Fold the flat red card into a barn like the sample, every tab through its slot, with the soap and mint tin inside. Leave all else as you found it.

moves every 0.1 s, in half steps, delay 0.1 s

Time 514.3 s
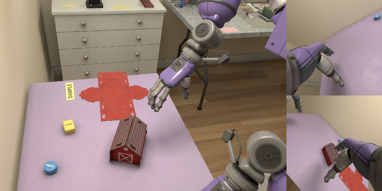C539 R532629403500600500415500447096t515488623i521606624m504606625r487607622e577526460 L541642317500600500585500553096t515512623i521394624m504394625r487393622e616621284

hold
B500499499
B501496497
B501492494
B501488491
B502484488
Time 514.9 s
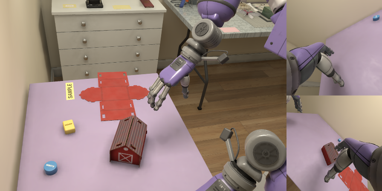C539 R531628406500600500415500448096t515488623i521606624m504606625r487607622e577526464 L539642319500600500585500552096t515512623i521394624m504394625r487393622e613621287

B503480486
B503476483
B503473480
B503471478
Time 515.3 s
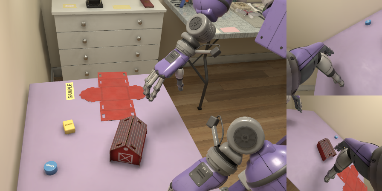C539 R527628416500600500413500451096t515488623i521606624m504606625r487607622e576526471 L532642329500600500587500549096t515512623i521394624m504394625r487393622e605621293

B504468476
B504466474
B504464473
B504461472
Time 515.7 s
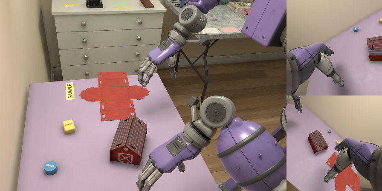C539 R522629437500600500409500458096t515488623i521606624m504606625r487607622e575526491 L520642351500600500591500542096t515512623i521394624m504394625r487393622e588621311

B504460471
B504461471
B504460470
B504460470
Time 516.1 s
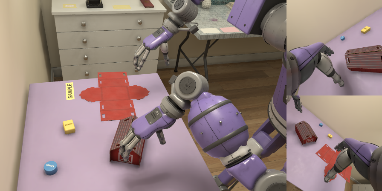C539 R518629458500600500406500465096t515488623i521606624m504606625r487607622e575526505 L510642372500600500594500535096t515512623i521394624m504394625r487393622e577621325

B504461471
B505462472
B505463472
B504464473
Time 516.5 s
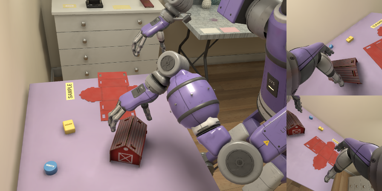C539 R516629482500600500404500473096t515488623i521606624m504606625r487607622e576526524 L500642397500600500596500527096t515512623i521394624m504394625r487393622e563621344

B503467476
B503469478
B503473480
B503476482
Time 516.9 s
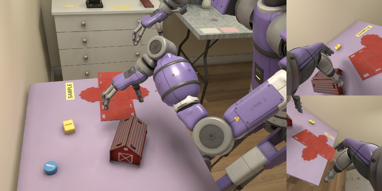C539 R516629503500600500402500480096t515488623i521606624m504606625r487607622e579526540 L494642419500600500598500520096t515512623i521394624m504394625r487393622e553621362

B503479484
B502483487
B502487490
B501491493
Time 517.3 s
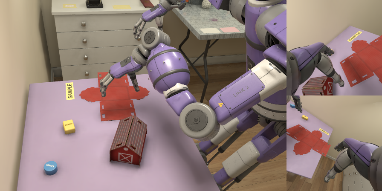C539 R516629516500600500401500485096t515488623i521606624m504606625r487607622e581526551 L490642434500600500599500515096t515512623i521394624m504394625r487393622e547621374

B501495496
hold
hold
hold
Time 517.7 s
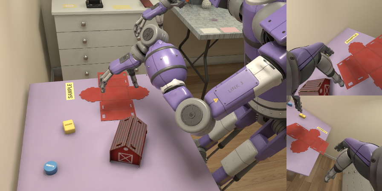C539 R517629520500600500401500486096t515488623i521606624m504606625r487607622e582526553 L490642438500600500599500514096t515512623i521394624m504394625r487393622e545621377

hold
hold
hold
Re509512508
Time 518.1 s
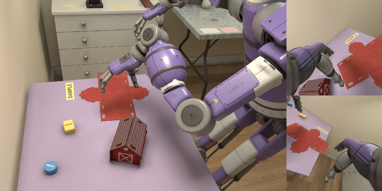C539 R517629520500600500401500486096t515488623i521606624m504606625r487607622e582526553 L490642437500600500599500514096t515512623i521394624m504394625r487393622e545621377

Re522526518
Re526534522
Re528538523
Re528542523
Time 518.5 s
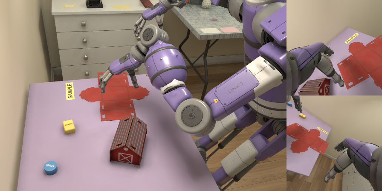C539 R517628520500600500401500486096t515488623i521606624m504606625r487607622e586530556 L490642437500600500599500514096t515512623i521394624m504394625r487393622e545621377

Re528544523
Re527548520
Re521540515
hold
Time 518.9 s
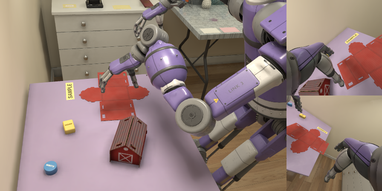C539 R517628520500600500401500486096t515488623i521606624m504606625r487607622e591539561 L490642437500600500599500514096t515512623i521394624m504394625r487393622e545621377

hold
hold
hold
R477500494t500503501i500497501m500497500r500497500 L485504480500502500500t500497501i500503501m500503500r500503500
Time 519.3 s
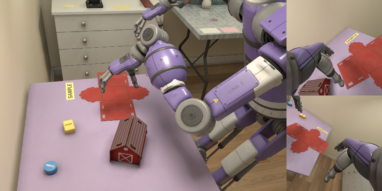C539 R517629520500600500401500486096t515488623i521606624m504606625r487607622e593542562 L490642437500600500599500514096t515512623i521394624m504394625r487393622e545621377

R452502483t500508501i500492501m500491500r500491500 L470508457499504502500t500492501i500508501m500509500r500509500
R436510455500496500500t500512501i500489501m500488500r500488500 L454514436500506503500t500488501i500511501m500512500r500512500
R434518432499494502500t500511500i500488500m500488500r500488500 L446516424500506503500t500488500i500512500m500512500r500512500
R439522416500494503500t500511500i500489500m500488500r500488500 L441518415500508503500t500489500i500511500m500512500r500512500
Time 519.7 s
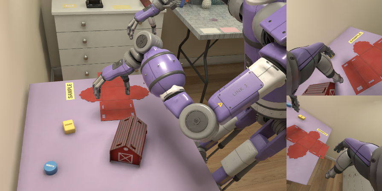C539 R505630511500600500401500484079t515500624i521593626m504594625r488594622e580556565 L481644426499600500599501510079t515500624i521407626m504406625r488406622e547619368

R440522409500494503500t500504500i500498500m500499500r500494500 L439516411500508503500t500495500i500503500m500502500r500506500
R443522409499492504500t501520499i500490500m500494499r500494500 L440516412502508504500t501479499i500511500m500507499r500505500e512480448
R444524407499492504500t500504500i500496500m500496500r500497500e413630454 L439518413501508506500t500497500i500503500m500503500
R442524403500492503500t500501500m500495500e410614439 L437518409501508506500t500487499i500508500m500506500
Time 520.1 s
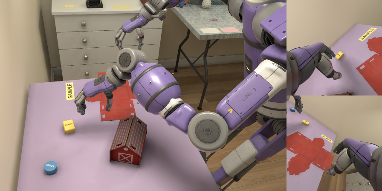C539 R495635495498600499402498480058t515513624i521585626m504588625r488586622e566579563 L470647409497600500600503505056t516486624i521416626m504413625r488413622e549617360

R442524403500492503500 L439518411500508503500t499507500i500497500m500500501
R444524407497492503500 L439516413500508503500
R444524407497492503500 L439518413499508504500m500499500
R443524406500492503500 L440518412501508506500
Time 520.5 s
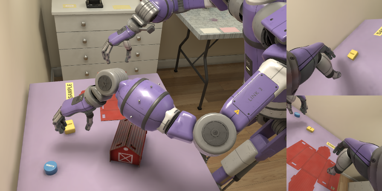C539 R483640475497600498403497474060t515510624i521584626m504585625r488585622e549600549 L457651391495600500600505499060t515490624i521415626m504415626r488414622e550612354

R443524406500494503500 L439518413501508506500
R444524407499494504500 L446522421499506504500
R446524409499492504500 L456528437500506503500
R444524407499492504500e454514415 L472536461
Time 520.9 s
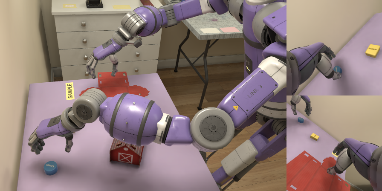C539 R471645455496600499405495469060t515510624i521584626m504585625r488585622e536610530 L446656373492600501599508493061t515491624i521414626m504415625r488414622e547608354

R443522409497492503500 L488538483
R443522409497492503500 L498526496499500502500
R443524409497494503500 L500510500
R443524409499494504500
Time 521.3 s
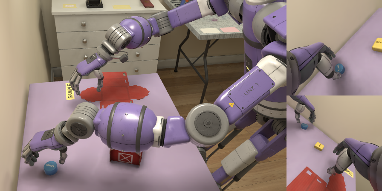C539 R459650436494600498407494464060t515510624i521584626m504585625r488585622e527612511 L443662370491600501599509492061t515491624i521414626m504415625r488414622e545608357

R443526409499492504500
R448528418
R456532430497496503500
R472538456497496503500
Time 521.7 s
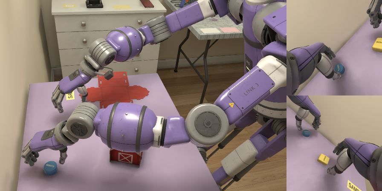C539 R449655418493600497409493460060t515510624i521584626m504585625r488585622e522610490 L443662370491600501599509492061t515491624i521414626m504415625r488414622e545608357

R487540484
R496530499
hold
hold
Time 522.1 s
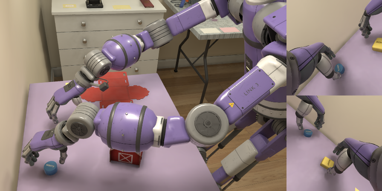C539 R446662413492600497409492458060t515510624i521584626m504585625r488585622e522610481 L443662370491600501599509492061t515491624i521414626m504415625r488414622e545608357

R499500502
R499504502t500502500i500498500m500497500r500497500 L500504500t500497500i500502500m500503500r500503500
R497520503500496500500t500504500i500496500m500495500r500495500 L500520500t500494500i500504500m500505500r500505500
R496536502500492500500t500504500i500496500m500495500r500495500 L500536500m500505500r500505500
R496542502500494500500t500504500i500495500m500495500r500495500 L500542500t500495500i500504500m500505500r500505500
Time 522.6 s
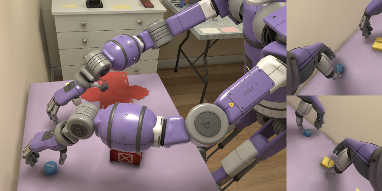C539 R446664414492600496410491457054t515512624i521582626m504581625r488581622e523611480 L443664370491600501599509492055t515487624i521417626m504418625r488418622e544609358

R498536499t500504500i500495500m500495500r500495500 L498536499t500496500i500505500m500505500r500505500
R500522500t500504500i500495500m500495500r500495500 L500522500t500496500i500505500m500505500r500505500
Rt500504500i500494500m500495500r500495500 Lt500496500i500505500m500505500r500505500
Rt500504500i500494500m500495500r500495500 Lt500496500i500506500m500505500r500505500
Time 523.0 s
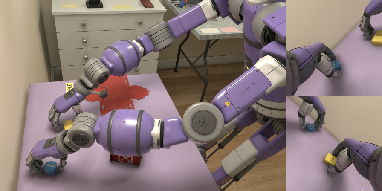C539 R445670414492600496411491455045t515516624i521576626m504576625r488576622e524612478 L443670370491600501599509492045t515483624i521422626m504424625r488423622e544610360

Rt500504500i500494500m500495500r500495500 Lt500496500i500506500m500505500r500505500
Rt500504500i500494500m500495500r500495500 Lt500496500i500506500m500505500r500505500
Rt500505500i500494500m500495500r500495500 Lt500496500i500506500m500505500r500505500
Rt500500499i500499500m500495500r500495500 Lt500501500i500506500m500501500r500505500
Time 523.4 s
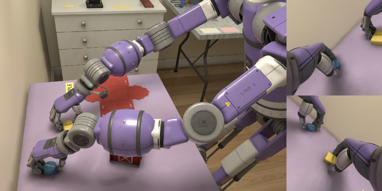C539 R445670414492600496411491455034t515520625i521569626m504569625r488570622e524612478 L443670370491600501599509492034t515479624i521429626m504430626r488429622e544610360

Rt500504499i500497499m500500499r500494500 Lt500498499i500502499m500501499r500506500
Rt500510498i500494498m500499499 Lt501492499i500503499m500502499
Rt501516497i500492498m500498499 Lt501485497i500505498m500504499
Rt501516497i500491498m500496499 Lt501484497i500508498
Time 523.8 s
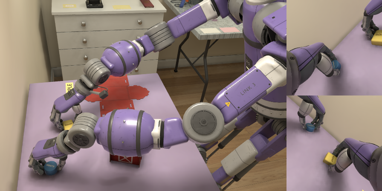C539 R445670414492600496411491455032t515521624i521568625m504568625r488563622e524612478 L443670370491600501599509492032t515478624i521432625m504431625r488437622e544610360

Lm500505499
R500496500 L500496500i499509498m500506498
R500478500e491492514 L500476500
R503456503e490488525 L503452503
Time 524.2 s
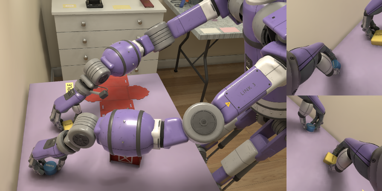C539 R445670414492600496411491455031t515522624i521568626m504568625r488562622e523611479 L443670370491600501599509492031t515477624i521432625m504431625r488437622e544610359

R521442512500502500500 L520434517
R542442524500506500500 L543432533500498500500
R565462541500510500500 L566446549e542508449
R580480548500512500500 L577462558498496499500e542510459
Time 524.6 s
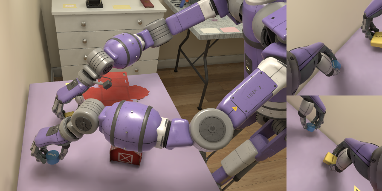C539 R451659417491600496410491458031t515522624i522568626m504569625r488562622e524613492 L449657374491600501599509493031t515477624i521432625m504431625r488437622e551610350

R586494553501512498500 L581474562
R588498554501512498500 L580476563501496498500
R584500552501512498500 L569480555
R581498549500512500500e536518561 L557484544501498498500
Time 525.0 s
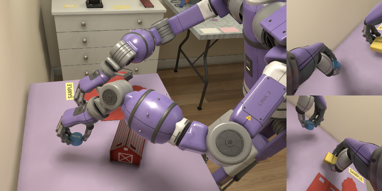C539 R469657428491600497407491466031t515522624i522568626m504568625r488562622e531620507 L465651387491600500599509496031t515477624i521432625m504431625r488437622e558613346

R572500541500510497500t503514497e530512551 L534490525
R559502536500508497500e525508539 L512498510
R533500520
R512500507
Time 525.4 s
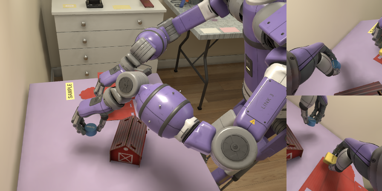C539 R481657436491600497405491472031t516522624i522568626m504568625r488562622e536621515 L471649391491600500600509496031t515477624i521432625m504431625r488437622e559614345

hold
hold
hold
B500498501
B499495503
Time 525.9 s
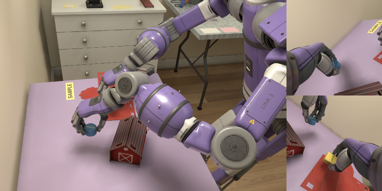C539 R483657437492600497404491472031t516522624i522568626m504568625r488562622e537621516 L471649391492600500600508496031t515477624i521432625m504431625r488437622e559614346

Rt500514497i499490497 B498491506
B497487509
B497484512
B497480514
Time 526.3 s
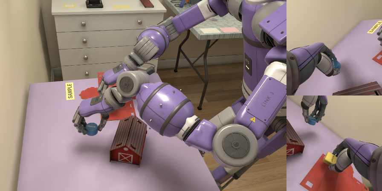C539 R483657438492600497405491470031t515522624i521568625m504568625r488562622e535621519 L472649393492600500600508498031t515477624i521432625m504431625r488437622e562614349

B496477515
B495474517
B495471520
Lt500486497 B494468522
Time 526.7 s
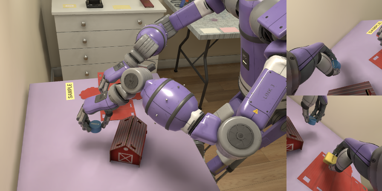C539 R483657442492600497406491466031t515522624i521568625m504568625r488562622e533621524 L474649396492600500600508502031t515477624i521432625m504431625r488437622e565614355

B494467523
B494465524
B494463525
B493461526
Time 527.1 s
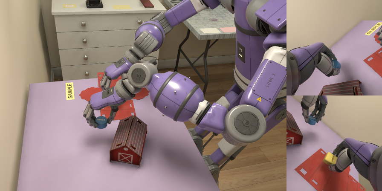C539 R484657447492600496409491460031t515522624i521568625m504568625r488562622e528621532 L478649401492600499599508509031t515477624i521432625m504431625r488437622e572614367

B493460527
B493459528
B493459528
B493460527
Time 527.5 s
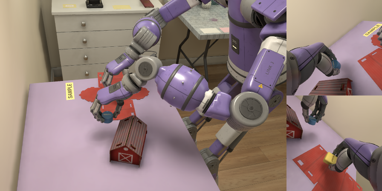C539 R485657454492600496412491453031t515522624i521568625m504568625r488562622e521621543 L482649408492600499598508517031t515477624i521432625m504431625r488437622e578614381

B494461527
B494462526
B494462526
B493463525
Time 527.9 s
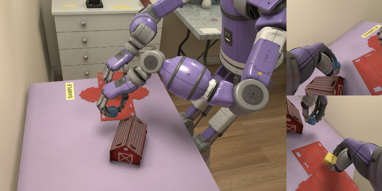C539 R484657461493600495416491446031t515522624i521568625m504568625r488562622e514621552 L486649414492600498597508524031t515477624i521432625m504431625r488437622e583614395

B494466523
B494468522
B495469521
B495472519
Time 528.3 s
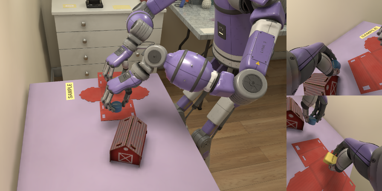C539 R484657468493600495421491440031t515522624i521568625m504568625r488562622e505621562 L489649421492600497594508532031t515477624i521432625m504431625r488437622e588614411

B496475517
B496479514
B497482512
B497485510
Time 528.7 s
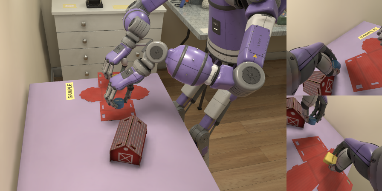C539 R483657472493600494423491437031t515522624i521568625m504568625r488562622e501621566 L490649426492600497593508536031t515477624i521432625m504431625r488437622e589614418

Rm500495498 B498489508
B498493505
hold
hold
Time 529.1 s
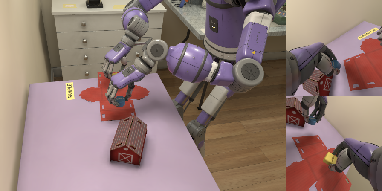C539 R482657474494600494425491435031t515522624i521568625m504568625r488562622e499621568 L490649428492600497592508538031t515477624i521432625m504431625r488437622e590614423

hold
hold
hold
R503498497500486500500
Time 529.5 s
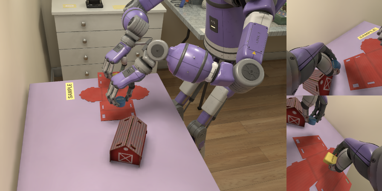C539 R482657474494600494425491435031t515522624i521568625m504568625r488562622e499621568 L490649428492600497592508538031t515477624i521432625m504431625r488437622e590614423

R506494492500474500500
R506494492500468500500
R508496494500468500500
R506502492500468500500
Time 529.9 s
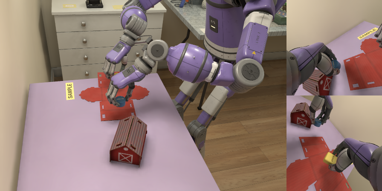C539 R483656473494600493438491422031t515522624i521568625m504568625r488562622e496619571 L490649428492600497592508538031t515477624i521432625m504431625r488437622e590614423

R506512492500470500500
R504524495500480500500
R501530498
R502522501
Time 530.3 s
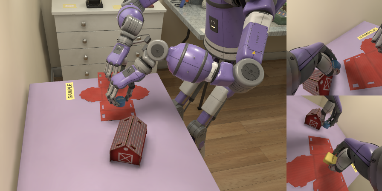C539 R485658471495600493452491413031t515522624i521568625m504568625r488562622e496618572 L490649428492600497592508538031t515477624i521432625m504431625r488437622e590614423

R503508500
hold
hold
R500520500
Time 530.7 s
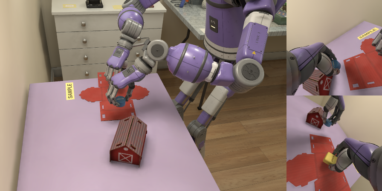C539 R485661471496600492452491413031t515522624i521568625m504568625r488562622e497619572 L490649428492600497592508538031t515477624i521432625m504431625r488437622e590614423

R500540500
R500546500
R499534502498500499500
R500518500
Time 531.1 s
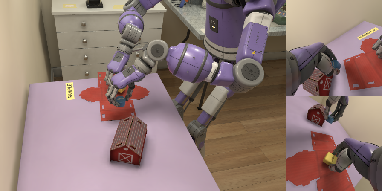C539 R485668471496600493452491413031t515522624i521568625m504568625r488562622e499621572 L490649428492600497592508538031t515477624i521432625m504431625r488437622e590614423

hold
R500500500
hold
Rt500511498i499493498m501496499
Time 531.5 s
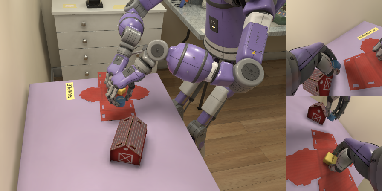C539 R485670471496600492452491413031t515522624i521568625m504568625r488562622e499622572 L490649428492600497592508538031t515477624i521432625m504431625r488437622e590614423

R500500500t500504500i500498500m500499500
Rt500499500i500501500m500501500r500501500
Rt500499500i500501500m500501500r500502500
Rt500498500i500502500m500502500r500503500
Rt500498500i500502500m500502500r500503500
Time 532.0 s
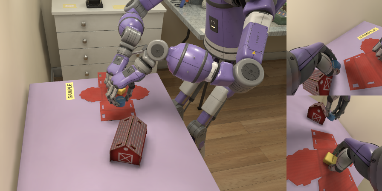C539 R485670471496600492452491413035t515520624i521570626m504570625r488563622e499622572 L490649428492600497592508538031t515477624i521432625m504431625r488437622e590614423

Rt500495500i500507500m500506500r500507500
Rt500494500i500509500m500508500r500512500
Rt500496500m500507500r500512500
Rt500499500r500509500
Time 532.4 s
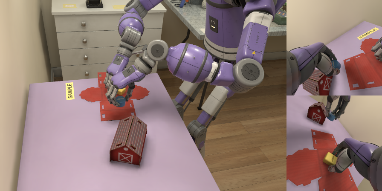C539 R485670471496600492452491413047t515515624i521578626m504577625r488574622e499622572 L490649428492600497592508538031t515477624i521432625m504431625r488437622e590614423

hold
hold
hold
R500498500
R500494500e493492499 L499500504500502500500
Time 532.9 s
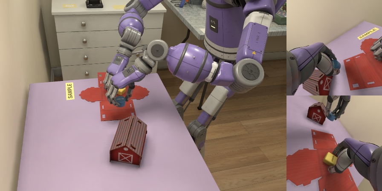C539 R485670471496600492452491413050t515514624i521579626m504579625r488580622e499622572 L490649428492600497592508538031t515477624i521432625m504431625r488437622e590614423

R500480500 L493504521500510500500
R499462502 L487508541500518500500
R498442512501506498500 L480510559500526500500
R498434524501516498500 L477512569500532500500
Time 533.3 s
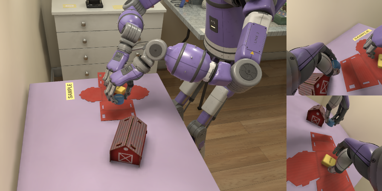C539 R485664472496600492452491413050t515514624i521579626m504579625r488580622e497620572 L489650433492600497595508530031t515477624i521432625m504431625r488437622e589615424

R497452539503528497500 L474514575500534500500
R493478549504534495500 L476514573500534500500
R494496555505536494500 L474514575502534501500
R493504556504538495500 L474514572502534501500
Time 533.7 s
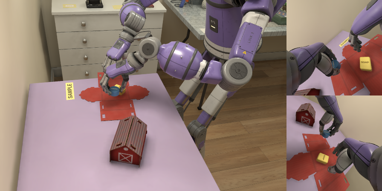C539 R484656482498600495432495427050t515514624i521579626m504579625r488580622e497618578 L482654451492600500600508502031t515477624i521432625m504431625r488437622e582617428

R494508555504538495500e510502526 L475518571500532500500
R493506556504538495500e508500525 L478522565500530500500
R494506555505538494500e508502522 L487528541502520501500
R495506556504540493500 L495532522502510501500
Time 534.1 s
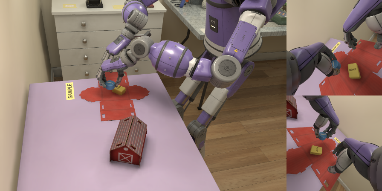C539 R482657492500600497416498445050t515514624i521579626m504579625r488580622e499619582 L478657463492600501598508483031t515477624i521432625m504431625r488437622e576617432

R494506555504538495500 L498522506
R494506555504538495500
R494506557504538495500
R493506556505538494500
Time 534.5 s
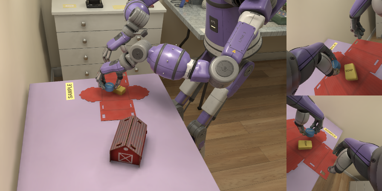C539 R481658506504600499403504474050t515514624i521579626m504579625r488580622e502620588 L477661464491600502598509481031t515477624i521432625m504431625r488437622e576619434

R495506550504534495500
R497506544504530495500
R496502527503518497500
hold
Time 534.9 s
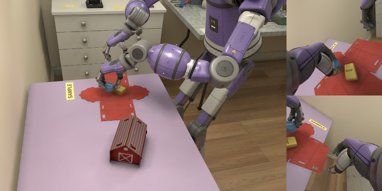C539 R480659514507600500400507494050t515514624i521579626m504579625r488580622e503621591 L478661464491600502598509481031t515477624i521432625m504431625r488437622e576619433

hold
R501500498
hold
hold
L503520500
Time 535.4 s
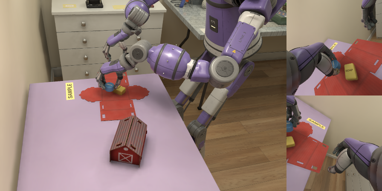C539 R480659515507600500400507495050t515514624i521579626m504579625r488580622e504621591 L478661464491600502598509481031t515477624i521432625m504431625r488437622e576619433

L503538500498502499500
L503546500
L500534500e502506504
L500522500e503502500
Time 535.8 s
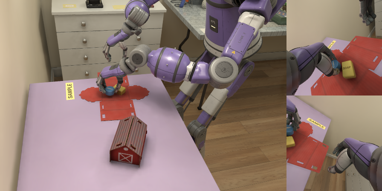C539 R480659515507600500400507495050t515514624i521579626m504579625r488580622e504621591 L478667464492600502598508480031t515477624i521432625m504431625r488437622e576620435

hold
hold
hold
Lt500493499i500504499m501503499
Lt499500500i500501500m500501500
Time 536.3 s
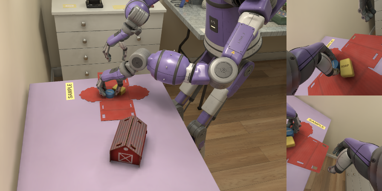C539 R480659515507600500400507495050t515514624i521579626m504579625r488580622e504621591 L478670464492600501598508480031t515477624i521432625m504431625r488437622e576621435

L500498500t500501500i500499500m500499500r500499500
Lt500501500i500498500m500498500r500498500
Lt500501500i500497500m500497500r500497500
Lt500502500i500497500m500497500r500496500
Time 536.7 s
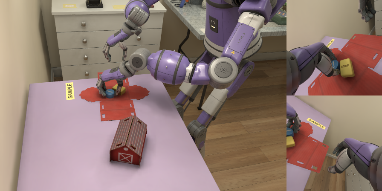C539 R480659515507600500400507495050t515514624i521579626m504579625r488580622e504621591 L478670464492600501598508480034t514479625i521430625m504430625r488436622e576621435

Lt500507500i500491500m500492500r500488500
Li500491500m500492500r500485500
Lt501505500
hold
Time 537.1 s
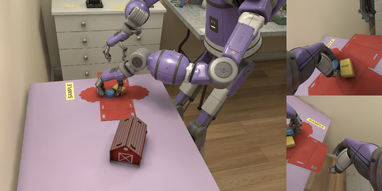C539 R480659515507600500400507495050t515514624i521579626m504579625r488580622e504621591 L478670464492600501598508480050t514485625i521421626m504421626r488422622e576621435

hold
hold
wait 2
L500492500
L500482500
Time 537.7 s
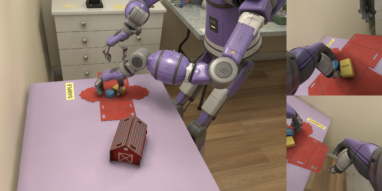C539 R480659515507600500400507495050t515514624i521579626m504579625r488580622e504621591 L478669464492600501598508480052t515487625i521420626m504420626r488419622e576620435

L500466500
L500452500
L500442500
L500444500
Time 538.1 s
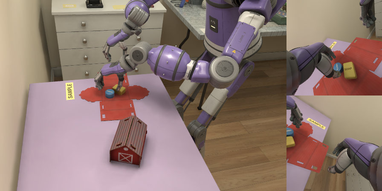C539 R480659515507600500400507495050t515514624i521579626m504579625r488580622e504621591 L478660464492600501598508480052t515487625i521420626m504420626r488419622e576618433

L500458500
hold
hold
L500500500
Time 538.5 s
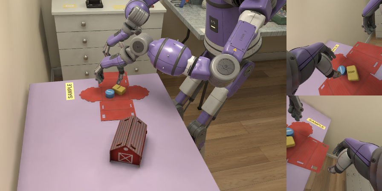C539 R480659515507600500400507495050t515514624i521579626m504579625r488580622e504621591 L478655464492600501598508480052t515487625i521420626m504420626r488419622e575616431

hold
L505504491500494500500t500505500i500495500m500495500r500495500
L513512475500482497500t500507500i500494500m500493500r500494500
L522518458501472496500i500495500r500495500
L525520451501468496500t500503500
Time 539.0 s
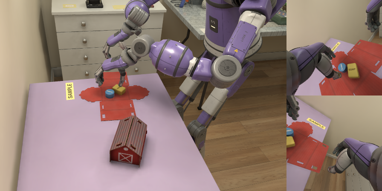C539 R480659515507600500400507495050t515514624i521579626m504579625r488580622e504621591 L481657460493600501599507491064t515493625i521414626m504414626r488414622e578617431

L526526446499468494500
L525532448499466494500
L522540458499472494500
L513550472498482496500e515510504
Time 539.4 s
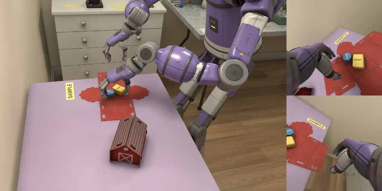C539 R480659515507600500400507495050t515514624i521579626m504579625r488580622e504621591 L486663449497600500599503514065t515494625i521414626m504413626r488413622e583620431

L507550485500492497500
L502540494
L500528500
hold
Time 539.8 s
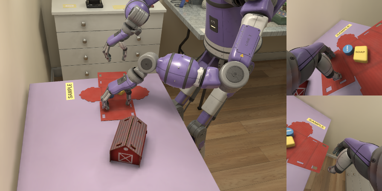C539 R480659515507600500400507495050t515514624i521579626m504579625r488580622e504621591 L487671447498600500598502518066t515494624i521414626m504413626r488413622e584622432

L502506501
Lt501498500
hold
L500506500
L500506500500498497500
hold
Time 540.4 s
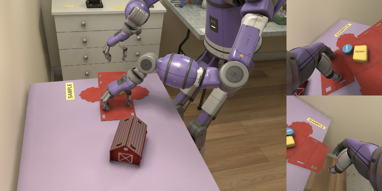C539 R480659515507600500400507495050t515514624i521579626m504579625r488580622e504621591 L487671448499600500598501518066t515494624i521414626m504413625r488413622e584622432

L500506500t501498500
Lt500499500
Li500499500
hold
R497500500 L503506500
R496500499500498500500 L504506498500498497500
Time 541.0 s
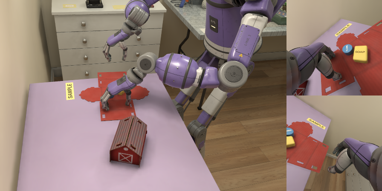C539 R480659515507600500400507495050t515514624i521579626m504579625r488580622e504621591 L487671448499600500598501518065t515493624i521413626m504413625r488413622e584622432

R494500495500496500500 L508506496500496497500
R491500492500492500500 L515506494501492498500m500501500
R486500489500488500500 L519506492501486498500
R483500486500484500500 L522506492500484497500t500501500
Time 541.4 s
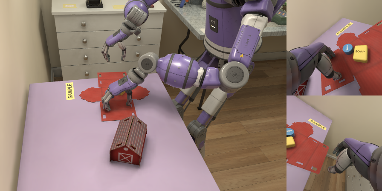C539 R478659513507600501401507490050t515514624i521579626m504579625r488580622e503620591 L489671447500600500597500524064t515491624i521413626m504412625r488413622e585623432

R481500485500482500500e487486500 L526506490500482497500t500502500m500502501
R478500482500480500500 L530506491501480498500i500501500
R478500477500478500500 L533506491501476498500t500502500
R478500474500476500500 L533508491500474497500t500501500m499503500
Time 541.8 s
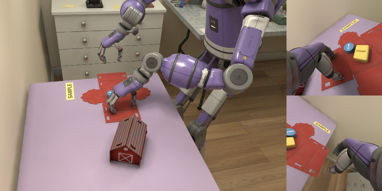C539 R474659509507600502403507475050t515514624i521579626m504579625r488580622e500617590 L494671445499600500593501537066t515493624i521413626m505412625r488413622e590625432

R477500471500474500500 L533508491500474497500
R476500470499474502500 L535506492500474497500
R477500468499476502500 L535506492501474496500
R477500468500476500500 L534506494500474497500
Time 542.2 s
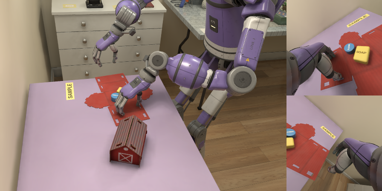C539 R470659504506600503409507460050t515514624i521579626m504579625r488580622e499616588 L500671444499600500586501552065t515494624i521413626m504413625r488413622e593627433

R478500467500476500500 L531506494501476498500e513508503
R481500466498476499500 L529506496501476498500e512506502
R483500468498478499500 L527506496501478498500
R486498470499482502500 L525506498500480497500
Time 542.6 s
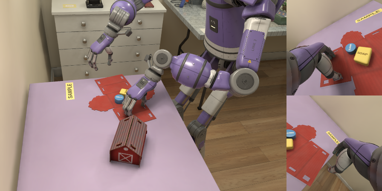C539 R465659497507600504417508445050t515514624i521579626m504579625r488580622e496615584 L505672443499600500576501565065t515494624i521413626m504414625r488413622e596628434

R489500473499484502500 L523506498501482496500
R491500477500486500500 L518506500503484497500
R491500482500490500500 L513506500501488498500
R495500488500494500500 L510506500501492498500m499499501
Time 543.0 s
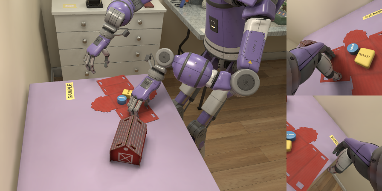C539 R463659492506600505424507436050t515514624i521579626m504579625r488580622e495615580 L509672442499600500567500574064t515493624i521413625m504415625r488413622e598630436

R498500493500496500500 L507506501
L506504499
L503496500m500499501
L503482500
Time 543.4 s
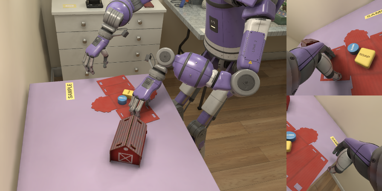C539 R463659491505600505425507434050t515514624i521579626m504579625r488580622e494614578 L510671443499600500566500575065t515493624i521413626m504414625r488413622e598630436

L500460500
L500436500
L500440500m500500499
R500502500 L500470500
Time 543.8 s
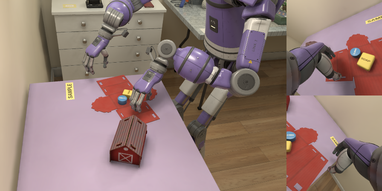C539 R463659491505600505425507434050t515514624i521579626m504579625r488580622e494614578 L510661443500600500566500576065t515493624i521414626m504413626r488413622e596628434

hold
hold
hold
R514512480495496506500 L489514491496500502500
R526526465490494512500 L481530482493500505500
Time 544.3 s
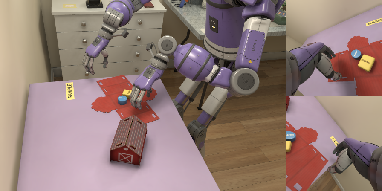C539 R463659491505600505425507434050t515514624i521579626m504579625r488580622e494614578 L510660442500600501565500576065t515493624i521414626m504413625r488413622e596628434

R530542460489494514500e519526490 L484544482493498505500e503504503
R525548466488494511500 L489550488495498503500
R512546482 L494542495
R505538494 L498532499
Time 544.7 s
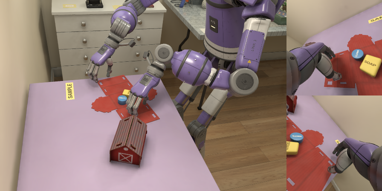C539 R468667483497600497428496430050t515514624i521579626m504579625r488580622e498619576 L507668439498600496565504576065t515493624i521414626m504413625r488413622e596629435

R498520496 L503516500
R495508496
R491506492 L506506502
R487506487 L507506504
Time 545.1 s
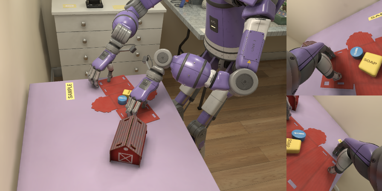C539 R468671482497600496429495430052t514512624i521579626m504579625r488580622e499621575 L507671439497600496565505576065t515493624i521414626m504413625r488413622e597630436

R483506480t501504500 L509506505t499501500
R481506476t501507500 L508506506
R479506475t501508500 L508506506t499504500
R479506475t502509500 L509506508
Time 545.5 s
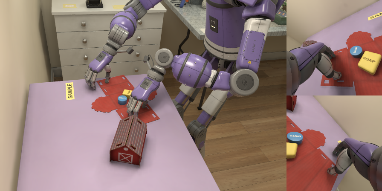C539 R465671478497600497429496430055t514509624i521579626m504579625r488580622e498621571 L508671440497600496565505576062t516490624i521414626m504413625r488413622e597630436

R480506473t502509500 L509506508t499506500
R483506473t502509500 L506506508
R485506477t502509500 L506506508t498507500
R488506480t502509500 L505506507
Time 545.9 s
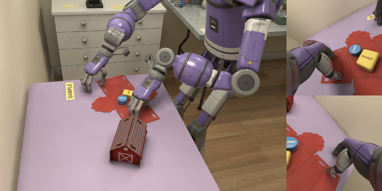C539 R461671472497600497429496430051t515513625i521579626m504579625r488580622e498620564 L509671441497600496565505576064t515492624i521414626m504413625r488413622e598631437

R490506487 L503506505
R492506491t501506499
R494504495t500505499 L503504503
R497500497 L503502503t500503500
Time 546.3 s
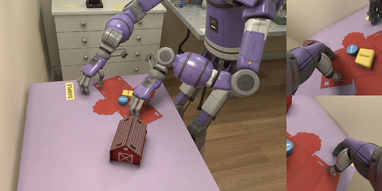C539 R460671469497600497429496430047t516517624i521579626m504579625r488580622e497620561 L509671442497600496565505576066t514494624i521414626m504413625r488413622e598631437

R498488499t500503500 L503490500
R499472502t500499500 L502472501t500502500
R499446502t499495501 L500446500t500499500
R500434500e481474505 L500434500t501497500e486482483
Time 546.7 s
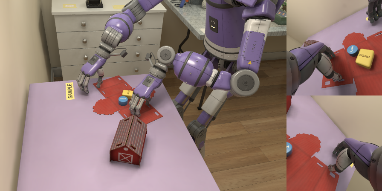C539 R459667469497600496429495430045t516519624i521579626m504579625r488580622e496619562 L510667442497600496565505576068t514496624i521414626m504413625r488413622e597630436

R500454500t499496500 L500454500
R500480500 L500482500
hold
hold
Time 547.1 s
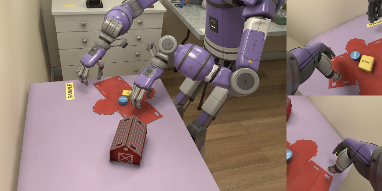C539 R459659469497600496429495430049t515515624i521579626m504579625r488580622e494616562 L510659442497600496565505576066t515494624i521414626m504413625r488413622e596628434

hold
Lt500501500i499497500m500505499r500501500
Lt500507501i497491501m500522490r500516496
Lt500514500i496485500m501536472r501539478
Lt500516499i495485498m502535460r502541459
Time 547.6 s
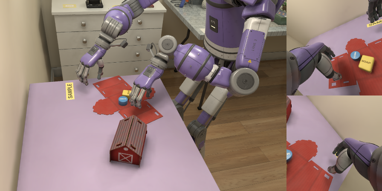C539 R459659469497600496429495430050t515514624i521579626m504579625r488580622e494616562 L510659442497600496565505576066t515499625i519406626m504429619r488424619e596628434

Lt500511498i498491498m500520463r503528455
Li497496498r502509471
Lm501501491
Li499499500m501500497r500500494
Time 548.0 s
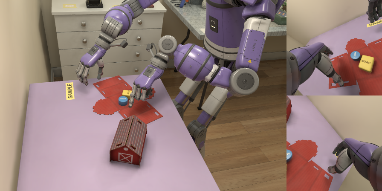C539 R459659469497600496429495430050t515514624i521579626m504579625r488580622e494616562 L510659442497600496565505576071t515512623i516395624m505456578r490461573e596628434

Lr500499496
Lm500500499
hold
hold
Rt500498501i500503501m500497499r500499500
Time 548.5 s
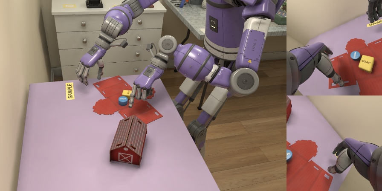C539 R459659469497600496429495430050t515514624i521579626m504579625r488580622e494616562 L510659442497600496565505576072t515512623i515394624m506456574r490460566e596628434

Rt500490501i498512501m500483490r500488496
Rt500481500i496520499m501469472r501469481
Rt500478498i495521497m502470456r502465461
Rt500483498m502484463r502476453
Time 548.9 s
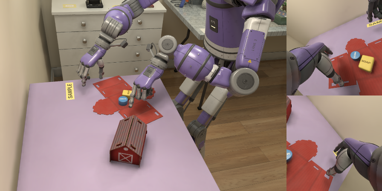C539 R459659469497600496429495430062t515497625i517599625m505548596r489549601e494616562 L510659442497600496565505576072t515512623i515394624m506456574r490460566e596628434

Rm501496479r502491466
hold
Rr500500495
Rm500500499
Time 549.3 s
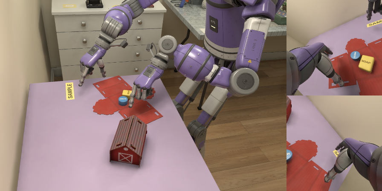C539 R459659469497600496429495430072t515488623i516605624m506544575r490540567e494616562 L510659442497600496565505576072t515512623i515394624m506456574r490460566e596628434

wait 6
R502502507500504500500t500509502i499490502 L504502495t500491502i500510502
R506504515501506498500t500515502i499484501 L509504492503500500500t500485502i500516502
R511506522503508497500t500515499i500484496 L513506487t500485499i500516497
R514506524503510497500t500511495i500489490 L516506484503500497500t500489495i500511491
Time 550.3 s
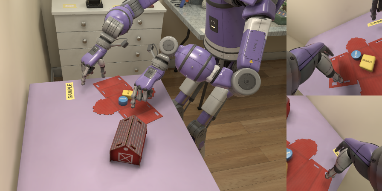C539 R460660471497600497427496432054t515499625i515592625m506544574r490540566e495616563 L511660441497600497565504576054t515501625i515407626m506456574r490460566e597628434

R515508528503512497500t500509489i501489483 L517508483503500497500t500491490i501511484
R516510534503514497500t501511484i501490487 L518508481504498498500t501489484i501510486
R518510538503514497500t501510487i501490493 L521510478505498497500t501490487i501510492
R519510537503516497500t501512492i501492498 L522512477504498495500t501489492i501509498
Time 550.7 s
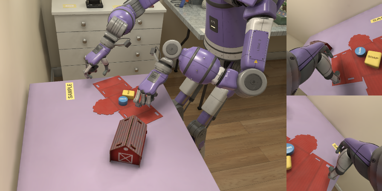C539 R463661478499600499421498439031t516514611i516576608m506544574r490540566e496618567 L515662438499600499564501577031t516486612i516423609m506456574r490460566e601627432

R519510539504516495500i501495500 L523512475504498495500t500499498i500500499
R519510539502516494500t500500499 L526514475505498497500t500495498i500503498m500500498r500500498
R519510539502516494500t500500499i501496499m500500498r500500498 L524514474505498497500t500497500i500502500m501500500r499500500
R518510538504516495500t500501500i500499500m500499500r500500499 L522516477504500495500m500500501
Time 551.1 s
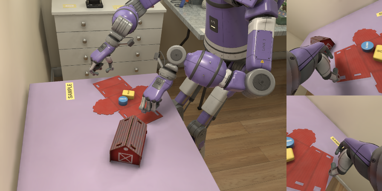C539 R467663486502600500414502449021t516521606i517570608m506544574r490540566e498620573 L520664433502600503563497577022t516479606i517428607m506456573r490459565e607626430

R518512538504514495500m500500501r500500501 L519518480504500495500t501498500m500500501r500500501
R519514537504514495500m500500501r500500501 L517520483i500502499
R517516532503514497500t501502500e506502521 L514522486503498500500t501496498i501505498m500500497r500500498
R514522530503512497500 L510524490t500501500i500501500m500500499r500501500
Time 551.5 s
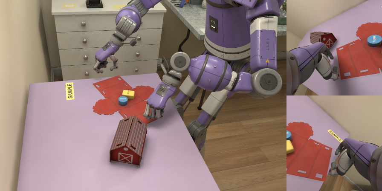C539 R471666494506600502409506459018t516523606i517569608m506543575r490540566e500622578 L524668429504600505563493577017t517476606i517431607m506456574r490460566e611624429

R509524523503508497500 L505522494501500498500t500500501i500498501m500500501e505498497
R507526514501506498500 L501520498t500501501r500500501e501498498
R503528505 L500518500m500500501
R502526501 L500518500
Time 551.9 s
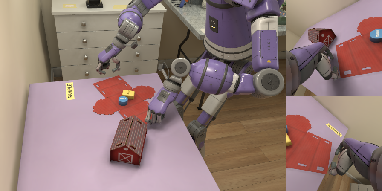C539 R473671498507600502407507464017t517524606i517569608m506543574r490540566e502623582 L525673428505600506563492577017t517476607i517430608m506456574r490460566e613624428

R500522500 L500516500
R500518500 L500512500
R500514500 L500510500
R500510500 L500508500
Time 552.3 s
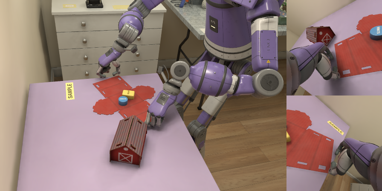C539 R473676498507600503407507464017t517524606i517569608m506543574r490540566e504624582 L525676428505600506563492577018t517476607i517430608m506456574r490460566e613625429

L500506500
hold
R500502500501500498500
hold
Ri500501501
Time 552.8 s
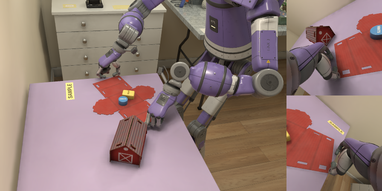C539 R473676498507600503407507464017t517524606i517569607m506543574r490540566e504624581 L525676428505600506563492577017t517476607i517431607m506456574r490460566e613625429

R501502498 L500502503i499500501
R505502494 L495502509
R510500488 L493500515
R509500486i499501501 L491500514
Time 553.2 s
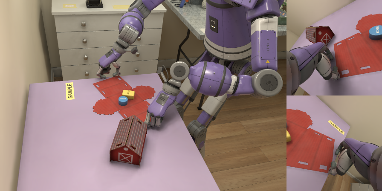C539 R474676498507600503407508464017t517525606i517569607m506543574r490540566e504625581 L524676429505600506563492577017t517476607i517431607m506456574r490460566e613625430

R506500489 L492500509
R504496495 L496496505
R504492495 L499492504
R501486496 L497486503
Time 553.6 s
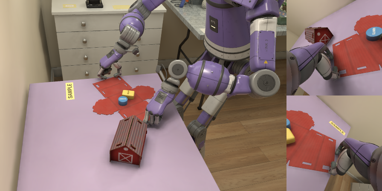C539 R475675496507600503407508465018t517525606i517571609m506543574r490540566e504625579 L524675430505600506563492578018t517476607i517430609m506456574r490460566e611626430

R502478494i500498499 L496480505500500500500
R505472491 L494472508
R507470488 L491468511
R514468480i500497498 L486466517i500502499
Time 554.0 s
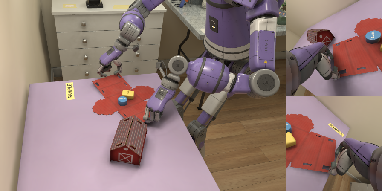C539 R475670496507600503407508465018t517525606i516572609m506543574r490540566e503624578 L523670431505600506562492578018t517476607i516428609m506456574r490460566e610626430

R518468478498496499500 L485468521502502501500
R507480488493492496500i501496498 L491480511506508505500i501504498
R491496508489486494500i500496499 L503494490509514508500
R477516522484484492500i500497500e497480557 L511516471514516514500i500503499
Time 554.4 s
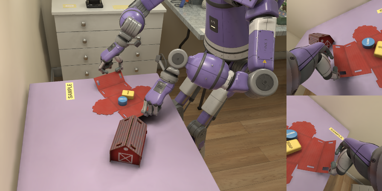C539 R476666493508600500408508462017t517525606i517569607m506543574r490540566e502624577 L522666432503600508565492576018t517476607i517430608m506456574r490460566e609625430

R468530526476482491500 L513530462517518520500
R470538517471480491500i500501500 L507538467516518524500i500499501e560474484
R476540504468482494500i500502500 L496538476514518527500
R487532494468484494500 L489530488515516528500
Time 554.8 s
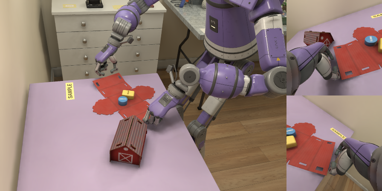C539 R471673496516597483415505447016t517525606i517569607m506543574r490540566e503620591 L522673426489597520576495565017t517476607i517431608m506456574r490460566e622620426

R493520489470486496500 L487520497514514527500
R496506492480492499500 L492508501509508518500
L497502500504502508500
hold
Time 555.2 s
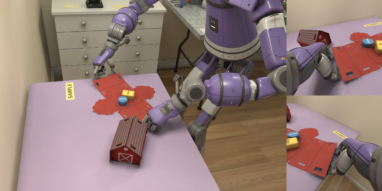C539 R470676494520593470419498441017t517525606i517569607m506543574r490540566e505620594 L520676426478593528580501559017t517476607i517431608m506456574r490460566e625619426

hold
R504498493495502496500 L496498505505500504500
R506492487491502492500 L490492510508500506500
R507482488489500491500 L490482510509500508500
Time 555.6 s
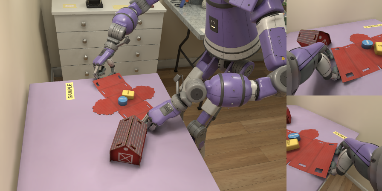C539 R471675493522592467419498442017t517525606i517569607m506543574r490540566e505621594 L519675427475592531580502560017t517476607i517431608m506456574r490460566e625619426

R506470489491500492500 L490470512511500506500
R510456485489500491500 L490456515512500507500
R516446477486500491500i500500501 L485446521514500509500
R521444471485500490500 L479442529514500511500
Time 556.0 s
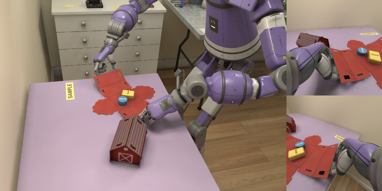C539 R473666489527587460419498442017t517525606i517570607m506543574r490540566e504619595 L517666430470588538580501560017t517476607i517431608m506456574r490460566e626618425

R528444463485500487500 L474444538515500513500
R531448456486500489500t500499501 L469448544515502510500t500499500
R535454448486500491500 L465454549514502509500
R537464445491500495500 L461464553508500506500
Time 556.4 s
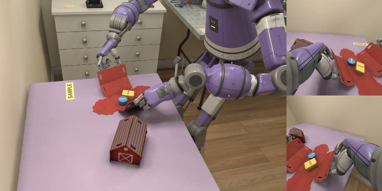C539 R479656482533581452418499442017t517524607i517570608m506543574r490540566e503620593 L511656438465581546580501559017t517476607i517431608m506456574r490460566e624618425

R539472444495500496500e499518457 L460472558505500504500
R539482447e499518455 L460482555
R534490453 L466490547
R509496489503500503500 L493498512498498499500
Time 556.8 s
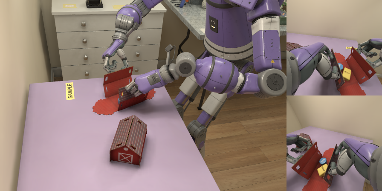C539 R487651471535579450418499442017t517524607i517570608m506543574r490540566e504624584 L503651449463579549580501559017t517475607i517431608m506456574r490460566e616624429

R482500524506500505500 L519502474494500495500e514480483
R465508549512500510500t500500499 L535506451485500490500t500501500e527466470
R463512555520500514500 L539510444479500485500
R460514558526500519500 L540514442474500481500
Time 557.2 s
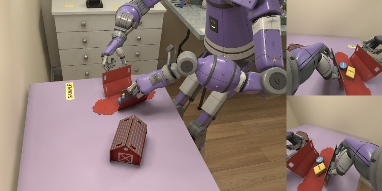C539 R482652478529585457418499442017t517524606i517570608m506543574r490540566e502621587 L508652442468586541580502560017t517476606i517431608m506456574r490460566e618621426

R462514562530500520500 L536512441473500480500
R482506568525498513500 L509492448480500483500
R510496576522496505500 L479472454487500487500
R535496581520496504500 L446464465489502488500
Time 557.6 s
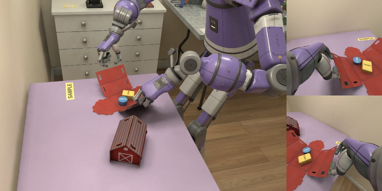C539 R478654492521594473419501441017t517524606i517570608m506543574r490540566e500615594 L511651430479594528580501559017t517476607i517431608m506456574r490460566e615616422

R552506582520498504500 L422470475487502487500
R569522573519498505500e519478555 L410484490487502487500
R579532558515498507500 L406498500487500487500
R587538539514500509500 L404504506487500487500
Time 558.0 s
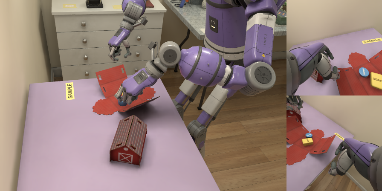C539 R491657508516598486420505440017t517524606i517570608m506543574r490540566e504611606 L494648427488597520581498558017t517476607i517431608m506456574r490460566e593616423

R593540517513500513500 L405508512487500487500
R584530474509500515500 L411520517487500487500
R573522436504502517500 L417534525487500487500
R564514413502502517500e528586391 L435554532489500488500
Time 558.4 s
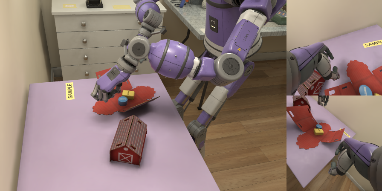C539 R508664505506599492419500441017t517524606i517569608m506543574r490540566e512624598 L475652430499599512581494558017t517476607i517431608m506456574r490460566e571613432

R561512408502500517500e530572385 L451570537489500491500
R557512409502500517500e533558387 L467576537491500492500
R553518414502500517500e538546397 L475574534492500494500
R539530434500500513500e534532427 L485568524
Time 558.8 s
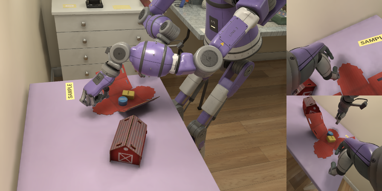C539 R519667486494600493419491442017t517524606i517569608m506543574r490540566e519637575 L467666437506600506581492559017t517476607i517431608m506456574r490460566e560614442

R527542458501500508500e527520460 L493558512
R512542482499500504500e517510488 L497542503
R504534495e507504504 L499528502
R499520502 L502516501498500499500
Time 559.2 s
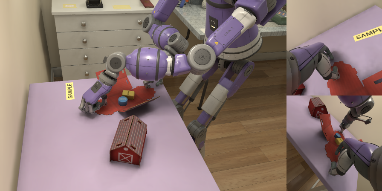C539 R523674481489599493420487442017t517524606i517569608m506543574r490540566e523640570 L466675438506600505581492559017t517476607i517431608m506456574r490460566e558615446

hold
L500502500500500500500
hold
hold
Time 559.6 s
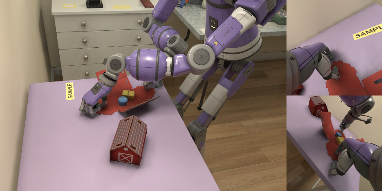C539 R523676481489599492420487442017t517524606i517569608m506543574r490540566e523640571 L466676438506600505581492559017t517476607i517431608m506456574r490460566e558616447

R501502498 Li499499500
R503502497500502500500
R503502497
Rt500500501
Li499498501
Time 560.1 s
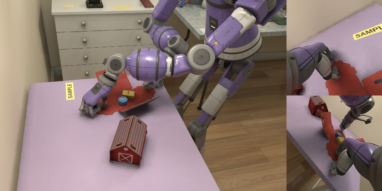C539 R523676480490599492419487442017t516524606i517569608m506543574r490540566e524640570 L466676438506600505581492559017t517476607i517431607m506456574r490460566e558616447

hold
Rt501500501
hold
R498502499 L503502500
R492502494 L507502504
R488500490 L512502507500502500500
R486500491 L511502509
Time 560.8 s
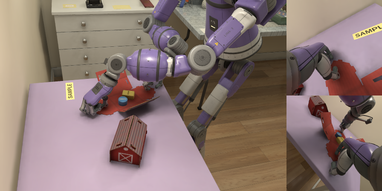C539 R522676479490599492419487442017t517524606i517569608m506543574r490540566e523640569 L467676439506600504581493558018t517476607i517429608m506456574r490460566e560617446

R489500494 L508500506
R494496498 L505496504i500501501
R497490497 L502492501i500501500
R498484499 L502486501i500503499
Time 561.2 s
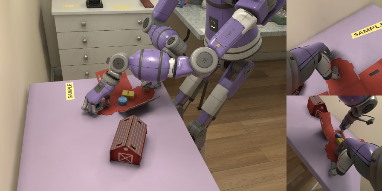C539 R521675479490599492419487442018t517523607i517569608m506543574r490540566e523640569 L469675440506600504581492558019t517476607i516428609m506456574r490460566e561618445

R497480497 L502480501
R495474496 L503474503e503490487
R494468495t500502499 L506468505i501504499
R488462493 L509462508i501505498
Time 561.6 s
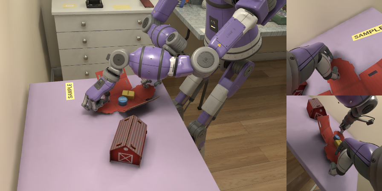C539 R520670478490599492419487442018t517523608i517569608m506543574r490540566e522639567 L469670440506600504581493558019t517476607i516428609m506456574r490460566e561616443

R485458490 L514460511
R479456485t500503498e479488475 L520460514i501506498
R474458481e476486472 L524460518
R470462480t500504499 L529464521
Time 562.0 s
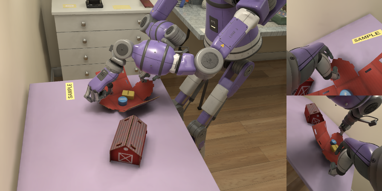C539 R517661476490599492419487442018t517523606i517569608m506543574r490540566e518637563 L472661443506600504581493558018t517476607i517429608m506456574r490460566e564616440

R467468478t500503499 L533468522i500505499
R465474476 L535476524
R465478476 L532482524
R476488482t499502501 L524490518i500502500
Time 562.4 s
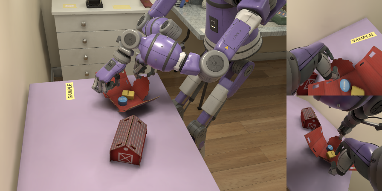C539 R510655471490599492419487442016t517525605i517569608m506543574r490540566e515635558 L479655448506600504581493558016t517476607i517433606m506457574r490460566e568617437

hold
R512508507t500499501 L489508491i500498501
R527516520 L471518481i499497501
R535526526 L465526476
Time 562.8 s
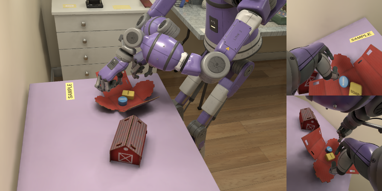C539 R510655471490599492419487442016t517526606i517569608m506543574r490540566e515635558 L479656447506600505581492558016t517476607i517433607m506457574r490460566e568617437

R534530525t500499500e514510524 L465530476
R533526522 L468526479i500499500
R530518520 L472518477501500498500
R522516521496500507500 L483514473506500492500
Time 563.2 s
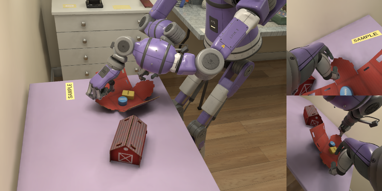C539 R517661476489599492419487442017t517525606i517569608m506543574r490540566e518637563 L472661443507600505581492558017t517476606i517431608m506457574r490460566e564616440

R515516520490500515500 L494516469514500486500
R510516519488500518500 L500514469520502483500
R510514519488500518500 L503512468520502483500
R507508511 L502508481512502489500
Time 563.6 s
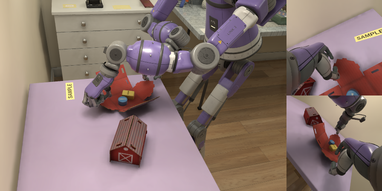C539 R520664480479597486421475444017t517525606i517569608m506543574r490540566e521639569 L471664436517597516580477555018t517476607i517430608m506457574r490460566e559612441

R503504505497500503500
hold
hold
R486520489 L515520510497498500500
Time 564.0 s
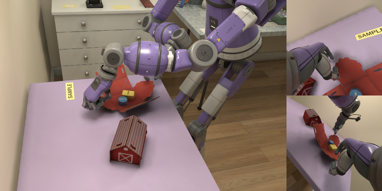C539 R520664481476596483422471444017t517525606i517569608m506543574r490540566e522639572 L472665435521596519580472554018t517476607i517430608m506457574r490460566e557609442

R473538480e489494494 L527534520496498499500e526524493
R474530481 L526528519
R482508488 L517506511500502500500
R488488493 L513490506506502499500
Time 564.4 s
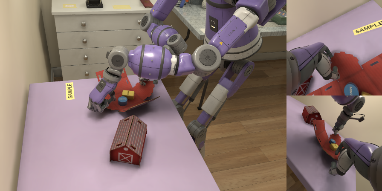C539 R516670478476596483422471444017t517525606i517569608m506543574r490540566e520638571 L476669438521596517579473555018t517476606i517430608m506457574r490460566e560613441

R488476493499500502500 L512478507512504502500
R483468489 L515470510514504501500
R477468487 L522470511517506501500
R471468481 L527470514519508502500
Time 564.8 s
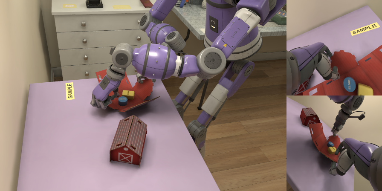C539 R512664475476595483422470445017t517524606i517569608m506543574r490540566e518637568 L480664441520595525581469550018t517476606i517430608m506457574r490460566e565614437

R467472480499500502500 L530476517519508502500
R467476480e478486482 L530480520516506503500
R467482480e478486482 L530484520516506503500i500501500
R465488476e481488482 L532488518517508501500
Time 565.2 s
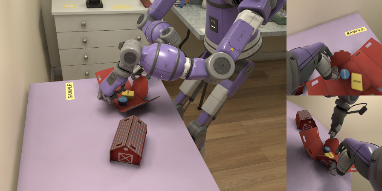C539 R506659472475595482422469445017t517524606i517569608m506543574r490540566e515636566 L485660444520592534584466543018t517476606i517430608m506457574r490460566e570616434

R467492478 L530494517517508501500
R479494485 L520498511512504502500
hold
hold
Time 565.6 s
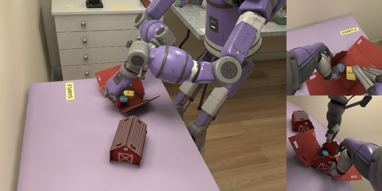C539 R501658468475595482422470445017t517524606i517569608m506543574r490540566e512634562 L490658448520589542586464536018t517476606i517430608m506457574r490460566e576618432

hold
Rt500499501i499503501
Rt501491509i499516506m500502508r500500506
Rt500471515i500535507m498526534r499509528
Rt499453507i502545502m497565539r497547547
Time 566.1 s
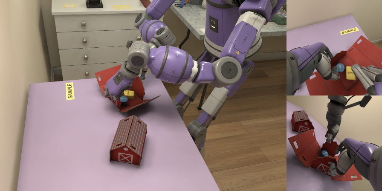C539 R501658468475595482422469445029t517518612i516580613m506544580r490540570e512634562 L490658448520588542586464536018t517476606i517430608m506457574r490460566e576618432

Rt499452491i505537495m498579521r499575535
Rt501469487i504521493m500557500r499573510
Rt499486490i503513494r499542493
Rt499493494i501507496m501510496
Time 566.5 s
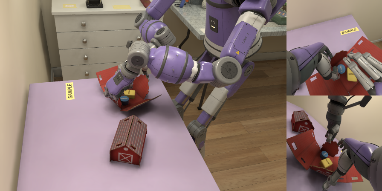C539 R501658468475595482422469445096t517466610i521626609m504625610r488621610e512634562 L490658448520588542586464536018t517476606i517430608m506457574r490460566e576618432

Rt498498497r500510494
R493500496500498500500t499498497 L503500503500498500500
R480500489500496500500m500501499r500505497 L507500504497492500500
R472500484501494498500 L511500506497490500500
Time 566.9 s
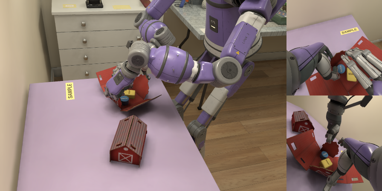C539 R499658467475595482423470444096t515463605i521630607m504630608r488630604e511633562 L491658448519589542585464538018t517476606i517430608m506457574r490460566e577618432

R468498482501494498500 L514500509500494500500
R474502484506494492500 L512500507
R486510491514498480500
R495516496519500474500t500501501e485484474
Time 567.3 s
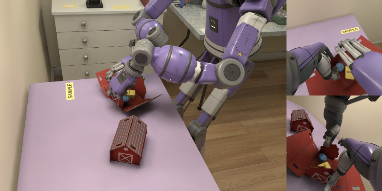C539 R495658464480597485424475440096t515463605i521630607m504630608r488631604e509631561 L493658449517589542584464540018t517476606i517430608m506457574r490460566e579620432

R500518500520500473500e486484473 Li500501499
R502512501518500478500
R502508501513500485500 L500502497
R500504500506500492500t500501501 L498500490i500501500
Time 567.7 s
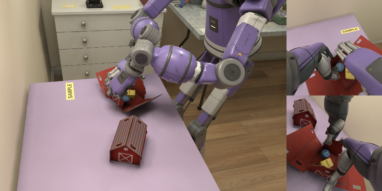C539 R495661465498600499421498438096t515463606i521630607m504630608r488631604e507628555 L493658449518589543584464540017t517476606i517431607m506457574r490460566e579619432

L494500482496498499500
L490492474496498502500i500500501
L490480465496498507500
L496460461499496514500i500499500
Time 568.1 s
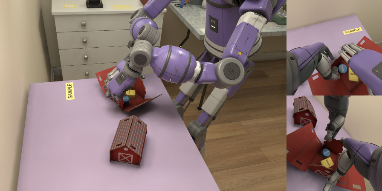C539 R495661465499600500421499438096t515464606i521630606m504630608r488631604e506628554 L491657445516590541584466542017t517476606i517431608m506457574r490460566e578618432

Ri500499501 L508436462499490520500
L533436460501486524500
L564458451505486528500e607504461
L587486445511486530500
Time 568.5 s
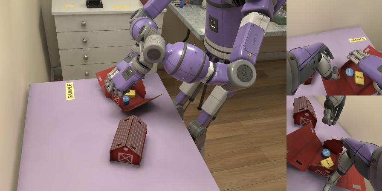C539 R495662465499600499421499438096t515464606i521630607m504630608r488631604e506628554 L497645435496591542585481549018t517476607i517430607m506457574r490460566e592617425

L595506448517486530500
Ri501499501 L588526459520486529500
L575548472520486529500
L559566489520488529500
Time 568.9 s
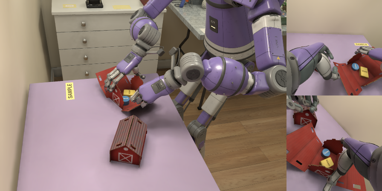C539 R495661465499600500421499438096t515464606i521630607m504630608r488631604e506628554 L514649427473582551582493556018t517476606i517430607m506457574r490460566e621619424

L544578503521488531500
L523578519521488525500
L497572539519492521500
L476554551515498513500
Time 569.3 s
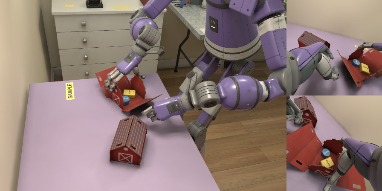C539 R495661465499600500421499438096t515464606i521630607m504630608r488631604e506628554 L518664431455567559579500561018t517476607i517430607m506457574r490460566e632625434

L469532550513506503500
L475510534507508498500
L487502515
hold
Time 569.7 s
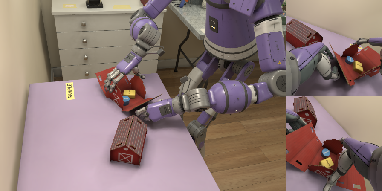C539 R495661465499600500421499438096t515464606i521629607m504630608r488631604e506628554 L513668438456563564581497559018t517476606i517430607m506457574r490460566e627629437

hold
Rt501500500 L498492512500496497500
Ri499500500 L495486522500492497500
L487484528502494501500
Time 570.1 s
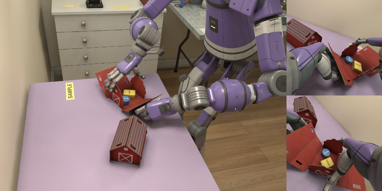C539 R495662465499600500421499438096t515464606i521630607m504630608r488631604e506628554 L513667440456563563580496560018t517476607i517430607m506457574r490460566e627629437

L483488527505498504500
L478492526506500505500
L478494526506500505500
L477498528506500505500
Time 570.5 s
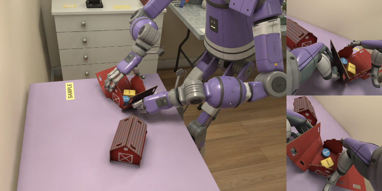C539 R495662465499600500421499438096t516464606i520630607m504630608r488631604e506628554 L509664445453560564579496561018t517476606i517430607m506457574r490460566e626632440

Rt499500500i501500500 L480500525505500504500
L483502520
L487502515
L491502511
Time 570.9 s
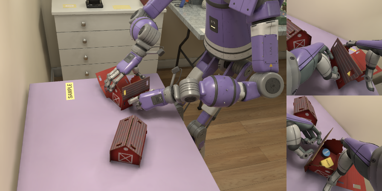C539 R495662465499600500421499438096t515464606i521630607m504630608r488631604e506628554 L505664450451557566579496561017t517476606i517431607m506457574r490460566e622635444

L494502508i500500501
hold
hold
hold
R496478505498498496500t501500500
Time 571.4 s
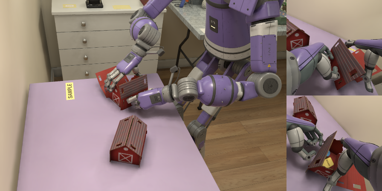C539 R495662465499600500421499438096t514464606i521630607m504630608r488631604e506628554 L504665451451557566579496561017t517476606i517431608m506457574r490460566e621636444

R491452514495494493500
R480434533488494490500
R475436555483494486500
R472450578480496483500e481480604
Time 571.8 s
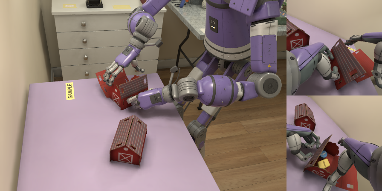C539 R494653468504600495423500436096t515463606i521630607m504630608r488631604e504626558 L504665451451557566579496561017t517476606i517431608m506457574r490460566e621636444

R471470595480498481500e494478630
R470494602477500478500e512476645
R471512601474500476500e527470647
R474530595472500474500e536462639
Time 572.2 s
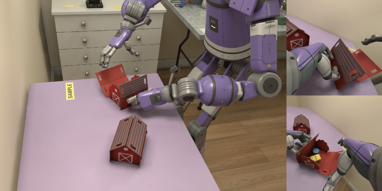C539 R487647488520596478425500434096t515463606i521630607m504630608r488631604e504620592 L504665451451557566579496561017t517476606i517431608m506457574r490460566e621636444

R478542586472500477500e538458617
R488554565472502477500e537466587
R498564543472502477500
R514570511472502477500
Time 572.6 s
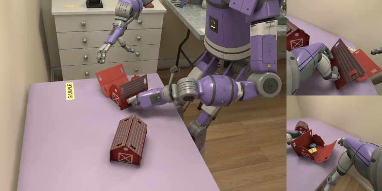C539 R484654502533586462425500434096t515463606i521630607m504630608r488631604e509614609 L504665451451557566579496561017t517476606i517431608m506457574r490460566e621636444

R527568483477502481500
R535548467483500486500
R537524461489500491500
R529502465497500497500
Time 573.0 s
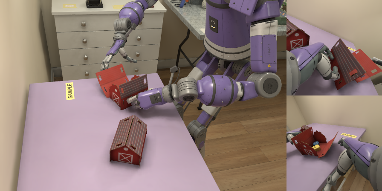C539 R490667500545572448424500435096t515463606i521630607m504630608r488631604e515620608 L504665451451557566579496561017t517476606i517431608m506457574r490460566e621636444

R524490471505500504500
R522482474508500506500
R523482472509500508500
R524490471508500506500
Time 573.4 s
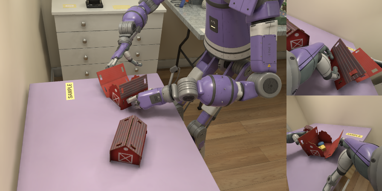C539 R495665494544574449424500435096t515463606i521630607m504630608r488631604e517624605 L504665451451557566579496561017t517476606i517431608m506457574r490460566e621636444

R524498471508500506500
R524506471508500506500
R523508472508500506500
R519508477506500505500
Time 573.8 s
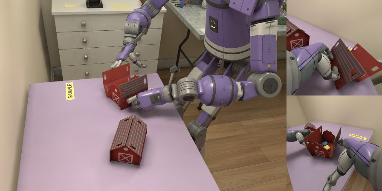C539 R500665488540579454424500435096t515463606i521630607m504630608r488631604e520630598 L504665451451557566579496561017t517476606i517431608m506457574r490460566e621636444

R514504483505500504500 Li500500499
R510502488503498503500
R509502492
R506502492
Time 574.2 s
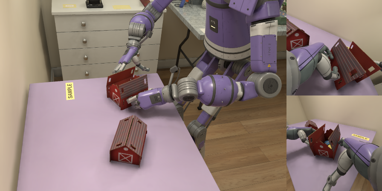C539 R503666485538582456424500435096t515463606i521630607m504630608r488631604e521633595 L504665451451557566579496561017t517476606i517431607m506457574r490460566e621636444

R505500494
hold
Ri501499501 Li500500501
Ri502498501
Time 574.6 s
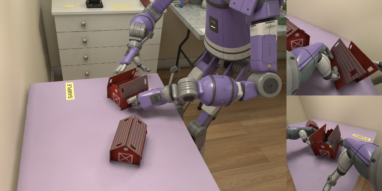C539 R504666484537582456424500435096t515463606i519631606m504630608r488631604e522633594 L504665451451557566579496562017t517476606i517431607m506457574r490460566e621636444

hold
R502498501i503498501 L499498502499500502500
R496486507502500501500 L501484498496496502500
R491468511503500503500i503499502 L505464497493492502500
R495444503505498504500 L500442503493494499500
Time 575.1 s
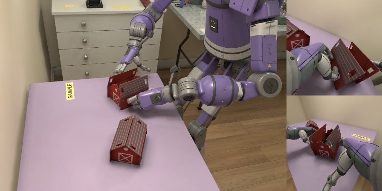C539 R503664485537582457424500435096t515463606i522629607m504630608r488631604e520632595 L504662451450558564578498563018t517476606i517430608m506457574r490460566e623636446

R508434491505498504500i499501500 L490434512494500495500
R515456481506500505500i499501499 L483454517492502494500
R518488478508500506500 L482486519491500492500
R517506480508500506500 L483504520491500492500
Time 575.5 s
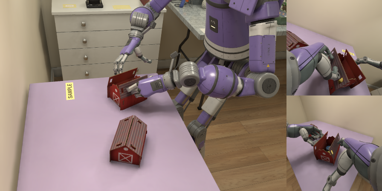C539 R505654483534585460424500435096t515463606i521630607m504630608r488631604e518633590 L503652453451563560577499564018t517476606i517431608m506457574r490460566e618638446

R514506483508500506500 L485508519491500492500
R511508486508500506500 L489510514491500492500
R509510489506498505500 L491510511492500494500
R508510491505498504500 L494508508494500495500
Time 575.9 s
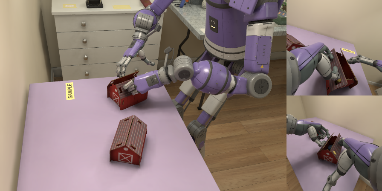C539 R507655480530589465424500435096t515463606i520630607m504630608r488631604e519635585 L500654456454570555577499564017t517476606i517431608m506457574r490460566e614639448

R505508494 L495508506
R504506495502500501500i501499501 L496508505500500497500
R504506495 L496508505
R503506497
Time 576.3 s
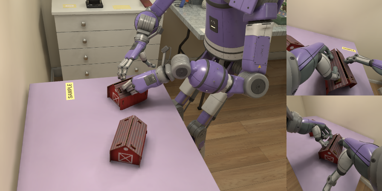C539 R508657479528590466424500435096t515463606i521631606m504630608r488631604e519636584 L499655457456572554577499564017t517476606i517431608m506457574r490460566e613639449

Ri501498501 Lt500499500
L499504502
hold
Ri501498502
hold
R500500500 L500502500t499503501i499497500
R491488511504498498500 L509488489t498509502i498490500
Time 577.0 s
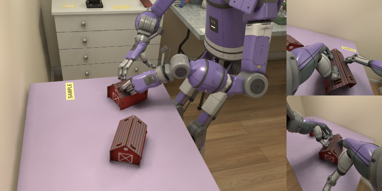C539 R508657478528590466424499435096t515463606i521631606m504631608r488631604e520636583 L499656458456572554577498564017t517476606i517431608m506457574r490460566e612640449

R479472522i501497502 L519474477t497516508i497482507
R461458535i500499500e463466529 L532460459497500500500i498487509
R446454543i500501499 L539454447494500498500t499506505i500495506
R432458548503500500500i499502499 L542460436493500496500t499502503
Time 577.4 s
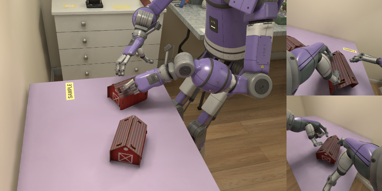C539 R504652483529590467424500435096t515463606i522628608m504630608r488631604e515632586 L503651453456572553576499564039t515489613i514414614m506457574r490460566e615637445

R424466548 L544466425491500492500
R422472544503500503500 L544472425491500492500t501500501
R424478541 L540474429489500494500
R435480535 L534482443491500495500
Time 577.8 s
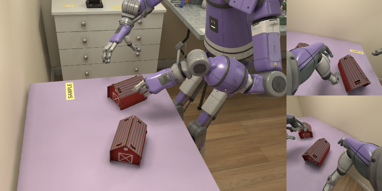C539 R487644493528591469424501435096t515463606i521630607m504630608r488631604e507621596 L513643436460578548576500565040t515491616i515415616m506457574r490460566e625627433

R451486527502500501500 L525486454494500495500
R472492515 L514492473
R488496505 L506496489498500499500
hold
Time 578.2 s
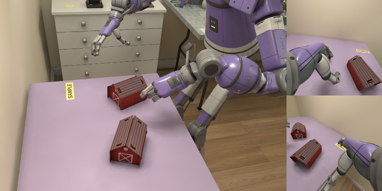C539 R478641498527591470424501435096t515463606i521630607m504630608r488631604e505618598 L518640428462581545576500565040t515491616i515415616m506457574r490460566e627623430

hold
hold
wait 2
R501502498
hold
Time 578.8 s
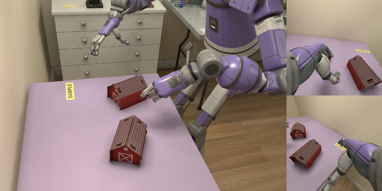C539 R478641498527591470424501435096t515463606i521630607m504630608r488631604e505618598 L518640428462581545576500565040t515491616i515415616m506457574r490460566e628623430

hold
hold
hold
hold
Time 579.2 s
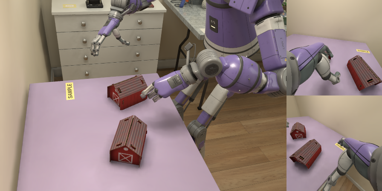C539 R478641498527591470424501435096t515463606i521630607m504630608r488631604e505618598 L518640428462581545576500565040t515491616i515415616m506457574r490460566e628623430

hold
hold
hold
hold
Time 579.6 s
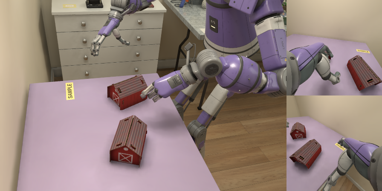C539 R478641498527591470424501435096t515463606i521630607m504630608r488631604e505618598 L518640428462581545576500565040t515491616i515415616m506457574r490460566e627623430

done
